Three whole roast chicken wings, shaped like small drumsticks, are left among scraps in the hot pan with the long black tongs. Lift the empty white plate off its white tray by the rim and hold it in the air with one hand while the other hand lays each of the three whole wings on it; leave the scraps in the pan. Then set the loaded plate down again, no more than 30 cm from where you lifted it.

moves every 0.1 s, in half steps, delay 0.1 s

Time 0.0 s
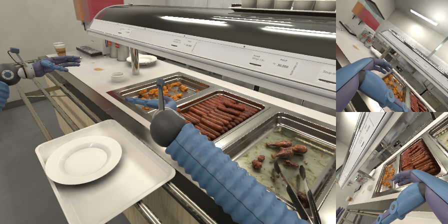C529 R484573406431507572570531564116t515473639i523611642m506611642r489611637e577599262 L398563472600505504504504400116t515527639i523389642m506389642r489389637e297645369

R497496497 L497496497
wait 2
R497498499500498496500 L499496498
R493498499499496494500e502494504
R491500499497496493500
R491500499499496492500e501494508
R488502498498494490500e501494508
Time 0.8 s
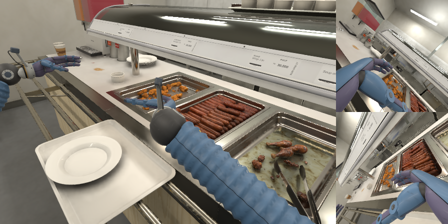C529 R483573406429511570570528566116t515473639i523611642m506611642r489611637e578597263 L398563472600505504504504400116t515527639i523389642m506389642r489389637e298645369

R486502497496494486500e503490512
R486502497495492485500e505480511
R486506497495490485500e504478509
R486506497497490482500e506478508
R488506497496490480500e505474511
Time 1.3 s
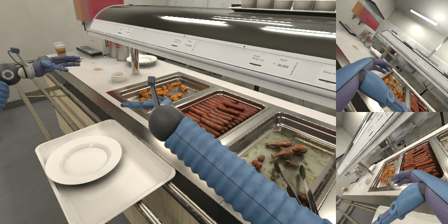C529 R480576406427524564568521570116t515473639i523611642m506611642r489611637e579592266 L398563472600505504504504400116t515527639i523389642m506389642r489389637e298645369

R487506495495488478500e505472511
R489506494494486476500e506470508
R491508493496486476500
R494510492495486474500
R496510491493486473500
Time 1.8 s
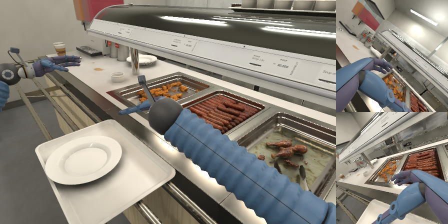C529 R477580404426540555563511577116t515473639i523611642m506611642r489611637e580585267 L398563472600505504504504400116t515527639i523389642m506389642r489389637e298645369

R500510489494484472500
R501510487494482472500e506462498
R504510485494482472500e505458496
R508510483494484472500e504462494
R514510481493482473500e501462493
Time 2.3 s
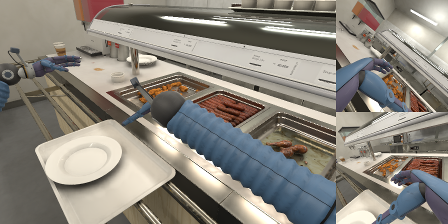C529 R479585401432561541552501585116t515473639i523611642m506611642r489612637e581574267 L398563472600505504504504400116t515527639i523389642m506389642r489389637e298645369

R519508479492482471500e503464488
R523506477494482472500e502462484
R524506474494482472500
R527504473493480473500
R533504470493480475500e500466474
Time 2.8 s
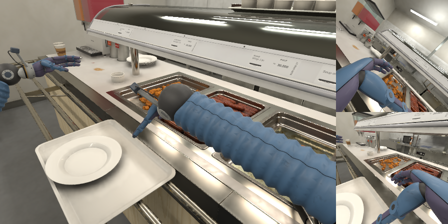C529 R485589394445579526537495593116t515473639i523611642m506611642r489612637e582563262 L398563472600505504504504400116t515527639i523389642m506389642r489389637e298645369

R537502469494480476500e499470468
R539500468495480478500e495474469
R540496467495480478500e496476467
R541500465496482480500e495480463
R541498463497482482500e495484459
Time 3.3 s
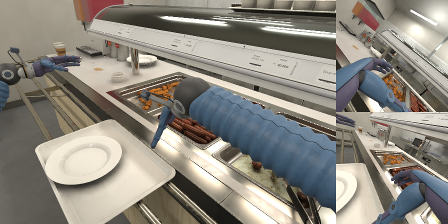C529 R497591386459590513518494598116t515473639i523611642m506611642r489612637e581553253 L398563472600505504504504400116t515527639i523389642m506389642r489389637e297645369

R542496462495480485500e494484457
R542494460496480486500e492484456
R542494460498482486500e493492453
R542494460499482487500e493500453
R542492460501482491500e490500452
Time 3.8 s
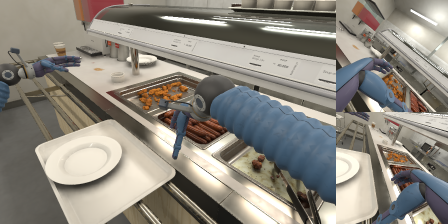C529 R509591375471595505500495600116t515473639i523611642m506611642r489612637e579549240 L398563472600505504504504400116t515527639i523389642m506389642r489389637e298645369

R537496460501482493500e490502452
R535496459502482495500e489510455
R534494462503482497500e489510455
R532496462506482498500e488516453
R530496463506484498500e488518457
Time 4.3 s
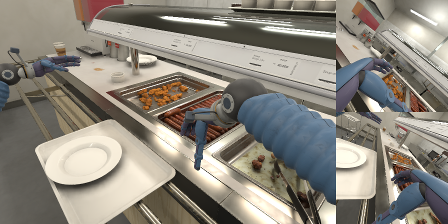C529 R520591364475597503481492598116t515473639i523611642m506611642r489612637e575550223 L398563472600505504504504400116t515527639i523389642m506389642r489389637e297645369

R526496465508484499500e487520460
R523498468509484501500e488522462
R521498469509486501500e488524462
R520498472509488501500e488528468
R517498473510488502500e488528468
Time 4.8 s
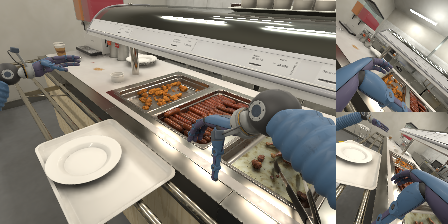C529 R526591356475596507469485594116t515473639i523611642m506611642r489612637e572555213 L398563472600505504504504400116t515527639i523389642m506389642r489389637e297645369

R513500475510488502500e489528474
R512500477510488502500e490524476
R511500480512490502500e489524474
R509500481512490502500e489526481
R507500482510492502500e490526482
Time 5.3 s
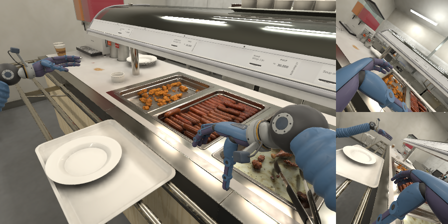C529 R530592351472595514459474588116t515473639i523611642m506611642r489612637e568564203 L398563472600505504504504400116t515527639i523389642m506389642r489389637e297645369

R506500484510492502500e492528486
R505500487510494502500
R504498489508494503500
R502500490508494503500
R501500493507496501500
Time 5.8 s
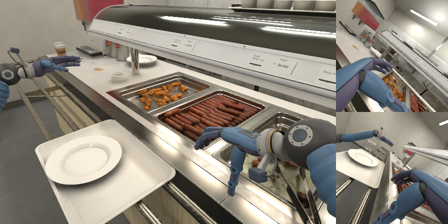C529 R532592348468593520455467583116t515473639i523611642m506611642r489612637e566569200 L398563472600505504504504400116t515527639i523389642m506389642r489389637e297645369

R501498493504498500500
R499496494504498500500
R500496496
hold
hold
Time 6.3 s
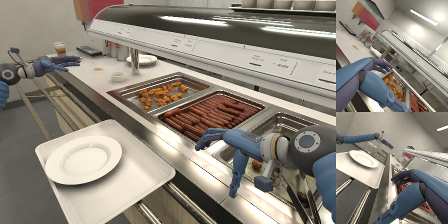C529 R533593347467592523454463581116t515473639i523611642m506611642r489612637e564571198 L398563472600505504504504400116t515527639i523389642m506389642r489389637e297645369

hold
R497496497
hold
R496494495
R496492495
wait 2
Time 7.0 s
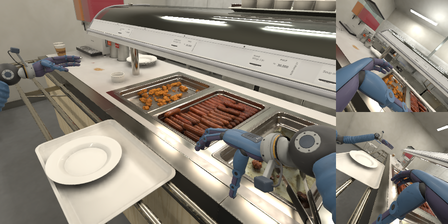C529 R532592347467592523454463581116t515473639i523611642m506611642r489612637e564571197 L398563472600505504504504400116t515527639i523389642m506389642r489389637e297645369

hold
Rt500503501i500497500m500497500r500497500 L497500493496498502500t500497501i500504500m500503500r500503500
Rt500506502i500493500m500493500r500493500 L497504484493496503500t500494502i500507500m500507500r500507500
Rt500509502i500490500m500490500r500490500 L497508468486494508500t500491502i500510500m500510500r500510500
R497496497t500510501i500489500m500489500r500489500 L497514458477490512500t500490501i500510500m500511500r500511500
Rt500509503i500489500m500489500r500489500 L496518450472488516500t500491503i500511500m500511500r500511500
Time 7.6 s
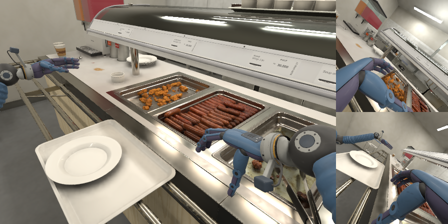C529 R532592347467592523454463581107t515481641i523602642m506603642r490603637e564571197 L398565468599510507508496400107t515519641i523398642m506397642r490397637e296646367

R499498498t500509502i500489500m500489500r500489500 L496520445470486517500t500492502i500511500m500511500r500511500
R507500501501496502500t500508500i500490500m500490500r500490500 L495520443469486518500t500489500i500511500m500511500r500511500
R518506505503494503500i500495500m500495500r500495500 L498522444469486518500t500487500i500511500m500511500r500511500
R538514512505490507500t500503498i500497500m500496500r500497500e510524524 L498522444469486518500t500496499i500511500m500511500r500511500
R557522517506486508500t499501503i500497500 L498520444469488518500t500497500i500511500m500511500r500511500
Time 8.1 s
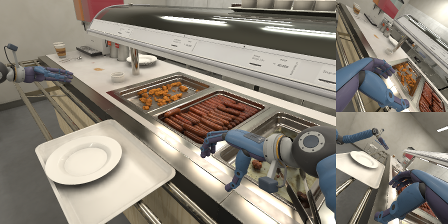C529 R535594348465591523452461579080t515493642i523588642m506589642r490589637e565574200 L397572454595528515523471407073t515503643i523415642m506415642r490414637e293644368

R577530521507482510500t500515501i499489499m500494499 L498520444469488520500t500497498i500511500m500511500r500511500
R587536525507478512500t500498500i500499500m500499500 L498520444469488520500t500492499i500511500m500511500r500511500
R589536529505476511500t500499497i500503500m500501500 L499522446469486518500t500494500i500505500m500505500r500505500
R588530532501476508500t500495497 L499520446467486519500t500493501i500505500m500505500r500505500e504470524
R582520532496476502500 L499522446467488519500t500491501e482452529
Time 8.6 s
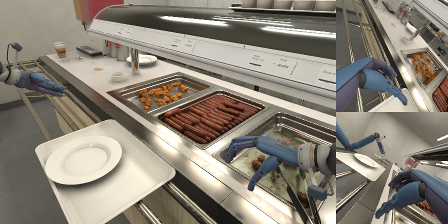C529 R554602354453586521444452567076t515494644i523584642m506586642r490588637e570577211 L397579441588545517539453421054t515499643i523430642m506430642r490429637e293640371

R576512535491474495500 L497520447469488518500t500490501r500502500e461436532
R570504535484472489500t500504501i500496500m500498500 L497522447469488518500t500496501i500503500m500502500e457428532
R568500536482472484500t500517504i499488499m500494499 L497520447469488518500t500484502i499509498m500505499e463424531
R565500529482474484500t500501500i500501500m500501500 L497522447467488519500t500498500i500499500m500499500e473426529
R563504519482476484500m500502500 L499522446467488519500t500498500i500499500m500499500e469418529
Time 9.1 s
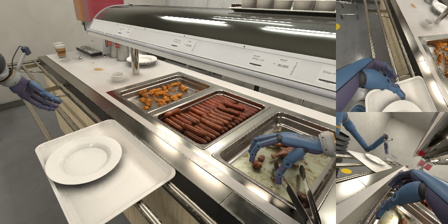C529 R577606363454589499425462554063t515503644i522580642m506583641r490588637e580569241 L396588426576565511559441445032t515483645i522437641m506435642r490431637e283620380

R557506501483478486500 L500522445467488519500t500504499i501494501e460400528
R552508484486480487500 L499522446468488516500m500499500e464396527
R549508472488482488500 L497522449468488516500e475408522
R543508468491484489500 L501526452470488515500e489426520
R533504475492488491500 L509530461475490513500e498444516
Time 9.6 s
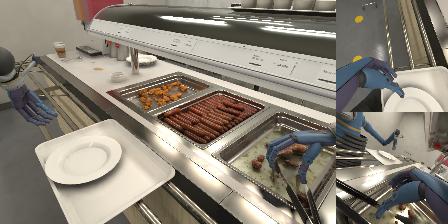C529 R591609360465592481414476544076t515496642i523587642m506587642r490588637e582566252 L395595413564577500573439469038t515485645i523432642m506432642r490431637e275601385

R521504482493492494500 L518542471482494508500e506462513
R508498492 L524546481491498504500e505462511
L527548486496500502500e502460510
R497494497 L522536490e504466509
L515524494e508480508
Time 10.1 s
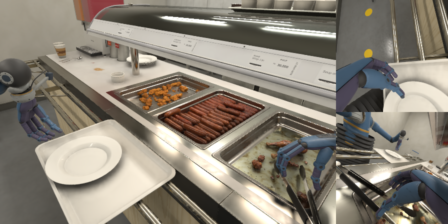C529 R597611357470592475410481539076t515496642i523587642m506587642r490588637e582566254 L401608405559581493579441481038t515485644i523432642m506432642r490431637e274586388

L506512498e509494505
Le508498503
hold
hold
hold
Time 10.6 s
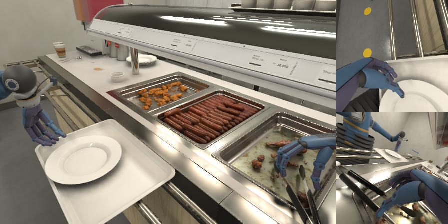C529 R597611356470592475410481539076t515496642i523587642m506587642r490588637e582566254 L402610405559581493579441481038t515485644i523432642m506432642r490431637e274585388

hold
hold
R500496500 L497494497
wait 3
L498498496
L501504497e506494504
L501508497e506488504
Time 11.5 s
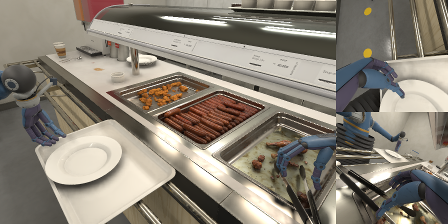C529 R597611357470592475410481539076t515496642i523587642m506587642r490588637e582565255 L402610405559581493579441481038t515485644i523432642m506432642r490431637e273585388

L501506497e506488504
L501508497e506490504
L501508497e506492504
L501508497e506494504
L501508497498500501500e511500504
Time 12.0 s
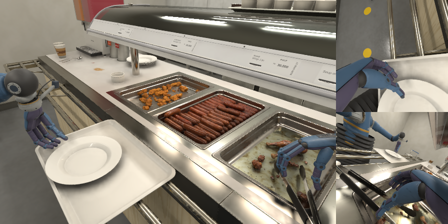C529 R597611357470592475410481539076t515496642i523587642m506587642r490588637e582566255 L403613405559581493579441481038t515485644i523432642m506432642r490431637e273582389

L502508499e511504504
L504506498
L503508497
L503506497
L505506496
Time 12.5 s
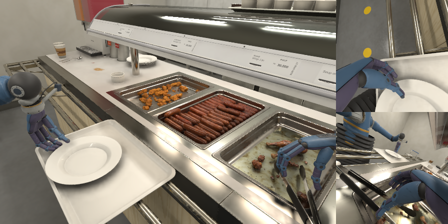C529 R597611357470592475410481539076t515496642i523587642m506587642r490588637e582565255 L404616404558581492579441482038t515485644i523432642m506432642r490431637e274583389

L507504497
L507502497
L507500497
L507500495
L505500496
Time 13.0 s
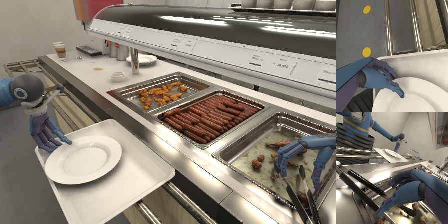C529 R597611357470592475410481539076t515496642i523587642m506587642r490588637e582565255 L407618404558581492579441481038t515485644i523432642m506432642r490431637e276584390

L501500497
L499502498
L499504498
L497496499
L499496498
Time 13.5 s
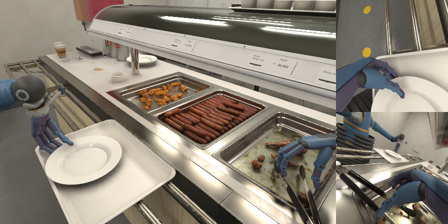C529 R597611357470592475410481539076t515496642i523587642m506587642r490588637e582565255 L407618404558581492579442481038t515485644i523432642m506433641r490431637e277584390

Lm500499501
hold
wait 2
R502504504 L506496498m500499500
R504514509501502502500 L511496495502498499500
R503522512 L517496495
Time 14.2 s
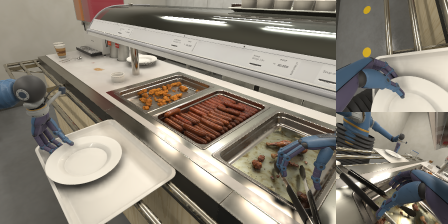C529 R597612357470592475410481539076t515496642i523587642m506587642r490588637e582565255 L408618404558581492579441481038t515485644i523432642m506432642r490431637e277584390

R499524509t500501500i500498500m500499500r500498500 L520496496
R493522505t500503501 L520496496
R487520501t500509502i500494500m500497500r500498500 L519496494
R483520496t500506502i500497500m500498500r500495500 L519496494
R482520495t500506501i500497500m500498500r500494500 L515496495501500497500t500499500i500502500m500502500
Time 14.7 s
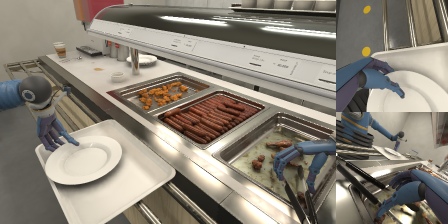C529 R597619360469592475411481540069t515500643i523583642m506585642r490586637e582565257 L414618403558581493579442482039t515485644i523432642m506432642r490430638e284584393

R484520494t500496498i500502500m500501500r500501500 L506494498499500494500t500495500i499500500m500505500
R482522495i500499500m500499500r500501500 L495492498497502488500
R484516494t500497499i501500500m500495500 L491490499498502486500t500495500m500500499
R485512496m500495500 L491492499498500486500t500495500m500499499
R491506495t500501500m500501500 L493492499498500486500t500495500i501500500
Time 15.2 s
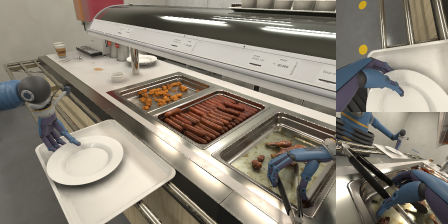C529 R593625359469592475411481540070t515498642i523583642m506582642r490585638e582566255 L415617402565576492574435482033t515480645i522432642m506433642r490430638e280588390

Rt500514503i499492499m500499499r500498500 L493492499496500486500t500495500
Rt500529504i498484498m500495499r500496500 L494492501496502486500t500495500
Rt501539503i498479496m500490498r500495499 L494492501498502486500t500496500
Ri499483497r500495499 L491494499498500486500t500496500
Rt501527497i499479494m500486498r500495499 L491494499498500486500t500497499
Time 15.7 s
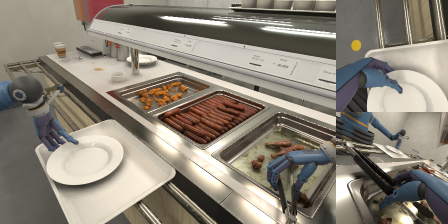C529 R593626358469592475411481540029t515528647i522568640m506575640r490580637e582566255 L415616403574567489565426483026t515473645i523432642m506432642r490430638e273593386

Rt501520496i499480494m500485498r500495500 L493494499498502486500t500497499
Rt500515497i499483496m500486499 L493494499496502486500t500497499m500501500
Rt500505498i499489499m500489500 L493494499496500486500t499495500
Rt500498500i500493502m500493502r500498500 L493494499498500486500t499495499m500501500
Rt500499499m500495501 L493494499498500486500t500495499
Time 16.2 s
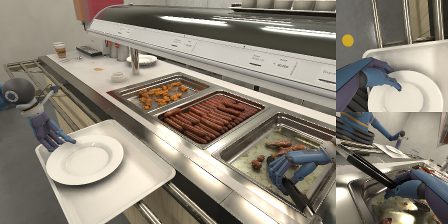C529 R593626358469592475411481540000t514543644i522553638m506557639r490575637e582566255 L414614403581557488555418485021t515467644i523432642m506431643r490430638e269596383

Rt501504499i499493500m500496501 L493494499497500488500t500496499e486510488
Rt501507499i499492499m500496500r500499500 L496494500499502492500t501494500i499505499m500504499r500502499
Rt501510498m500496500 L497496499t501482498i498512497m500507497r500503499
Rt502512498i499489497m500495499r500499500 Lt503469494i498518494m500511496r500505499
Rt502516497i498487495m500495498r500498500 Lt503469492i498517494m500510496r500505499
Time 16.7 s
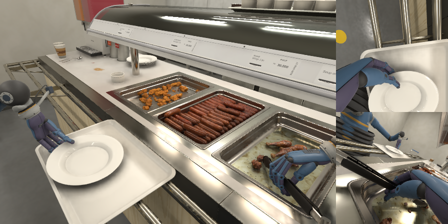C529 R592626358469592475411481540000t514539644i523552642m506551641r490573637e582566255 L413614403586550486548413485007t516456643i523435641m506434642r490431637e265599380

Rt503521496i497485493m500494497r500497500 Lt503470490i498520493m500513496r500504499
Lr500504499
Rt503522495i496484494m499492497r500498500
Rr500498500 Lm499512496
hold
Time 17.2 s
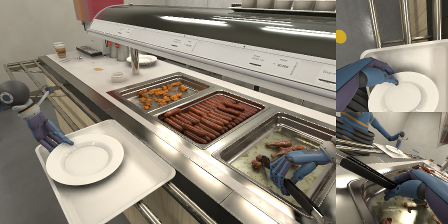C529 R592626358469592475411481540000t513540644i523551642m506550641r490570637e582566255 L413614403586550486548413485000t515451643i522439641m507437641r489435637e265599380

hold
Rt504521496i497482492r500498500 Lt505469489r500503500
hold
hold
R494486502t504521496m500491497r500498500 L497492499498500496500
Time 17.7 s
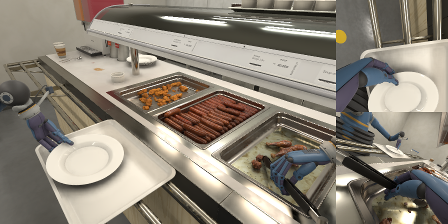C529 R593626358469592475411481540000t514541644i523552642m505550641r490567637e582566255 L413614403586550486548413485000t515451642i522439641m506438642r489436637e265599380

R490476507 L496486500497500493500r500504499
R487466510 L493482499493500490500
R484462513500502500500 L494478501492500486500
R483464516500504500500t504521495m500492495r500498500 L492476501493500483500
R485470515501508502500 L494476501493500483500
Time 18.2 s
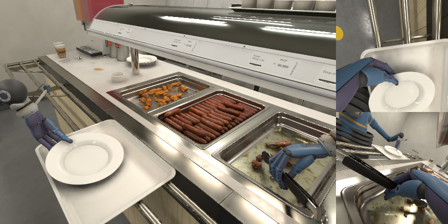C529 R590621361469592476411481541000t514541644i523551642m506549642r490566637e582565256 L413611403589543484542410489000t515450642i522439641m506437642r489436637e263601378

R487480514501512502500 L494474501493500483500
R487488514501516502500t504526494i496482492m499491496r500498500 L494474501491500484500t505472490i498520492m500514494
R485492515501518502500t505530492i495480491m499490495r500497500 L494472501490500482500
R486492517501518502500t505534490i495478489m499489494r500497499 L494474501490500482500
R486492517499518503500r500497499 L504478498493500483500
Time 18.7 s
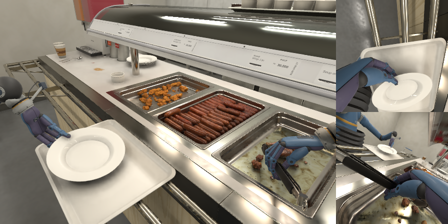C529 R587617366465591479416479551000t514541644i523551642m506549641r490564637e582565255 L412605404593531482530405495000t514449642i524439642m507435643r489433638e259604375

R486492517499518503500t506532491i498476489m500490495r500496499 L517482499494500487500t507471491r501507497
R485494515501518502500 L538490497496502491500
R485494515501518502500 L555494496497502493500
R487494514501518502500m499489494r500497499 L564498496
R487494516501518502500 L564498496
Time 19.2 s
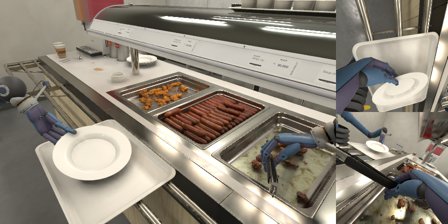C529 R583616372460590485427478565000t515542644i523552643m506549641r490561636e581566252 L421602403595522480522403498000t515451643i524439642m507434643r490434637e268607379

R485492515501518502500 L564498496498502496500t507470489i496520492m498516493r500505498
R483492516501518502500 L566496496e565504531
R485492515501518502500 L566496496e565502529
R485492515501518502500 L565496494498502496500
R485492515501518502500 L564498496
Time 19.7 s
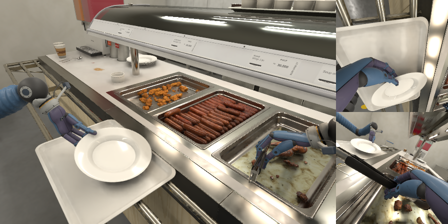C529 R580616376457590491438477575000t515543644i523552643m505548641r490560636e581566250 L438602403595522479522403498000t515451642i523439642m506435642r490434637e281607385

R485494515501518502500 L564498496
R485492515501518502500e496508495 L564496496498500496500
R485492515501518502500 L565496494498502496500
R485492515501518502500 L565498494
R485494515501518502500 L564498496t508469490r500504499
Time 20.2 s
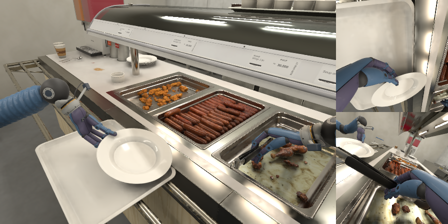C529 R576615382454589499452476584000t515543644i523552643m505548641r490560636e581567247 L456603402595522477522402498000t515451642i523438642m506435642r490434637e298608391

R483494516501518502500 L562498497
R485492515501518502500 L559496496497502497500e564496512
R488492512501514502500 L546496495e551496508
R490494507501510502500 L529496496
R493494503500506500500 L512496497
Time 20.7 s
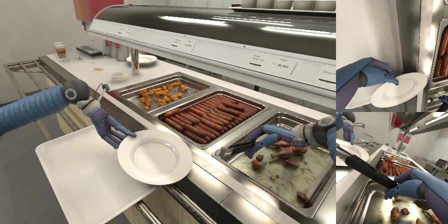C529 R573615387453588506466476591000t515543644i523552643m505548641r490560636e581567244 L472604401594522475522402498000t516450643i523438642m506435642r489434637e313606394

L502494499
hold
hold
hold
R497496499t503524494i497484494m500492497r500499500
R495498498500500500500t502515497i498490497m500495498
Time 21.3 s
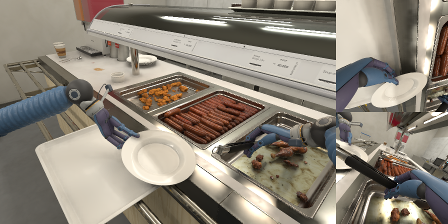C529 R572615387453588507469476592000t515543644i523552643m505548641r490560636e581567244 L474604401594522475522402498000t516450643i523438642m506435642r489434637e315607394

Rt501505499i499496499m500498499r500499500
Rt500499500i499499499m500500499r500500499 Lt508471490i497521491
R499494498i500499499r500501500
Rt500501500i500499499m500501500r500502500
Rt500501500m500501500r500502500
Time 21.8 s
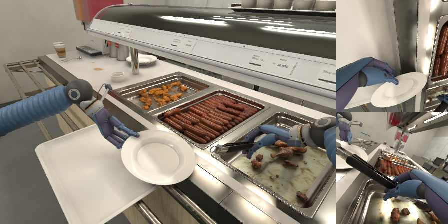C529 R572615387453588507469476592000t515539644i524555643m505549641r490560636e581567244 L474604401594522476522402498000t516450643i523438642m506435642r489434637e315607394

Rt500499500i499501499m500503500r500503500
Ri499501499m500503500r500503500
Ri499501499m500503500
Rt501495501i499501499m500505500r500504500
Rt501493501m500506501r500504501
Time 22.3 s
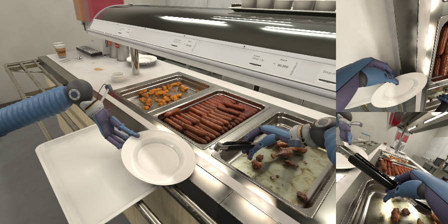C529 R572615387453588507469476592008t515534644i523560643m505555641r490565636e581567244 L474604401594522476522402498000t516450643i523438642m506435642r489434637e314607394

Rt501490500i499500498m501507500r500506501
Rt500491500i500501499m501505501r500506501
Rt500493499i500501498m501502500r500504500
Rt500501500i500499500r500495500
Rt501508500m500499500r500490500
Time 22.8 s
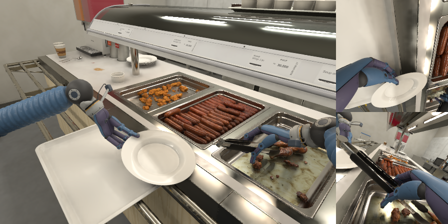C529 R572615387453588507469476592029t515519644i523564642m506562642r490573637e581567244 L474604401594522476522402498000t516450643i523438642m506435642r489434637e314607394

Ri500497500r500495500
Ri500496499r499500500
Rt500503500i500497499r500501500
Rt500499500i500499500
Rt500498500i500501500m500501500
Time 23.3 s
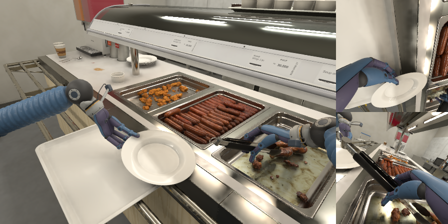C529 R572615387453588507469476592023t515524645i523563642m506561642r490567638e581567244 L474604401594522475522402498000t516450643i523438642m506435642r489434637e314607394

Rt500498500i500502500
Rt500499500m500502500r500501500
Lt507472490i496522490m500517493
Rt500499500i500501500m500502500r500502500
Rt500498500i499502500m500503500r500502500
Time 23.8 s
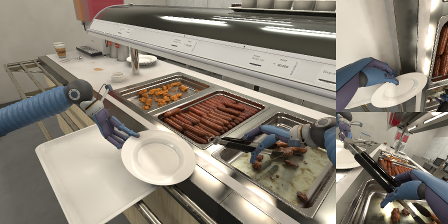C529 R572615387453588507469476592030t515519644i523566642m506563642r490569638e581567244 L474604401594522475522402498000t516451643i522439642m507435642r489434637e315607394

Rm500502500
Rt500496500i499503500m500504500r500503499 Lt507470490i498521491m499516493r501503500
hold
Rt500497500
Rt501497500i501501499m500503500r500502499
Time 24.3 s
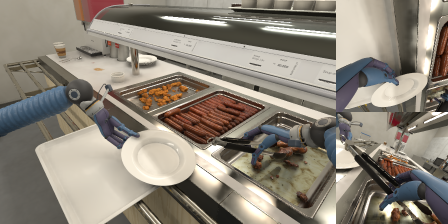C529 R572615387453588507469476592041t515513644i522572643m506567642r489573637e581567244 L474604401594522475522402498000t516451643i522439642m507435642r490434637e315607394

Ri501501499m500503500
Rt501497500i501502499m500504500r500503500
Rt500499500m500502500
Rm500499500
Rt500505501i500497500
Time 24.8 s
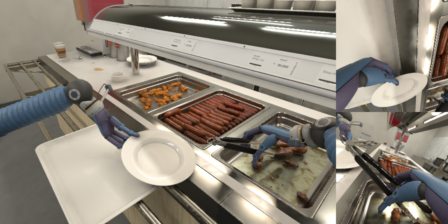C529 R572615387453588507469476592050t515508644i523575642m506571642r489577637e581567244 L474604401594522475522402498000t516451643i522439642m507435642r490434637e315607394

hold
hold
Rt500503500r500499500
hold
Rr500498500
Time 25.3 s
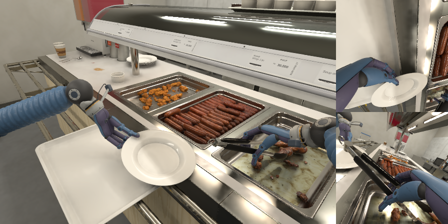C529 R572615387453588507469476592045t515512645i523573642m506569642r489577637e581567244 L474604401594522475522402498000t516451643i522439642m507435642r490434637e315607394

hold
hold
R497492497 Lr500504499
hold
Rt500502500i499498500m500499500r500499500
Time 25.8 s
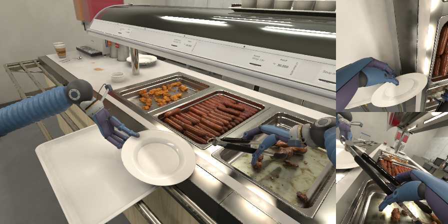C529 R572615387453588507469476592044t515512645i523573642m506569642r489576637e581567244 L474604401594522475522402498000t516451643i522439642m507435642r490434637e315607394

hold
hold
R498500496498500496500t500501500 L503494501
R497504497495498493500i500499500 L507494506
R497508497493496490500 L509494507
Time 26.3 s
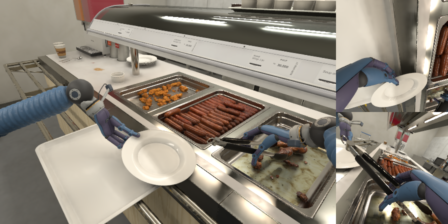C529 R572616387454589506468477592044t515512644i522573642m506569642r489575637e581567244 L475604402594522475522402498000t516451643i522439642m507435642r490434637e315606394

R497512497493496488500t500500499 L509496507499500498500t505478494i498516494m499513495r500503499
R496514495493496488500t500499500 L509498507500500500500t502492498i499505498m500504498r500501500
R496514495493496488500 L506500504501500502500t500501500i500499500m500499500r500499500
R496514495492496486500 L504504500503498507500
R495514498492494486500t500501500i501499500 L502506499505498511500t500501500m500499500r500499500
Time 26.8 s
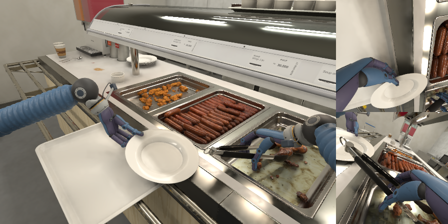C529 R572622386465594497462489592046t515510644i522573642m506569642r489575637e581566247 L478605404594525476525403496003t516453643i522437642m507433642r490432637e319604395

R495514498493494488500t500504501 L503508497506500513500i500500499r500499500
R494514496491496489500t500505501i500498500 L502508495506500515500t500503501i500497500m500497500r500497500
R496512495493498490500 L502508495506498515500t500510502i500493500m500493500r500493500
R497506497496496491500t500501500 L502508495506498515500t499519502i500488500m499489499r500490500
R497500497498498494500t500499500i500499500 L502508495506498515500t499522501i500488500m499489499r500489499
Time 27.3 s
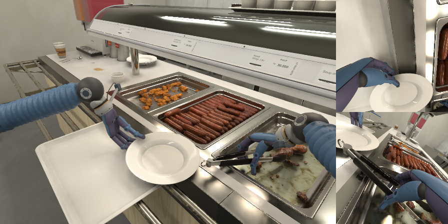C529 R572626385474596489458499591043t515513645i523573643m506569642r489575638e581566250 L478609404590539479538408491021t515462644i522428642m507426643r490424638e323598397

Rt500498500i500501500r500501500 L503508497506500515500t499519500i501491500r499492499
Rt500498500m500501500 L501508497506500513500i501498500m500499500r499498500
Rt500499500i500501500m500502500r500502500 L502504495504500509500t500506500i501504500m500504500r500503500
Rt500499500i500501500 L502504490i500506500m500506500r500504500
Rt500497500i501503500m500504500r500503500 L503502488i500506500m500505500r500504500
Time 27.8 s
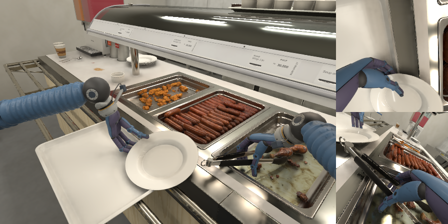C529 R572627385475596489458500591048t515509645i523575643m506570642r489577638e581566250 L479612403586548480546412487044t514481645i523423642m506422642r489419637e326594398

Rt500493498i500507499m500509500r500507500 L503500488m500504500r500504500
R499494498t500488497i500510499m500512500r500511499 L504498489i500503500m500503500r500504500
R503496501500500504500t500485496i500513499m500513500r501514499 L504500489i500503500m500503500
R508500503499502507500t500489498i500509500r501511499 L504500489i500503500r500503500
R513502505498502512500t500497499i500501500r500502500 L504500489i500503500r500503500
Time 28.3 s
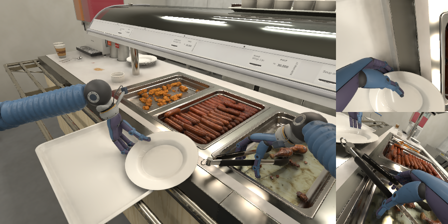C529 R573627386473596489458499591076t515496642i523589642m506584642r490592637e581566251 L481613401586548480546412487039t515482645i523429642m506428642r489423637e328595398

R516502506497502514500r500496501 L504498489i500503500
R513502505497502512500t500503501r500494501 Li500503500m500501500
R510500502498502510500r500496500
R504498500i500499500 Li500502501
Lm500501501
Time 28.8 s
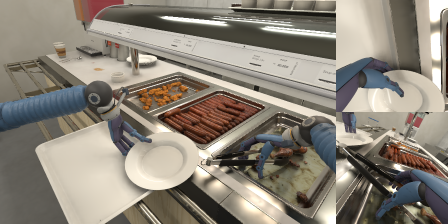C529 R576628387463592487460497592077t515496642i523588642m506586642r490588637e582565255 L482614399586548480546412487036t515482645i523434642m506429642r489425637e329595398

R497496499 Li500501500
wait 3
Ri500498500m500498500r500498500 Li500502500m500502499r500502500
Rt500503500i500495500m500495500r500495500 Lt500496500i500505500m500501499r500505500
Rt500506501i500491500m500492500r500491500 Lr500501500
Rt500509501i500490500m500490500r500490500 Lt500496500i499500500r500499500
Rt500502500i500500501m500494500 Lt500496499i500499499
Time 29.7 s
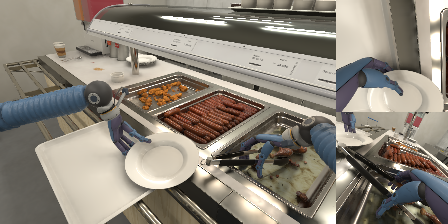C529 R576628387463592487460497592067t515499643i523582642m506580642r490581637e582565255 L482614399586548480546412487031t515479645i523437643m506430642r489427638e329595398

Rt500514503i499494499m500499499r500498500
Rt501529503i498485497m500496498 Lt500496500
Rt501543501i498476494m500492497r500494499 Lt500495500
Ri499480495 Lt500495500i499500500
Rt501527497i499479495m499484498
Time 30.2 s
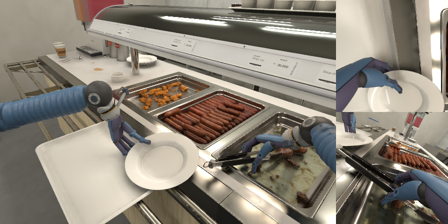C529 R576628387463592487460497592020t515532646i521564639m506571640r490574637e582565255 L482614399586548480546412487025t515472644i523435642m506429642r489425638e329595398

Rt500512498i500487499m500485500r500497500 Lt500496499
Rt499502499i500491501m500489501 Lt500497499
Rt499494499i500495501m500497502r500500501 Lt500496499
Rt500492500i500498501m500502502r500500501 Lt500495499
Rt501493499i500499500m500503501 Lt500496500i500502500m500501500r500501500
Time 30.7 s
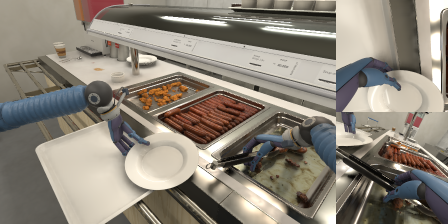C529 R576628387463592487460497592011t513532645i523560641m506556640r490571637e582565255 L482614399586548480546412487018t515465644i523435642m506429642r489425638e329595398

Rt501494500i500500501m500503501 Lt501484498i499509497m500505498r500503499
Rt501495499 Lt503469494i498517494m500509497r500505499
Rt501497500m500502501 Lt504459488i498522491m500512496r500506499
Rt501498500i500499499 Lt503470491i498518493r500505499
Rt501499500 Lt504470490i498522492m499513497
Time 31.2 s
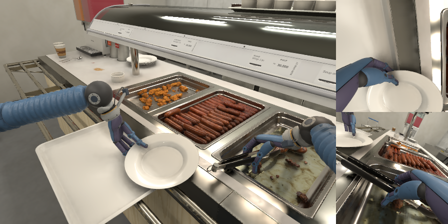C529 R576628387463592487460497592024t514522645i523562643m506560642r490570637e582565255 L482614399586548480546412487000t515451642i523439641m506433641r489429637e329595398

Lt504469490i497523492r500504499
Lt505468489m499513497
Rt500501500 Lt505465488i497522491r500503500
Rt500501500 Lt506462486i497524489m500513496r500503500
hold
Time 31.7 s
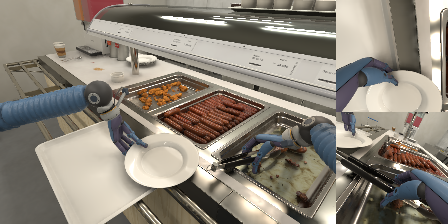C529 R576628387463592487460497592027t515520644i523563642m506560642r490570637e582565255 L482614399586548480546412487000t514452642i522441642m506435641r489432637e329595398

Lr500504500
Rt501500500
hold
hold
Rt500501500 Lt507461486r501504499
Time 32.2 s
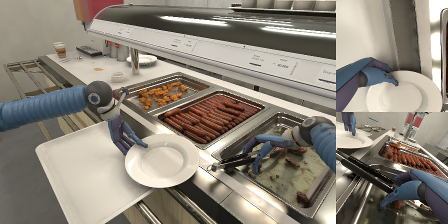C529 R576628387463592487460497592028t515519644i523563642m506560642r490570637e582565255 L482614399586548480546412487000t514452642i522441642m506435641r489432637e329595398

Rm500501500
hold
hold
hold
hold
R499494498499502503500
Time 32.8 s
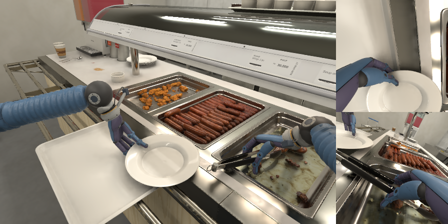C529 R576628387463592487460497592029t515519644i523563642m506561642r490570637e582565255 L482614399586548480546412487000t515452642i522440642m506435641r490433637e329595398

R499492498499502507500
R502492499496502511500
R502492499495502513500
R502490499495502513500 L495494498498498496500
R502490499495502513500 L491490499497498493500
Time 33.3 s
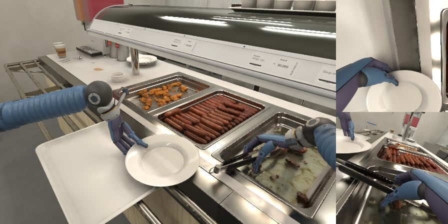C529 R576627387454587485462497593029t515519644i523563642m506561642r490570637e582565257 L482614399586547480545412488000t515452642i522440642m506436641r490433637e328596398

R502490499495504513500 L489488500496500491500
R503490501495504513500 L488486503495500489500
R504488500497502512500 L488484503494500487500
R507490501497502512500 L487484501494500487500e485518496
R512492502498502510500 L487484501494500487500e487518495
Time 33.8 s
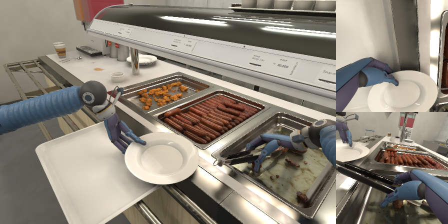C529 R577626388443581482465496594029t515519644i523563642m506561642r490570637e582565260 L480611400590538479537407492000t515452642i522440642m507434642r490434637e323600397

R517492504 L487484501494500487500t508462486i498525489m499514495r499503500e486522493
R519488505500500504500 L487484501494500485500e487524490
R521490504 L489484500494500485500
R519492505501500502500 L489486500494500485500
R516492502501500502500 L489486500493500483500m498516494r500505499
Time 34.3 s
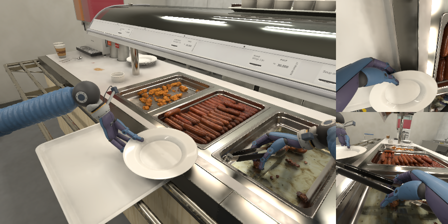C529 R582624389440578482466495594029t515518644i523563642m506561642r490570637e582565264 L478608401593529477528404495000t516452643i525441642m507433642r489433638e319603395

R507492501 L487484501493502483500
L489484500494502485500
R497494499 L491486499494500487500
L491488499493500490500
L493490499494500492500
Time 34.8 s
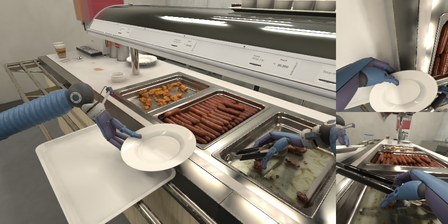C529 R584624390440578482466495594029t515518644i523564643m506561642r490570637e582565265 L476605401595518476518402500000t516452643i526441642m507434642r489434638e315609393

L497494499498500494500
hold
L497494499498500496500
L497494497
Rt501505501i499495499m500499500 Lt507462486i494525488
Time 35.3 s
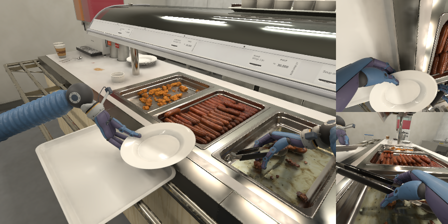C529 R584624390440578482466495594029t515518644i523564643m506561642r490570637e582565266 L475604401596515476516401501000t516452643i526441642m507434642r489434638e314611392

Rt501509500i499493498m500498499r500499500
Rt501512501i499492498m500497499
hold
Rt501509500r500499500
hold
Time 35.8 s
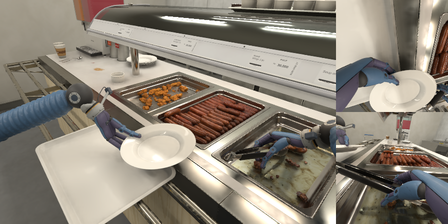C529 R584624390440578482466495594025t515521645i523563642m506559641r490569637e582565265 L475605401596515475516401501000t516452643i525440642m507433642r489434638e314611392

Rr500499500
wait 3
Rt501517500i498488496m500498499r500498499 Lt508462485i494526487r501505499
Rt502528498i498483494m500495498r500496499
Rt502529498i498482494
Rt502527497i498481494m500494498
Rr500497500
Ri497480494m500495499
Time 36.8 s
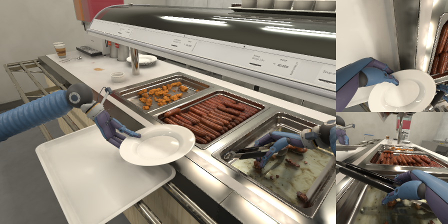C529 R584624390440578482466495594017t515527646i524562642m506556640r490566637e582565265 L475605401596515475516401501000t516452642i520440642m506435642r490436637e314611392

R497484497504500498500
R497472497507502497500
R496458495512502493500m500496499r500497499
R495450493515502489500
R494452496516502491500
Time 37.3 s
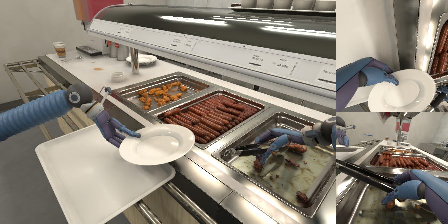C529 R584620390442580487466491594017t514527645i523562642m506556641r490566637e582565262 L475605401596515475516401501000t516452642i520440642m506435642r490436637e314611392

R495464498510502493500
R497480497506500498500
R497490499 Lt507462486i500526488
hold
hold
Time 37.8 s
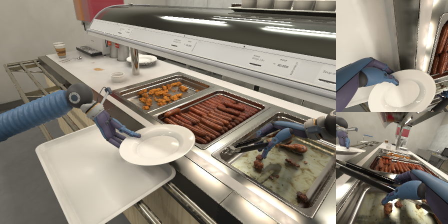C529 R583614390445583493467486593017t514527645i523562642m506556641r490565636e582564257 L475605401596515475516401501000t516452642i521440642m506435642r490436637e314611392

hold
R488492488501500497500 L497492497499500498500
R477492477503498497500 L498492496500500500500
R462488458507498497500t504525497i497481494m500497499r500498500e494512457 L498492494503500503500
R445486443510496498500e492516436 L498492494504500505500
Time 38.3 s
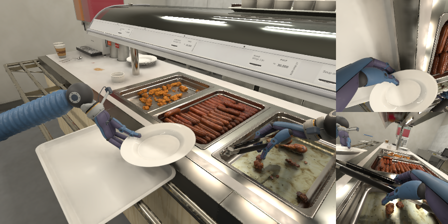C529 R581613387447584494466485593017t514527645i523562642m506556641r490565636e581565251 L475604401595517476518402500000t517452643i525441642m507435642r490435638e315609393

R430482430512496497500e489520420 L499492494503500503500
R421480423512494497500e486520417 L499488494503500503500
R418482420510492498500 L498492494503500503500
R415480424506492499500 L498490496504500505500
R414478428504492500500 L498492496504500505500
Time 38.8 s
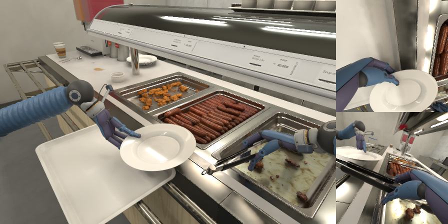C529 R561610369449586499460477589017t515527646i523562642m506556641r490565637e577570227 L475604400594524477523403495000t517452643i525441642m507435642r490435638e316605395

R413478431505492502500 L499492494503500503500i494526487
R410474439503492503500e481512447 L499492494502502504500
R408470444499490503500t502525497m499498500r500498500e485512461 L499490494501502502500
R406468454497490503500 L498492496500500500500
R403464461495490504500 L497494499
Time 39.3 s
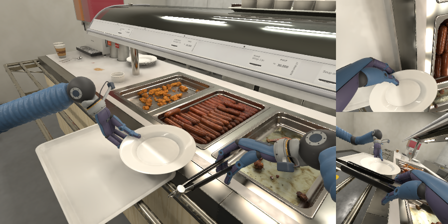C529 R540605354448586498455475586016t515527646i523562642m506556641r490565637e572573215 L476603399593530477528404491000t516452642i522440642m506435642r490435638e318602396

R400460469492490506500
R398458476489488505500e508494518
R399462487489490505500e513496529
R399466498489492505500e517490545
R399472509489492505500e523484558
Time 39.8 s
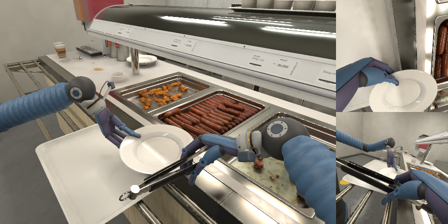C529 R514597346446583486448480583016t515528646i523562642m505556642r490565637e573571215 L476603399593530477529405491000t516452642i522440642m506435642r490435638e318601396

R398476520489492505500e526482576
R396482532489494505500e528482595
R398486542488496503500
R400488545488496503500
R398488546488496503500
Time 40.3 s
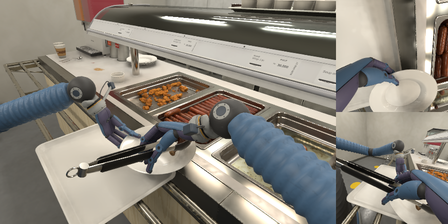C529 R485592354444578473443488581016t515528646i523562642m505556642r490565637e581565244 L476604399593530477529405491000t516452642i522440642m506435642r490435638e318601396

R402492545488496503500
R414496539488496503500
R446508526490498502500
R476520510491498499500
R496524502491498499500
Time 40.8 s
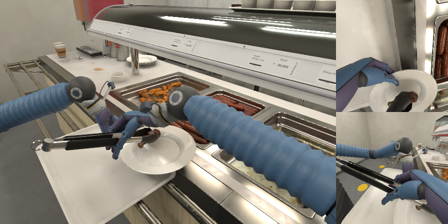C529 R465592363444573462440496580016t515528646i523562642m505556642r490565637e582563268 L476604400593530477529405491000t516452642i522440642m506435642r490435638e318601396

R502520499494500501500 L498494496
R500510500
R497502499500500500500
Rt502525496i498482494m500499499r500499500
hold
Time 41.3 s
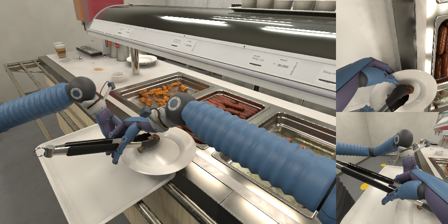C529 R465596364444572458440499580016t515528646i523562642m505556642r490564637e582563270 L476604399593530477529405491000t516452642i522440642m506434642r490435638e318601396

hold
L497494497
hold
L497492497
hold
hold
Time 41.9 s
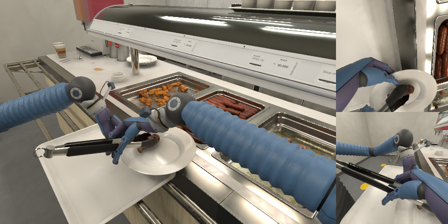C529 R465596364444572458440499580017t514528645i523563642m505556641r490565637e582563270 L476604399593530477529405491000t516452642i522440642m506434642r490435638e318601396

R499498498 L497494497
Lt507463487m500515494r500504498
Ri498482495m501499501
R497496497t501513499i499491498m500499500r500499500
Rt501500500i500499500m500500499r500499500
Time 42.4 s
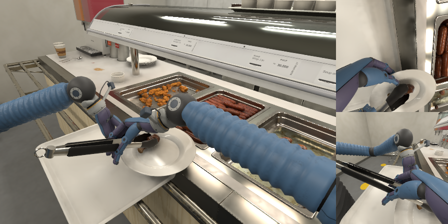C529 R465597364444572458440499580017t514528645i523563642m506557642r490565637e582563269 L476604399593530477529405491000t516452643i522440642m507434642r490436637e318601396

Rt500499500i500499500m499500499r500501500
Ri500499500m500501500
Rt500501500i500500499r500502500
Rt500501500m500502500
Rt500498500i499503499m500504500r500504500
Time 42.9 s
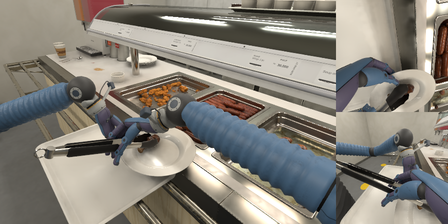C529 R465597364444572458440499580023t514524645i523566643m505558642r490567637e582563269 L475603399593530477529405491000t516452643i522440642m507435641r490436637e318601396

Rm500504500
Rt501498501i499502500
hold
Rt502495500i500501500m500505500r500503500
Rt501495499m500506500
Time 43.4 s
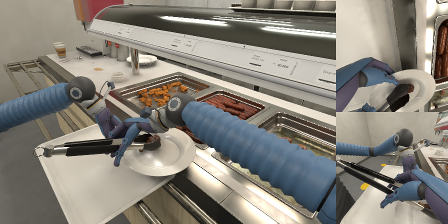C529 R465597364444571458440499580032t514520646i522570642m505562642r490571637e582563269 L475604399593530477529405491000t516452643i522440642m507435641r490436637e318601396

Rt501492498i501503499m500507500r500504500
Rt501494498
Rt501493498i501504499m500504500r500504500
Rr500503500
Ri500501500r500503500
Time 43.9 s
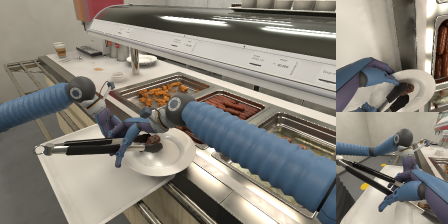C529 R465597364444571458440499580050t516510644i523577642m505571642r490577638e582563269 L475604399593530477529405491000t516452643i522440642m507435641r490436637e318601396

Rt499503500i499498500m500499500r500500499
R498494496502500499500t499505501i499497500r500499500 Lt506463486r500502499
R498490496506498498500
R499484492513496494500i500497500
R499478487520494491500
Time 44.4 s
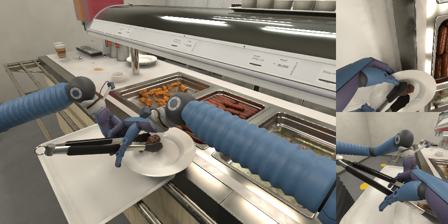C529 R465596363445573460439498579045t515513645i522576642m505571642r490578637e582563269 L475604399593530477529405491000t516452643i522440642m507435641r490435637e318601396

R506474484526494489500
R515474480528494488500
R539480474525498492500
R572492471516502497500
R597502467510504502500e491520388 L498494496e503508497
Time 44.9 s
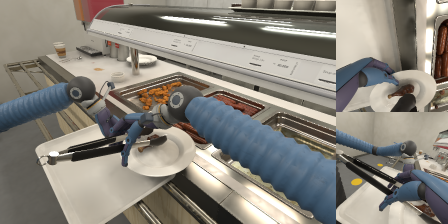C529 R472592359453585475436486575045t515513645i523575642m505571642r490577638e582563259 L475603399593530477529405491000t516452643i522440642m507435641r490435637e318601396

R606506467508506503500 Le504498500
R605506470507506501500
R603508471507506501500
R602510478507506501500
R602514484504506500500e481516441
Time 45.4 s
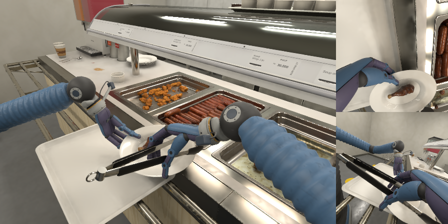C529 R503595352450585485441478578045t515513645i523575642m505570642r490577638e577568226 L475603399593530477529405491000t516452643i522440642m507435641r490435637e318601396

R602518493504506500500e486516458 L497494499
R601522502506506498500e491510474
R601524511506506498500e496504491
R598526521504506498500e502502510
R591526530503504497500e508502523
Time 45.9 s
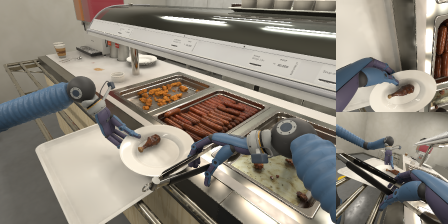C529 R528602353449585491445475580045t515513645i523575642m505570642r490577638e574571219 L476603399593530477529405491000t516452643i522440642m507435641r490435637e318601396

R587524541501504497500
R583522551498502496500
R578522560497502497500
R573522569495500498500
R571520574493500499500
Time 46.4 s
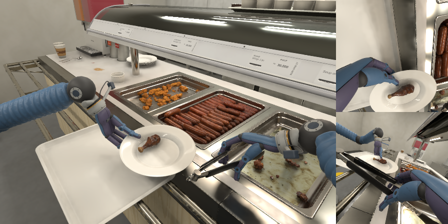C529 R553610368449586491447477581045t515513645i523575642m505570642r490577638e579568234 L476604399593530477529405491000t516452643i522440642m507434641r490435637e317601396

R571520578493500499500
R570520576493500499500
R564518573493500499500
R556514563495500498500
R542510547497498497500
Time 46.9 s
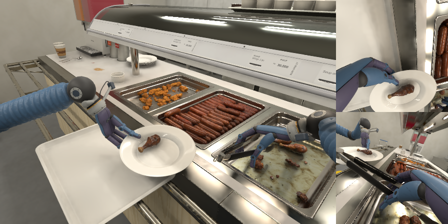C529 R570616386449585485446482583045t515513645i523575642m505570642r490577638e582565255 L476604399593530477529405491000t516452643i522440642m507435641r490435637e317601396

R526504530497500497500
R513500514t501502500 Lt508463486m498515493r500502500
R503496503
hold
hold
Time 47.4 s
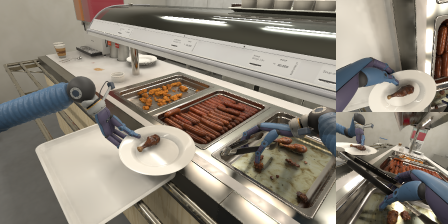C529 R576618392450585483446485583045t515513645i523575642m505570642r490577638e582564266 L475603399593530477529405491000t516452642i522440642m506435641r490435637e317601396

R497494499
hold
hold
hold
R497492499
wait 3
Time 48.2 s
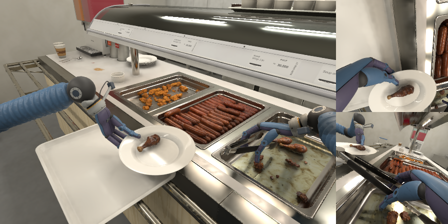C529 R576618392450585483446485583045t515513645i523575642m505570642r490577638e582564266 L476604399593530477529405491000t516452642i522440642m506435641r490435637e317601396

R501502502497498499500
R503508507496496500500
R506512513493494499500
R510514513490494498500
R509514516490494498500i500498500m500499500
R511512515490496498500 Li497527486m499514494
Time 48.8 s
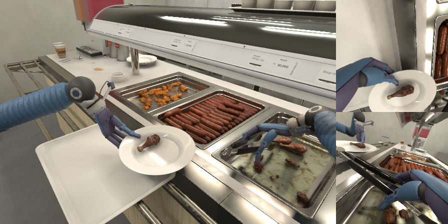C529 R578621394451584477443489581045t515513645i523575642m505570642r490577638e582564273 L476604399593530477529405491000t516452642i522440642m506435641r490435637e317601396

R513506516
R518500516e495494548
R518496512
R518492505500502500500
R517496495500506500500
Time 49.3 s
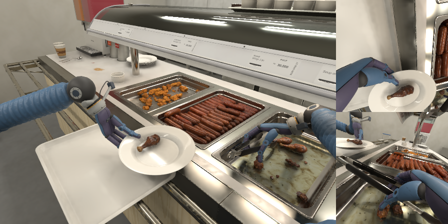C529 R582624398452583472441493581044t516513645i523575642m505570642r490577638e580563283 L476603399593530477529405491000t515452642i520440642m506435641r490435637e317600396

R519494488500506500500
R520494481502506499500
R518494481502508499500t500501500
R516494482500508500500
R512494486
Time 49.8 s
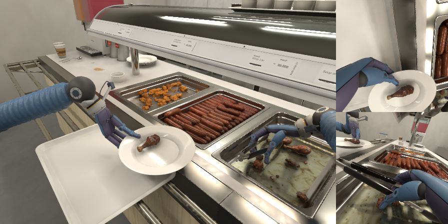C529 R588624396451583475446493584044t516514645i523575642m505570642r490578638e581563279 L475603399593530477529405491000t515452642i520440642m506435641r490435637e317601396

R505494491500502500500
Rt500501500i501500500
hold
hold
R498488505497504499500i500499500
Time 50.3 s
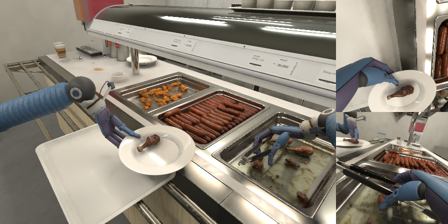C529 R589624394450583476448493585044t515513645i523575642m505570642r490578638e581563278 L476604399593530477529405491000t515452642i520440642m506435641r490435637e317601396

R497482512497508497500t500501500
R495476519494512496500
R495476524494516496500
R497480529496520500500
R503486532496524502500 Lt507463487m500514495
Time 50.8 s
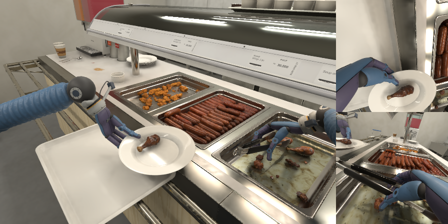C529 R589620399449583478457498590045t515513644i523575642m505570642r490578638e581562279 L475603399593530477529405491000t515452642i520440642m506435641r490435637e317601396

R505490533498526501500
R507492532499526503500
R506496528500524504500
R504500524498522505500
R501504517498516505500
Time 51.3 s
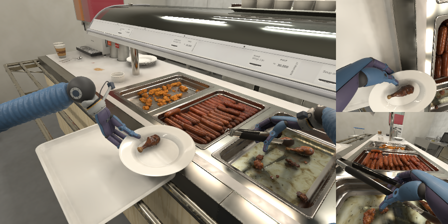C529 R591619408443581487476499597045t515513644i523575642m505570642r490578638e581563281 L476604399593530477529405491000t515452643i520440642m506434641r490435637e317601396

R500506511499508507500
hold
R497498499
R497494497500502500500
hold
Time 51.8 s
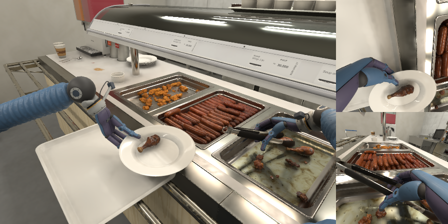C529 R591621411439578490484500599045t515513644i523575642m505570642r490578638e580563283 L476604399593530477529405491000t515452643i520440642m506434641r490435637e317601396

hold
hold
Rt501504501i499496499m500499500
R498494496t501509501i499494499m500498500r500499500
R499494494t502510501i499493499m500497500r500498500
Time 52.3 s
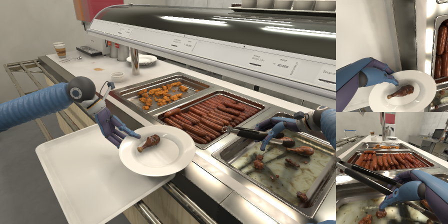C529 R591621411439578490484500599042t515515645i523574642m505569642r490577638e580563282 L475604399593530477529405491000t515452643i520440642m506434641r490435637e317601396

R499494492i499493499
R499494492t501507500i499493498m500497499
Rt500506500i500493499m500497500r500498500
R498494496t500506500i500494499m500496499
Rt500506500i500494500
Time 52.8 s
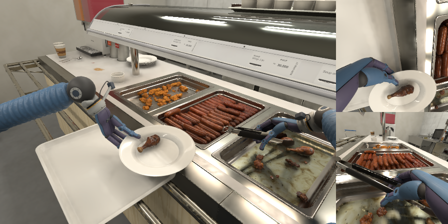C529 R591621410439578490484500599029t516522645i522568641m505565641r490575638e581563281 L476603399593530477529405491000t515452643i520440642m506434641r490435637e317601396

Rt500506500m500497500r500498500
Rt500506500i500494499
Rt500506500m500497500
Rt500515499i499490497m500495498r500497499 Lt509464487r499503499
Rt501526498i498485496m500493498r500496499
Rt502527497i498484495r500496499
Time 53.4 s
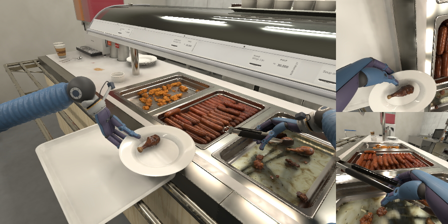C529 R591621410439578490484500599024t515525645i523566641m505561641r490572637e581563281 L476603399593530477529405491000t515452643i520440642m506435641r489435637e317601396

Rt502526497i499483495m500492498
Ri499482495m500492497r500497500
hold
R497488497503500497500
R494476496508500492500r500496499
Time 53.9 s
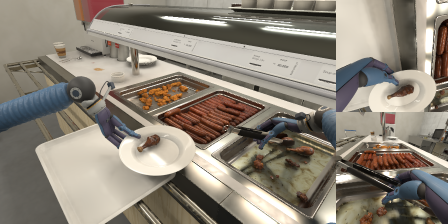C529 R591621410439579490484500599019t515529646i523566641m506560641r490570637e581563281 L476604399593530477529405491000t515452643i520440642m506435641r489435637e317601396

R488466488513498490500
R482458477517496488500
R474458465518490490500
R470464456515486494500
R474474459509484496500
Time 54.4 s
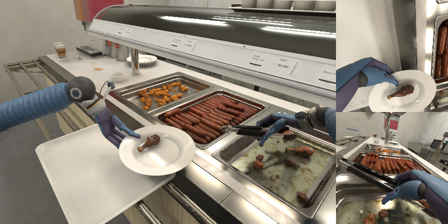C529 R588614405446584497479489597019t515529646i523565641m505559640r490569637e582563268 L475603399593530477529405491000t515452643i520440642m506435641r489435637e317601396

R480480469506488498500
R486486482504494500500
Lt507464487
R498494494
hold
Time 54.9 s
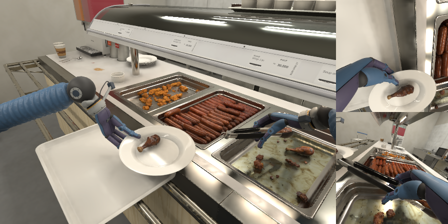C529 R584611400447585497472486595019t515529646i523565641m505559640r490569637e582563264 L476604399593530477529405491000t515452642i520440642m506435641r489435637e317601396

hold
hold
R491492489501498497500
R483492477503496497500t503524497i498484496m500493498r500498500
R469492454505492496500
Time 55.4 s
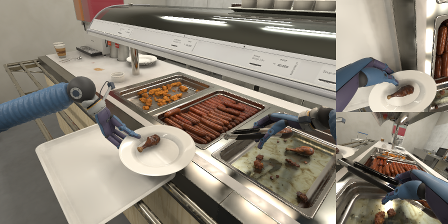C529 R583611398448585497471485594018t515529646i523566641m505559641r490569637e582564261 L476604399593530477529405491000t515452642i520440642m506435641r489435637e317601396

R457490436507490497500e497512442
R445488419509488496500e495522424 Le508512499
R436490408510486493500
R429486406511484495500
R425488406510486498500
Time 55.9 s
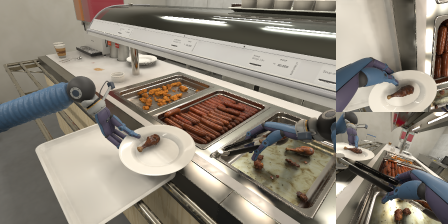C529 R571610380452588498461480590018t516530646i523566641m505559641r489568637e581567244 L475603399593530477529405491000t515452642i520440642m506435641r489435637e317601396

R421486414509488501500
R419484418507490501500e479520420
R415480424506492504500e477522427
R412478427506492504500t500523496i498483495r500498500e477522436
R411472434502490506500
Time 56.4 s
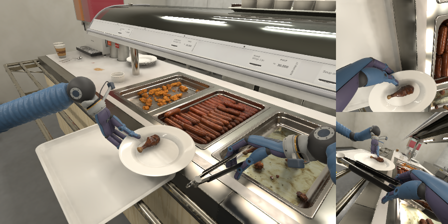C529 R549607359452588500453474584018t517530646i523566641m505559641r489568637e575573221 L475603399593530477529405491000t515452642i520440642m506435641r489435637e318601396

R407468442500488504500
R405460452496486506500
R403456457492486508500
R402454464491484508500e503502507
R400454471491484508500
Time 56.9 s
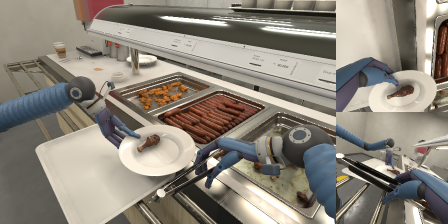C529 R522598344448585491444474578019t515529646i522566641m505559641r489569637e571574211 L475603399593530477529405491000t515452642i520440642m506435641r489435637e318601396

R400456486487482506500
R398462501482480503500
R395466519479478502500
R395472534478478499500
R401482538477480497500
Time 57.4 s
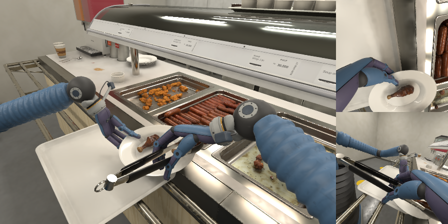C529 R495589345450580467430485570019t515529646i522566641m505559641r489569637e579567234 L476604399593530477529405491000t515452642i520440642m506435641r489435637e318601396

R417490536479482496500
R450506521482486495500
R482520508486490493500i499484496m500494498
R498524501491494493500
R500520500493498494500 L498492496
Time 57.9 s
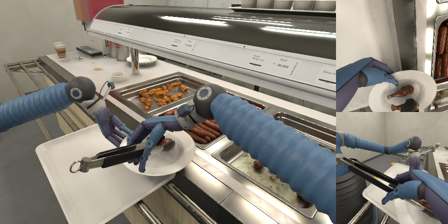C529 R485591350458576450422499563019t515529646i523566641m505559641r489569637e582563254 L475604399593530477529405491000t515452642i520440642m506435641r489435637e318601396

R500510500
R499500498499500498500
hold
L497494497
R497494499
R497496499t501512499i499492498m500497499r500499500
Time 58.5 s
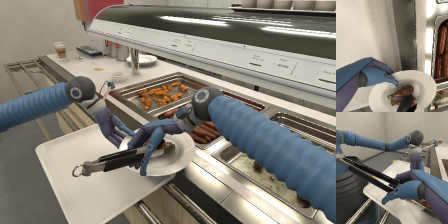C529 R485594350460575447422502562019t515529646i523566641m505559641r489569637e582563257 L476603399593530477529405491000t515452642i520440642m506435641r489435637e318601396

Rt501500500i500499500m500499500r500499500
Rt500499500i500501500m500501500r500501500
hold
Rt500501500m500501500r500502500
Rt500501500i500500499m500501500r500502500
Rt500498500i500503500m500504500r500504500 Li499526487m499515494
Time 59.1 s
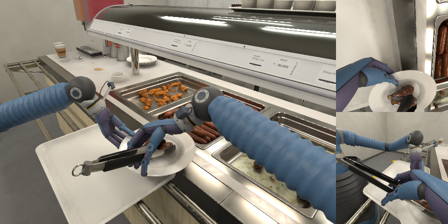C529 R485594350460575447422502563024t515526646i523569642m505561641r489570637e582563257 L476603399593530477529405491000t515452642i520440642m506435641r489435637e318601396

Rt500497500i500503500
Ri500502500m500503499
hold
Rt500493500i500503500m500505500r500502500
Rt500491499m500506501
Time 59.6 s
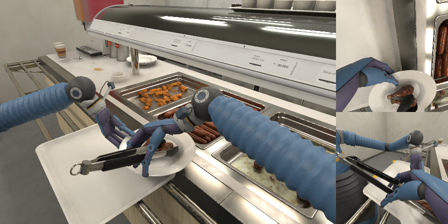C529 R485594350460575447422502563033t515521646i523573642m505566641r489574638e582563257 L476603399593530477529405491000t515452642i521440642m506435641r489435637e318601396

Rt500488498i499505501m500508501r500504500
Rt501491498i499504501m500503501r500503500
Rt501501500i500499500m500499500r501500500
Rt500507501i500496499r501500500
Ri500495499
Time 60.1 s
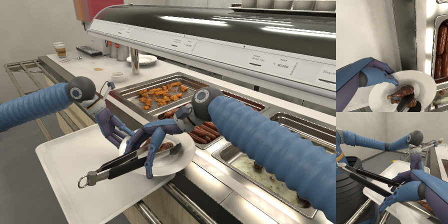C529 R485594350460575447422502562052t515509644i523579642m506572642r490579638e582563257 L476603399593530477529405491000t515452642i521440642m506435641r489435637e318601396

Rr499500500
R497494497502500499500
R496494495506498499500
R495492493512498497500
R494490492519498494500
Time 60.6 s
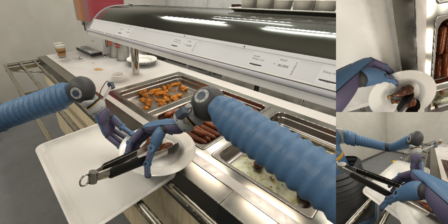C529 R485594350460576449422501562046t514513645i523577642m505571642r489579638e582563256 L476603399593530477529405491000t515452642i521440642m506435641r489435637e318601396

R492488491525500492500
R491488489526500491500
R491492489525504492500e497510468
R491494489524508494500m500499500r501499500e498514460
R493496488524510494500e494516457 Le506512498
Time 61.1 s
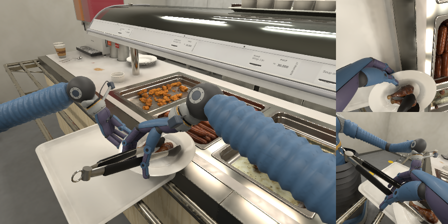C529 R484593349466588466422494562045t514513645i523576642m505571642r489579638e581564250 L475603399593530477529405491000t515452642i521440642m506435641r489435637e318601396

R493496488524510494500t500502500 Le504496498
R493500488522510495500
R493500490515508495500r500498499
R496498495507506497500t500503500i501498500
Rm500499500
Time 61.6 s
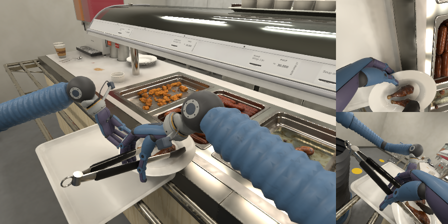C529 R482594347469594486427486567044t514514645i523576642m505570642r490579638e580567238 L475603399593530477529405491000t515452642i521440642m506435641r489435637e317600396

R497496499i500498500
hold
Rt501500500r499500500
hold
Rt501499500i500499500
hold
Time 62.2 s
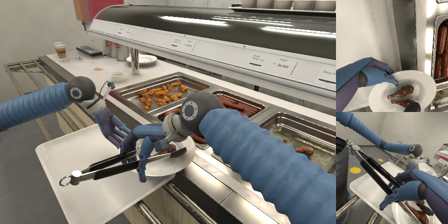C529 R482594347469594487428486567043t515514644i523575642m505569642r489579637e579567238 L476603399593530477529405491000t515452642i521440642m506435641r489435637e318600396

R496498500r501500500
Rt499501500i500499500
R497496497
Rt499502500r500499500
hold
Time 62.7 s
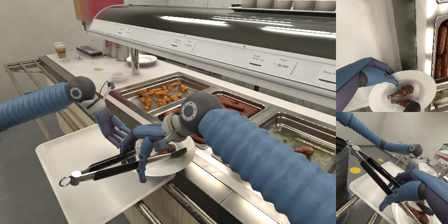C529 R482594347469594487428486567044t514513644i523576642m505569642r490579637e580567238 L475603399593530477529405491000t515452642i521440642m506435641r489435637e318600396

R497496499502500499500t500504500
R497492497503498497500t501511501i500494499m500498500r500498500
R496490495504498489500t501518501i499490498m500495499r500497499
R495484493505498482500t501520501i499488498m500495499r500496499
R499482494508500479500i499491498r500494499
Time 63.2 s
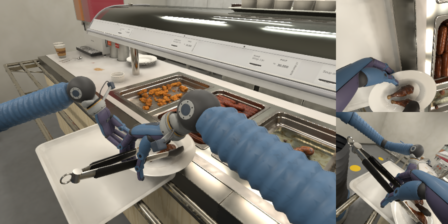C529 R482593347476596489426489566025t515527645i522569641m505565641r489577637e580566240 L476603399593530477529405491000t515452642i521440642m506435641r489435637e318600396

R529490492513506486500t500513499i499488498m500492499r500494499
R565502489514512496500i499489498r500493499e480526413
R592512486516516506500t500511498i499489498m500493499r500493499e468538385
R607520491516520513500t502513498i500490498m500494499r500493499e459538380
R612524497514520513500t502513498i500492499m500494499r500494499e459532396 L497496499
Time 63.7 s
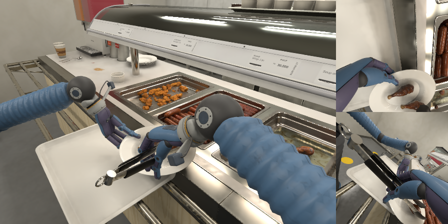C529 R500595346476597504434481572005t514537644i522558639m505557640r489570636e574573218 L476604399592531477529405491000t515451642i522439642m506434641r489435637e318601396

R609520505511518510500t501511498i500493499m500493499r500494499e467528425
R607520515509516507500t500511498i499490499m500493500r500500501e478516455
R605522522508516503500t500511498i499489498m500493500r500500501e487512475
R603522527504514500500t501512498m500493500r500500501e497512497
R603518532504514500500t501514497i499490497m500492498
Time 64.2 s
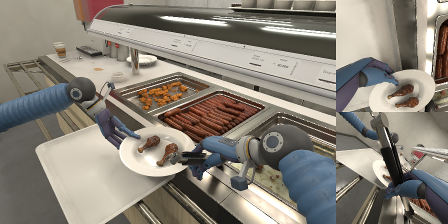C529 R526601350471595515445471579000t515542644i522551640m506550641r489567637e568577206 L475604399592530477529405491000t515452642i522439642m506434641r489435637e318601396

R601520537502514499500t501515497i499491498m500493498r500498500 L497494497
R597520543499514498500t502517497m500493498
R593518549498516496500i498491497m500493498e518494542
R591516554498516494500t502518496r500498500
R588512558495518493500m500493497
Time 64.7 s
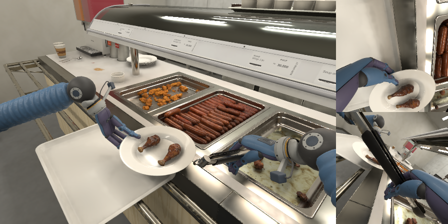C529 R554608362474595518456471585000t515542644i523550641m506547642r490565637e571577212 L476604399593530477529405491000t515452642i522439642m506434641r489435637e317600396

R584512564493518494500r500498500
R577512567493520494500t502519496i498491496m500493497r500498500
R569510568492524492500t502520496i498490496
R556508569492528492500r500498500e519482570
R545508570493530494500
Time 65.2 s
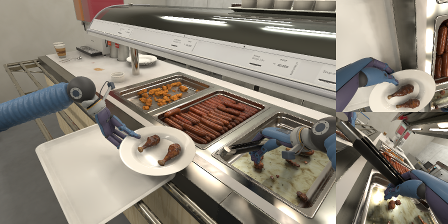C529 R576613379481597516472479594000t515541643i523549641m506547642r490562637e577571227 L476604399593530477529405491000t515451642i522439642m506434641r489435637e317600396

R535508570493534494500m499493497r500498500
R529506572493538494500t501520496
R525506572493538494500r500498500
R525506572491538495500
R524506570491538495500r500498500
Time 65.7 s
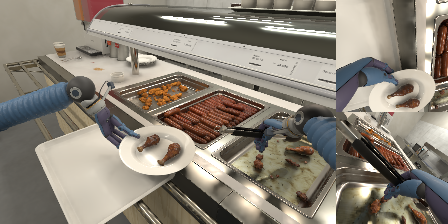C529 R587617398489599513502488599000t514541643i523549641m505546641r490560637e581566244 L475604399593530477529405491000t515451642i522439642m506434641r489435637e317600396

R520508566491536495500t502520496
R514510553491528495500r500498500
R510508539494522496500
R506506528495516498500
R503504518496510500500r500498500
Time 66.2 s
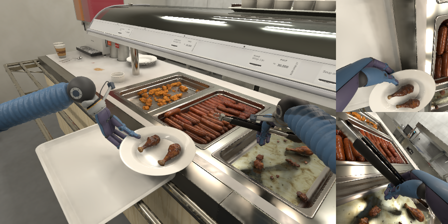C529 R593621412494600507528495596000t515541643i523549641m505546641r490557637e582564261 L476604399593530477529405491000t515451642i522439642m506434641r489435637e317600396

R499500509
hold
Rr500499500
Rr500499500
hold
R497494499r500499500
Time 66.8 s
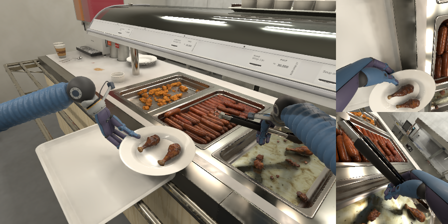C529 R593622414493600505531497595000t515541643i523549641m505546641r490556637e582563265 L475603399593530477529405491000t515451642i522439642m506434641r489435637e317600396

Ri498490496
R499492498r500499500
hold
Ri497490496m501493497r500499500
hold
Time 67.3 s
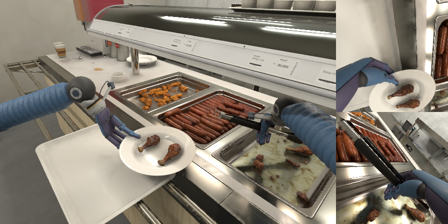C529 R593622414494600505531497595000t515541643i524548641m505546641r490555637e582563265 L475604399593530477529405491000t515451642i522439642m506434641r489435637e317600396

Rm500493497
Rr500498499
Rt501515498i498492497m499494498
R498492496502496499500t501511499i499494498m500495499r500499500
R500492496502492499500t500506499i499497499m500498499
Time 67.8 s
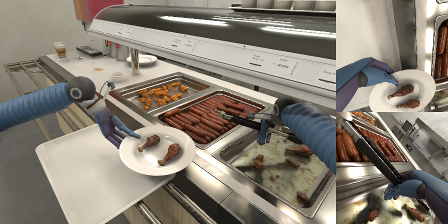C529 R593622414494600505530497595000t515541643i523549641m505546642r490553636e582563265 L476604399593530477529405491000t515451642i522439642m506434641r489435637e317600396

R501492493502492499500t500501500i500500499m500500499r500501501
R501492493502492499500t500500499i500501500m500502500r500502500
R502492495502490499500t500501500i500501500m500502500r500502500
R502492495500490500500t500501500
R501492493500490500500t500501500i500501500m500501500r500502500
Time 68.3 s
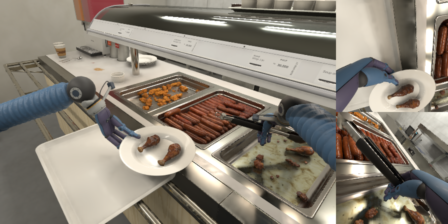C529 R594621413494600506522496597000t515538643i523551642m506547642r490556637e582564264 L475603399593530477529405491000t515451642i522439642m506434641r489435637e317600396

R499492494502492499500t500498500i500503499m500503500r500504500
R502492495502492499500t499490501i500507500m500507500r500507500
R502492495502492499500t499492501i500504500m500504500r500503500 Li498528486m499515495
R500492496502492499500t500490500i500507500m500506500r500505500
R500494496499494498500t500494499i499505500 Li496527487
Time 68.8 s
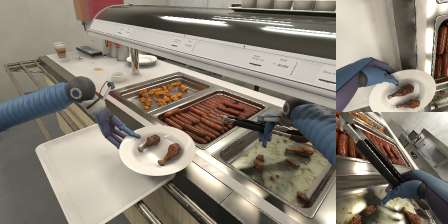C529 R595621412494600506515495599011t514529645i523558642m506553642r490562637e582564263 L475604399592530477529405491000t516452643i528441641m506434641r489435637e317600396

R498494496t501491499i499508500m500506500r500507500 Lt508464487i490520491
R497494497500498500500t500489499i499509500m500508500r500508500
Rt500488499i500509500r500509500
Rt500491499r500505500 Li492522489r501506498
Rt500498500i500503500r500499500
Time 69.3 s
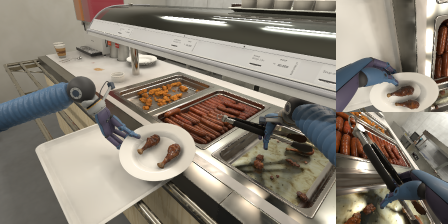C529 R596621412494600506512495599038t515515644i522573642m506564642r490574637e582564263 L475604399593530477529405491000t514452642i526442641m505433642r488432638e317600396

Rt500507501i500497500m500498500r500493500 Lt510464487i494524488
Ri500496500r500489500
Rt500508500i500495500r500501500
Rr500501500
Rt500501500i500499500r500501500
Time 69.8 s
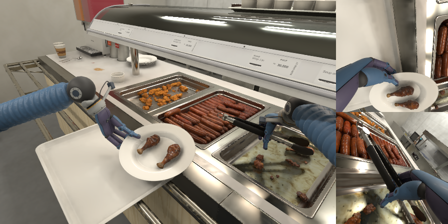C529 R596621412494600506512495599031t515520645i522571642m506562642r490568638e582564263 L475604399593530477529405491000t515452642i526442641m506434642r489432637e317600396

Rt500498500i500501500
Ri500502500m500501500r500499500
Rt500498500i500502500 Lt511463487m499516494
Rm500501500
hold
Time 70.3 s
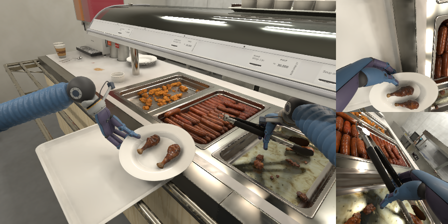C529 R596621412494600506512495599036t515517645i522573642m506563642r489569638e582564263 L475604399593530477529405491000t515452642i526442641m506434642r489433637e317600396

Rt500499501i500502500m500503500r500501500 Li493525487r500505499
Rr500502500
Ri500502500
Rr500500499
Rt500499500i500502500m500501500r500501499
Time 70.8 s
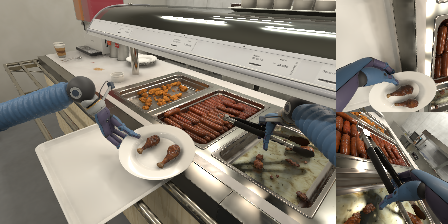C529 R596621412494600506512495599041t515515646i523576642m506566642r489572638e582564263 L475604399593530477529405491000t515452643i523441641m505433642r489433637e317600396

hold
Rt500499499
Rt500496499
Rt500500499i500497499m500498499
Rt500502500i500497500m500499500
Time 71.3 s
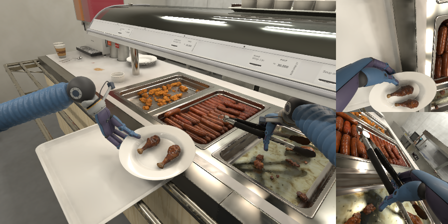C529 R596621412494600506512495599047t515510644i523577642m506567642r489573637e582564263 L475604399593530477529405491000t515452643i523441641m505433642r489433637e317600396

Ri500498500 Li496527486
R497494499t500503500m500499500
R501500502503498497500t500503500i500498500m500498500
R507506506505496496500t500502500
R509512507505496496500t500501500
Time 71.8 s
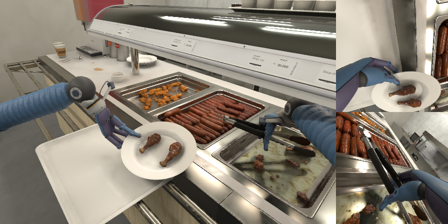C529 R596622412495600507511494599043t515513644i523576642m506566642r489573637e582564263 L475604399593530477529405491000t519453643i533444640m506433642r489433638e317600396

R509514507506496498500t499500500i500499500 Li486524487m499517493r501506498
R506516504504496500500t499499500
R502518499503498503500i501500500 Li489527485
R499516498502500504500 Li497528486m500515495r500503499
R499512498502500504500
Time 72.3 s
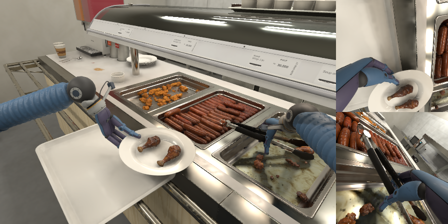C529 R598628414494599510508491599044t515511644i523576642m506565642r489573637e582564265 L475604399592530477529405491000t517452643i516440641m505436640r490437636e317600396

R497504499i499500500
Rt500501500m500501500r500501500 Lt507464487i505526488m501510497r500503500
Rt500499500i499501500 Lt506464487i505527488
Rm500501500r500502500 Lt505465487i503528487r500503500
Rt500498500i500502500m500501500r500502500 Lt502466487i499530486r500503500
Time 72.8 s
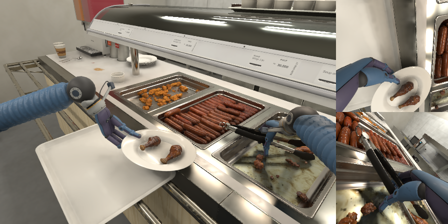C529 R598629414493599511508490599047t515510644i522577642m506567642r489574637e582564265 L475604399592530477529405491000t521450643i522438642m505436641r490440636e317600396

Rt500497500i500503500m500503500r500503500
Rt500497500i500504500m500504500r500503500
Rt500497500m500504500 Lm500512495r500506498
Rt500499500i500501500m500501500
Rt500498500i500501500m500503500r500503500
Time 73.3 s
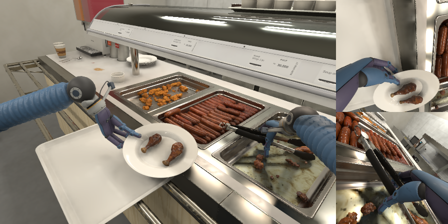C529 R598629414493599510508490599055t514506644i522581642m506571643r489578637e582564265 L475604399592530477529405491000t519453644i532443641m506435642r490436638e317600396

Rt500496499i500504500m500509500r500506500
Ri500503500m500510500r500505500 Lt503463486i487527486r501509497
Ri500501500r500502500
Rt501498499m500503499
Rt501495499i500503500m500505499r500503500 Li500528487r500506498
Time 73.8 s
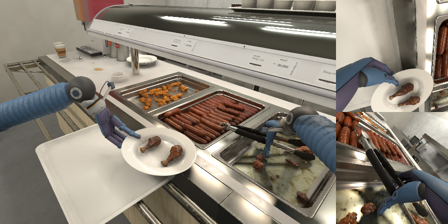C529 R598629414493599510508490599065t514502643i522583642m506581643r489583637e582564265 L475604399592531477529405491000t514452643i517439641m505438640r490439637e317600396

Rt500494499i501505500m500506500r500505500 Li503527488m500508497
Ri501503500
hold
Li500528486m500509497
hold
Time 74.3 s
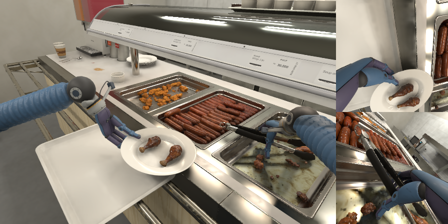C529 R598629414493599510508490599076t515496642i523587642m506587642r489587637e582564265 L475604399592530477529405491000t515452643i520439642m506437640r490438637e317600396

R501496497500500504500
R503494497501502506500
R507494497500504511500
R511494495500506515500
R511494495498506516500 Lr500508497
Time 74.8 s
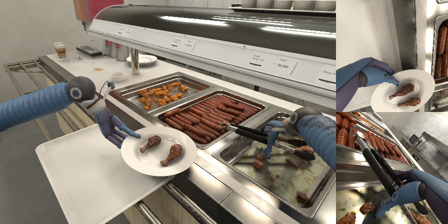C529 R600629414485598511512491599076t515496642i523587642m506587642r489588637e582564265 L475604399592530477529405491000t516452643i522440641m506437641r490438637e317600396

R512492497498506516500
R512492497499506518500
R511492495499506518500
R511494495500506515500
R511494495500504515500
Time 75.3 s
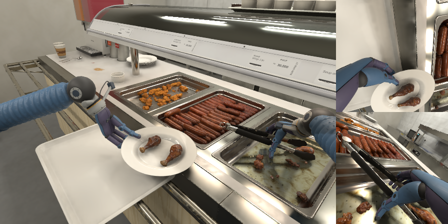C529 R603628413471595511518495598076t515496642i523587642m506587642r489588637e582564267 L475604399592530477529405491000t516452643i522440641m506437641r490438637e317600396

R509494496499504513500
R504494498499504509500
R501494497
hold
hold
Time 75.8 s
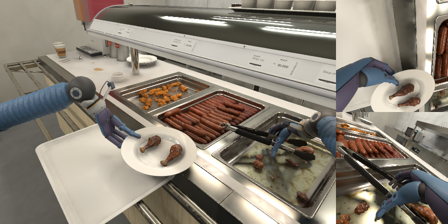C529 R604628413464593511521496598076t515496642i523587642m506587642r489588637e582565268 L475604399592530477529405491000t516452643i522440641m506437641r490438637e317600396

hold
Rm500499500
Rt500503501i500496500m500496500r500496500
Rt500505501i500495500m500495500r500495500
Ri500495500m500495500r500495500
Rt500504500i500495500m500495500r500495500
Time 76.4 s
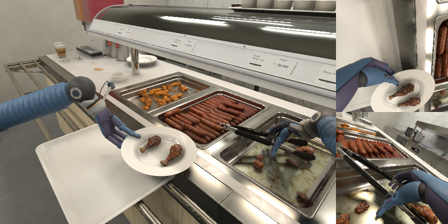C529 R604628413465593511521496598069t515499643i523583642m506583642r489584637e582565268 L475604399592530477529405491000t516452643i522440641m506437641r490438637e317600396

Rt500498499i499500500m500495500r501500500 Lm499508498r500509496
Rm500495500r500501500
Ri500502500m500494500
Rm500495500
Rm500494500
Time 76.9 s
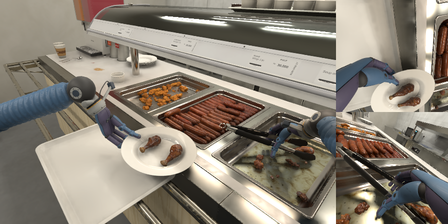C529 R604628413465593511521496598066t515498642i523584642m506575643r489584637e582565268 L475604399592530477529405491000t516452643i522440641m506437641r491438637e317600396

Rt500504501i500498500m500500499
Rt500508502i499496500m500500499r500499500
Rt500512503i499494499m500500499
Rt500509502m500497499
Rt500507501i500493499m500496499r500499500
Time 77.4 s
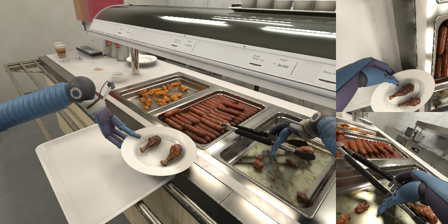C529 R604628413465593511521496598056t515506645i522580642m506574642r489583637e582565268 L475604399592530477529405491000t516452643i522440641m506437641r491438637e317600396

Rt500504500i500493499m500495499r500499500
R497494497500502500500t500504500i500493500m500496500
R497494497500504500500t500505500i500494499m500496500r500499500
R497494497500506500500t500506500i500495500m500496500r500499500
Rt500506500i500495499m500496500
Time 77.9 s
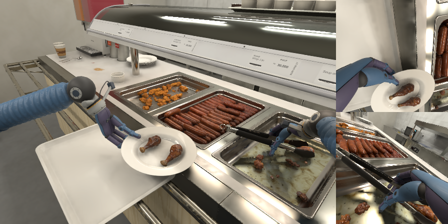C529 R604628413465593512523496597044t514512645i523573641m506567641r489582637e582565267 L475604399592530477529405491000t516452643i522440641m506437641r491438637e317600396

R497494497500504500500t500506500i500495500m500496500r500499500
R497494497500504500500t500506501i500494500m500495500r500499500
R497494497500506500500t500506501i500494500m500495500
Rt500506501i500494500m500495500r500499500
R497494497502504499500t501506500r500499500
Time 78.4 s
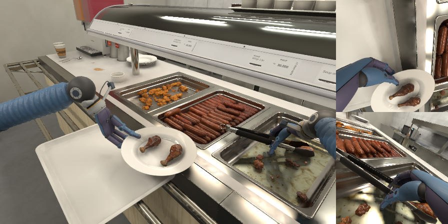C529 R604628413465593513527497596033t514517645i523569642m506562641r489580637e582565266 L475604399592530477529405491000t516452643i522440641m506437641r491438637e317600396

R497494497502504499500t501506500i500495499
Rr500499500
Rt501507500r500499500
hold
hold
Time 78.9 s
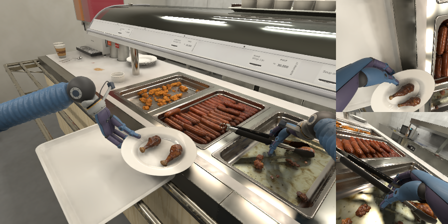C529 R604628413465593514529496596033t514517645i523568642m506561642r489579637e582565265 L475604399592530477529405491000t516452643i522440641m506437641r491438637e317600396

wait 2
R497492497r500499500
hold
R498492496
hold
Rr500498500
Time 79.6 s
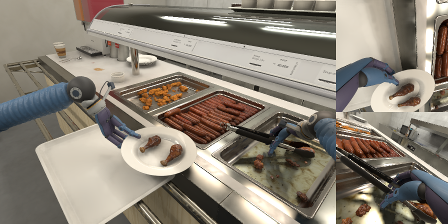C529 R604628413465593514529496596033t514517645i523568642m506561642r489578637e582565265 L475604399592530477529405491000t516452643i522440641m506437641r491438637e317600396

Lm500507499r499509495
Rt501510501i499494499m500495499
Rt501521500i498489497m500493497r500497499
Rt502526499i498486496m500491496r500496499
Rt502526498i498484496m500489496 Lt505464487m499507498r500507497
Rr500497500
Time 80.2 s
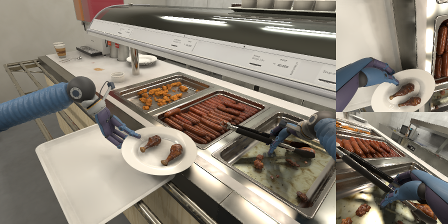C529 R604628413465593514529496596028t515521646i523567642m506561641r489574637e582565265 L475604399592530477529405491000t516452643i522440641m506437641r489439636e317600396

Rr500497500
R497490499
R497482499501500502500i499484496r500497500
R497470499502502504500
R499456498503502507500
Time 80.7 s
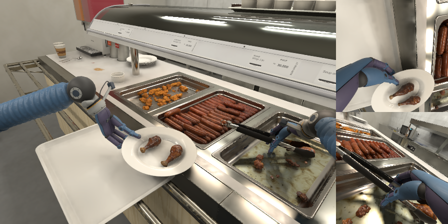C529 R604627413464592515529496596028t515521645i523567642m506561642r489570637e582564265 L475604399592530477529405491000t516451643i522440642m506437641r489438636e317600396

R497444499504500509500
R492446492506498508500
R482456484505494507500
R469470470505486502500
R458480459506478499500
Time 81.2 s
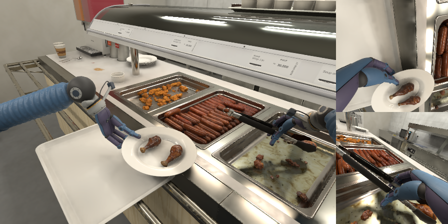C529 R600615410457589517525494597028t515521645i523567642m506561642r490570637e582564260 L475604399592530477529405491000t516451643i522440642m506437641r489438636e317600396

R453488451507474497500
R452488449507474497500e498510466 Le504508498
R453490451507474495500
R453488453507474495500
R464490461504480498500
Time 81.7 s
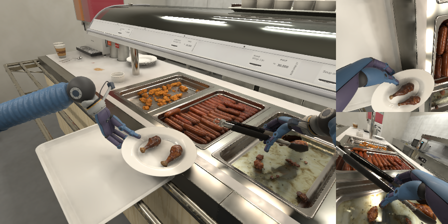C529 R590614399458590513504488599028t515521645i523567642m506561642r489570637e581565251 L475604399592530477529405491000t516451643i522440642m506437641r489438636e317600396

R476492475502488499500
R488494488500494500500 Lt504465487
hold
hold
hold
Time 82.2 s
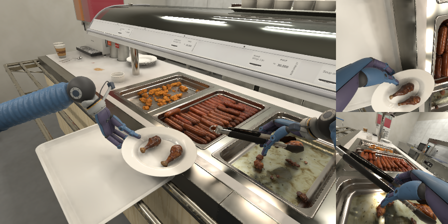C529 R586614394457590510496487599028t515521645i523567642m506561642r489570637e581566247 L476604399592530477529405491000t516451643i522440642m506436641r489438636e317600396

R497494497502498499500t501524499i498485497r500498500
R492492492502496499500 L497494497499500494500
R487492484503492497500 L497494497499500492500
R475488472507482495500 L495496498
R464486461508474494500 L495496498497500493500
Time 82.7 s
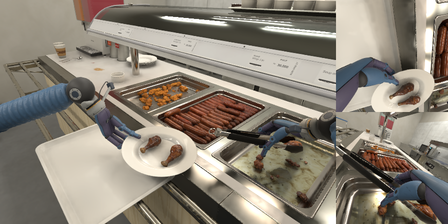C529 R584613392458590510491485599026t515523646i523567642m506560642r489569637e581566246 L475604399593529477527404491000t516451643i522440642m506436641r489438636e317601396

R456486454508468494500 L497496497497500493500
R453486446510464493500 L497496497499500492500
R448484444510464493500 L495496498499500492500
R447484442510466493500 L495496498499500492500
R439484439509472496500 L495494498497500493500
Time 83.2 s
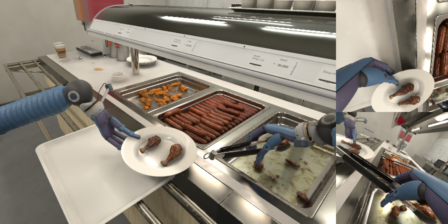C529 R571611378461592505459478588026t515523646i523567642m506560642r489569637e579567236 L475604399594525477523403491000t516451643i522440642m506436641r489438636e315604395

R433482435510478498500e487516455 L495496498496500491500
R424482430509482501500e484522444
R416480427510488502500 L495498498499500492500
R412476431506492504500 L497496497499500492500
R408472439504492505500 L497498497499500492500
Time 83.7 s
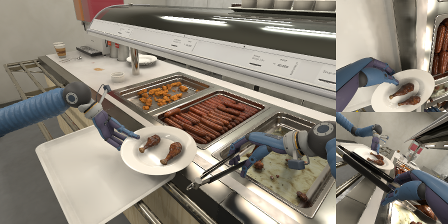C529 R551607361461592507447471579025t515523646i523567642m506560642r489569637e574571219 L474604399595521477519402492000t515451643i522440642m506436641r489438636e313607394

R405468452501494506500 L497496499499500492500
R403464461497496508500 L496496500497500493500
R400458469492496508500e497502493
R398456476492496508500e502502504
R395458484491496508500t500523498i499487497m500491497e508492518
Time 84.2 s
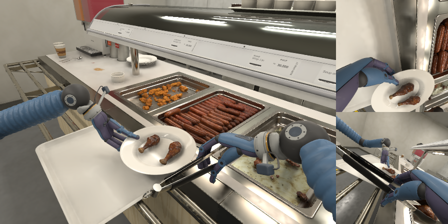C529 R527599352456590503445471578025t515523646i523567642m506560642r489569637e572572213 L474604399595518477517402492000t515451643i522440642m506436641r489438636e312609393

R393460490490496507500e513488529
R393464498487496506500e518486547
R391472506485496505500e524486566
R391476514481494502500
R390480522481494502500
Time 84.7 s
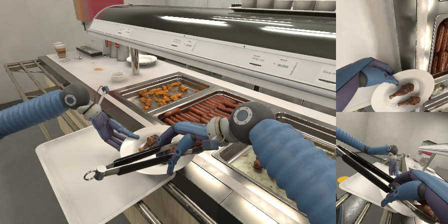C529 R496591351452587488443479579025t514523646i523567642m506560642r489569637e577567227 L474604399595518477517402492000t515451643i522440642m506436641r489438636e312609393

R390484528480494500500
R396486526480494500500
R421498519482494499500
R455512511486494497500t502523498r500499501
R482524503488496498500
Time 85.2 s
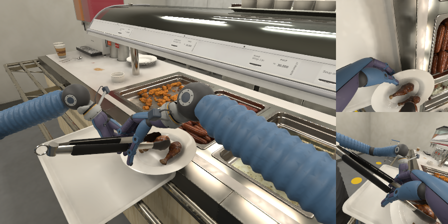C529 R475590356454584471438493578025t514523646i523567642m506560642r489569637e581563251 L474604399595518477517402492000t515451643i522440642m506436641r489438636e313608393

R496528500490496498500 L500494496
R499526498492496497500t503523498r500496499 L498494496
R499520498492498497500
R500510500
hold
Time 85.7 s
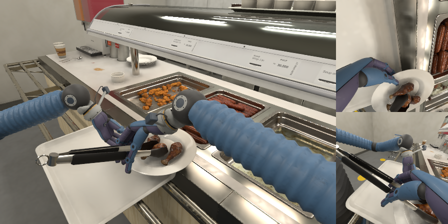C529 R474597356456582462436501577025t514524646i523567642m506560642r489568638e582563259 L474605399595519477517402492000t515451643i522439642m506436641r489438636e313608393

hold
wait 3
R497498499
hold
hold
hold
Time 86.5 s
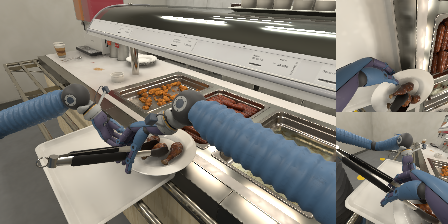C529 R474598357456582463436501577025t514524646i523567642m506560642r489568637e582563259 L474605399595519477517402492000t515451643i523439642m506436641r489437636e313608393

R498500496t502515499i499491498m499494499r500499501
R498504496500498500500t501509499i500494498m499496499r500500501
R497504499t500503500i500498500m500499500r500499500
R497502499t500501500i500499500m501500499r500500499
Rt500501500i499500500
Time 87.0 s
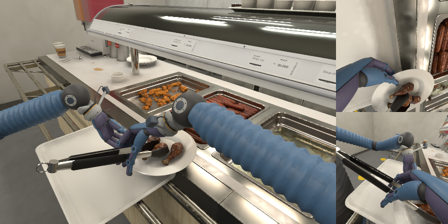C529 R474599357457582462435501576028t514521646i523568643m506560642r489568638e582563259 L474604399595519477517402492000t515451643i523439642m506436641r489437636e313608393

R498498496500498500500
Rt500501501m500501500r500501500
R497496499500498500500t500500501i500501500m500502500r500503500
R497494499500496500500t500494500i501505500m499508500r500506500
Rt501491499m499512500 Lt504465487i496529486m499509498r501508497
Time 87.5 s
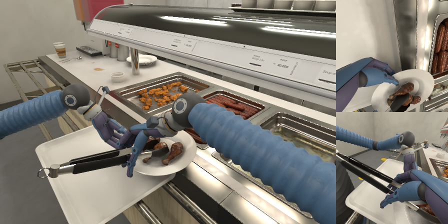C529 R474599356457582461434501575032t514519647i523570643m507563642r489571638e582563260 L474604399595519477517402492000t515451643i523439642m506436641r489437636e313608393

Rt501490497i500503499m499512499
Rt501492497m500504500
R497490497504500498500t500499499i500497499m500497500 Li504527488r501506498
R497484497509500496500t500504501i500495500m500494501
R494478496515502494500i500496500m500496500r500499500 Li503528487
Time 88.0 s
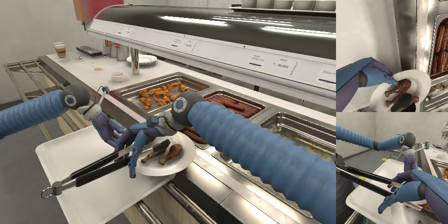C529 R474599356458583462433500574051t515508644i523575642m506572642r489575638e582563260 L474604399595519477517402492000t513451643i518439641m505436642r490438636e313608393

R493472494521504493500t500504501
R492470492523504492500t500504500i500497499m500499499
R492470492520502491500
R493474494517502493500 Lt507465487i497529486m499510496r500507497
R494482496511502495500
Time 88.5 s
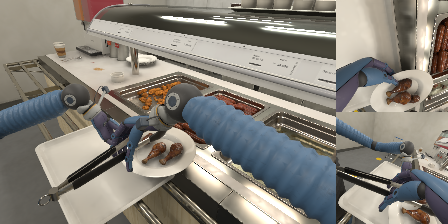C529 R473592356464591480435491575044t514512644i523573642m506568641r489574638e582562255 L474604399595519477517402492000t514451643i519439641m506435642r491437636e313608393

R494490496506500498500t501500500r500499500
Rt500499500m500500501 Li505526488m501509497r500505499
hold
Rt500499500 Li503528487
Rt500503501r500499500
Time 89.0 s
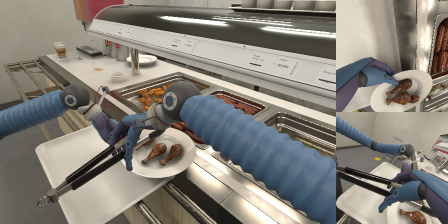C529 R473592356465592482435490575046t514509644i523573642m506568642r489574638e582562254 L474604399595519477517402492000t515451643i522439642m506435642r491437636e313608393

R505496496
R515496495503500501500
R534498492503502503500t500503500m500499500r500499500e499510457
R557500486504502505500e496516434
R580502483503500507500 L492494497
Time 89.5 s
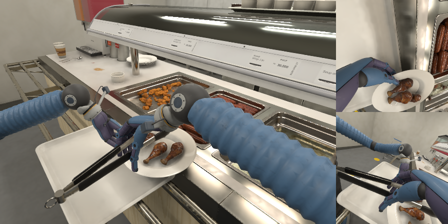C529 R478592355464592483435488575044t514511645i523573642m506568642r489573638e581563249 L474605399595519477517402492000t516451643i524440642m506435642r491437637e313609393

R596502480506500508500 L484492498
R604506479506502508500t500501500i500497500 L467494499498502494500
R608508482506502508500t501500500i500498500e482520423 L447494499498504494500
R607512486503500507500r500499500 L435494500498506494500
R606514489505498507500 L432494499i495528486m500511496
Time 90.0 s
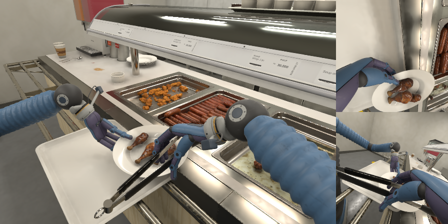C529 R508595351456589489438478575044t515511644i523572642m506567642r490572638e576568224 L464604399595518475516402492000t516451643i524440642m506435642r491436637e303610391

R608518493504498505500t499500500 L432494499498504496500
R609522494504498505500e496510480 L432494499498506496500
R607522495503498503500r500499500e499510492 L434494498
R605522496503496503500t501501500e503506501 L434496498496504495500
R602520499501496502500t501503500e505504515 L433494496496506495500e447498479
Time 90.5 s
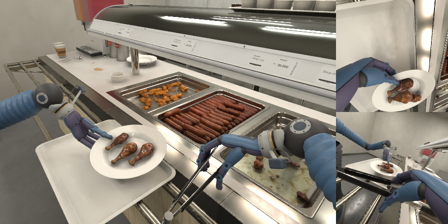C529 R537602349451587491437472573045t514510644i523572642m506567642r490572638e574570218 L447604399594518471516402491000t516451643i525440641m506435642r491436637e288611386

R597522504498494501500 L432494499e449494478
R593520508497490499500i500498500 L434492498498504496500e451498478
R590520511495488498500 L438498498498506496500e457506477
R586518513492488497500t500501500r500499500 L452500499499504498500e471504484
R584518514491486495500i500499500 L471504497501502502500t506465486i494528486e488500492
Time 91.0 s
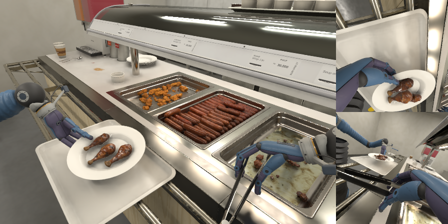C529 R562608351452586485432474568044t515511644i523572643m506567642r490571638e577570227 L431605399593519467516402491000t516451643i525440641m506435642r491436637e274609381

R583518516491484495500t500500501 L488510497501502506500e505498502
R583516516491484495500 L498512496501502508500e512494508
R579518516491484495500t500501500 L500514496501500508500i503527488m500509498e515494509
R574518514491486495500t500503500i500498499 L499514498501500508500e515494509
R557518510493488494500t500504500 L500510496501500508500e520492511
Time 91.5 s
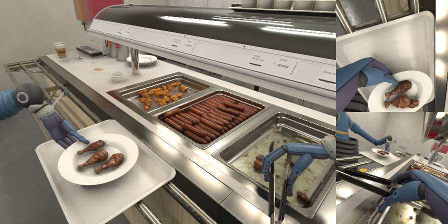C529 R583614354456586473423480560046t514509644i523572643m506567642r490571638e580567242 L430609398590528467525404487000t515451642i519439641m506436642r490437636e274607382

R534520503494490492500 L500506496502498510500i498528487m499510497r499507497e521488513
R516522497494492492500t500502500 L500500496505498511500
R511522495494494492500 L500498496503500512500
R509522496495494493500t501500500 L503502497503500512500
R510522498495494493500 L504500498503498512500
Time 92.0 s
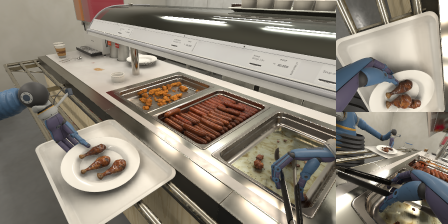C529 R592622354464586465417488555044t514511644i523572642m506567642r490571638e582565253 L431613398586542470538409483000t515451642i518439641m505437642r489437636e278601386

R509522496495494493500 L501500497502498510500
R507518497498496494500 L500500496501500508500t506465488
R503510497498498496500i500499500r500499500 L498500496501500506500
R501502497
L499496498
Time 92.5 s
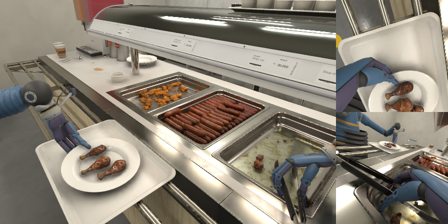C529 R594627354468586461415493553045t515510644i524572642m506567642r490571638e582565255 L431614398583548471545412481000t515452642i518440641m505438642r489437636e281599388

Rt499500500
R497494499
R497496499t500501500 L499498498502500504500t504473492i501522490m500505497r500505498
Rt500501500r500499500 L500500496502500506500t501491498i501507497m500502499r500502500
Rt501500500i500501500m500501500r500501500 L500498496501500506500t500501500i500499500m500499500r500499500
Rt500499500 L499496498500500504500
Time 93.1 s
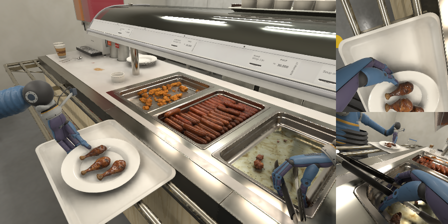C529 R594627354468586461415493553045t515509644i524572642m506567642r490571638e582565255 L431615398582550472546414480000t514453642i518439641m505438642r489436636e282598389

R495494498t501500500 L497496499i499501500r500501499
R493494499 L497496499502500504500i500501500r500501499
R493494499t500499500i500502500m500502500r500501500 L498496496502500506500t500500501i499500500m500500499r500501499
R494496501t500495499i500506500m500506500r500506500 L501494497503500507500t500504501i499496499m500496499r500497499
R494496501t500490499i500510500m500513500r500510500 L501496497503500507500t500505501i501499499m500499499r501500500
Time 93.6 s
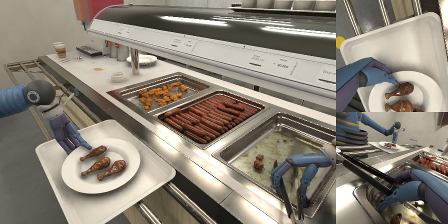C529 R593627354468586461415493553048t515508644i524573642m506569642r489573638e582565255 L431615398580553472549415479002t514454642i518437642m505436642r489434636e283596390

R494496501t500486498i499512500m500514500r500512499 L501496497503500507500t500508501i501496499m500497500r501497500
Rt500483497i500510500m500514500r500515499 L500496496503500507500t500507501i502497500m501499500
R497496497t500484496m500508500r500512499 L500494496503500507500t500513501i503492500m501495500r500494500
Rt500485495i500502500r500504500 L503494497505500507500t500513501i503493501m501496501
R498496496r500497500 L503494497505500507500t500516501i503494501m501493501r500493501
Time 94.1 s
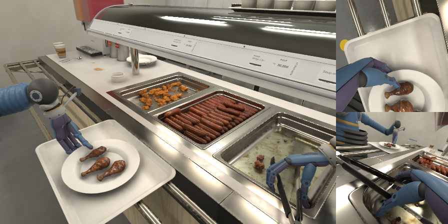C529 R592627355468587461415493553078t515495643i523588642m506587642r489592637e582565256 L432615397576559474555420477018t514464644i519431641m506431642r490428637e286593392

R498494496t500489495 L505494496502500506500m501493500
R497486497 L505494496502500506500t501511500i501495500m501490499r500494500
R495478498 L505496496503500507500t501508500i501494500m500489499r500496500
R493468499501500497500t501491496 L504496494503500507500t500509499i501491500m500486499r500494500
R488460498503500497500t502493497 L502498495502500506500t500508499i500493500m500486499r500494500
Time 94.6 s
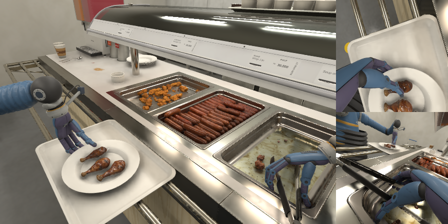C529 R591624355468587461415492553083t514490640i523588642m506588642r489589637e582565255 L434615397572566476560425474048t515484645i523420642m507422642r490418637e292589394

R485446500509500496500 L503498497502500506500t500509499i500492500m500483500r500491500
R481434502515500495500t501500500 L503498497503498507500t500510499i500491500m500480500r500490500
R476434506521500498500t499506501 L503500497504498505500t500510499i500491500m499477500r500491500
R470442511524502505500t499508502 L503502497504500505500i500495500m499480499r500496500
R461450517525504513500 L503504497502500506500i500499500m499482499r499500500
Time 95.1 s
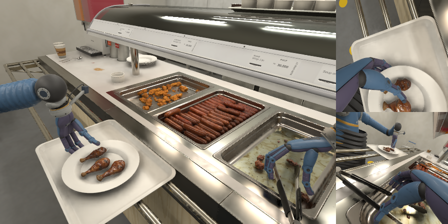C529 R587611357471592473415488551083t515490641i523588642m506588642r489589637e581565248 L435614396568571479565429472075t515498643i523407642m507409641r490405638e296585396

R456460515528508519500 L503504497502500506500r500502500
R448470501528514519500e492518451 L494504501m499485500r500503500
R443478483525520518500e485524426 L480502504i500501500m499486501r500503500
R435484471522524516500e480528413 L468502507r500503500
R431484462521528517500 L463502510i500501500m500485502r500503500
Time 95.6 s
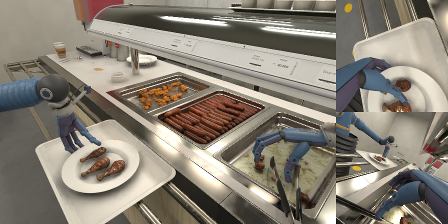C529 R574603359456590499425464555079t515495642i523588642m506588642r489589637e578570231 L433614397564574480568433471079t515500643i523408642m505406641r489408638e295584396

R430488454517528514500 L461504510i500502500
R429490448515526509500 L464504511i500503500m501488501r500503500
R428482440511522504500 L464494513i500503500m501487501r500503500
R425478432507518501500 L466480512i500503500m501488501r500503500
R422476425503514497500 L469460509i500503500m501491501r500503500
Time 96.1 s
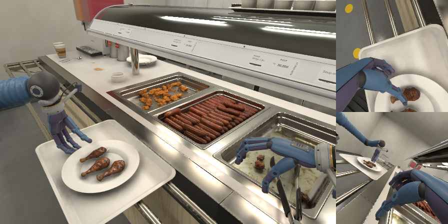C529 R557600349451585520441451564079t515495642i523588642m506588642r489589637e569575208 L425613400565574480568432471078t515500643i523410642m506403642r489412638e288583394

R423474422500512496500e446512410 L471442508i500503500m501500500r500503500
R430476428500512496500 L469426509497502497500i500503500m500511500r500503500
R441480438500510496500 L464420511494504496500m499513499
R458486457498506496500 L459418516491506495500i500503500m499512499
R474490476 L459418516491506495500m500507499e472450495
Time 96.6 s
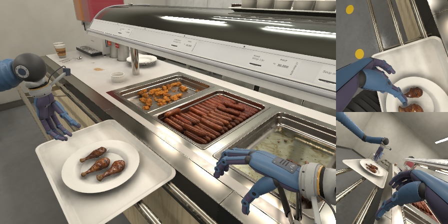C529 R538595331458587527447453570079t515495642i523588642m506588642r489589637e555577184 L417598403566572477566431472076t515500643i523415642m506403643r490416638e281576393

R489494490 L468438512494506496500m500504500e473436494
R496496495500500500500 L479458507497504497500m500503500e478456494
L490476502m500503500e495482498
L495492498497500499500m500503500
Lm500503500
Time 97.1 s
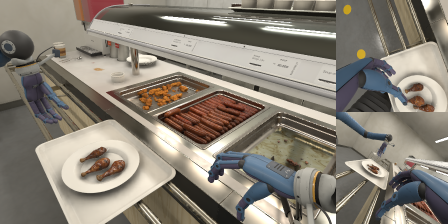C529 R535594328459587527447454571079t515495642i523588642m506588642r489589637e552577181 L411585405567569471563427473071t515500643i523417642m506412642r490416638e275566391

R498496496 Lm500503500
R498496496 L497498499m500503500
Lm500503500
hold
L498498501m500501500
hold
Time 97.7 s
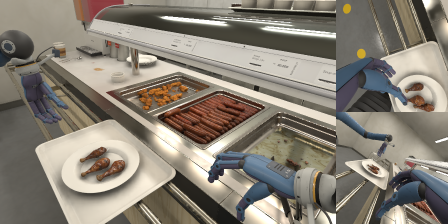C529 R535594328459587526447454571079t515495642i523588642m506588642r489589637e552577181 L410585405567568471563427473068t515500643i523417642m506417642r490416638e275566391

R497496499 L499498498
hold
hold
hold
hold
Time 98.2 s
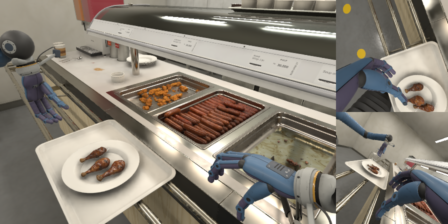C529 R535594328459587526447454571079t515495642i523588642m506588642r489589637e552577181 L411585406567568471563427473068t515500643i523417642m506417642r490416638e275566391

hold
hold
hold
hold
hold
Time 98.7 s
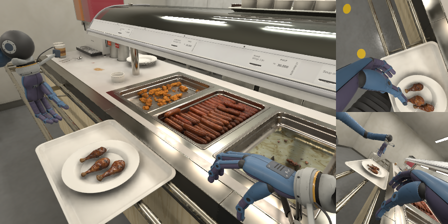C529 R535594328459587526447454571079t515495642i523588642m506588642r489589637e552577181 L411585406567568471563427473068t515500643i523417642m506417642r490416638e275566391

done
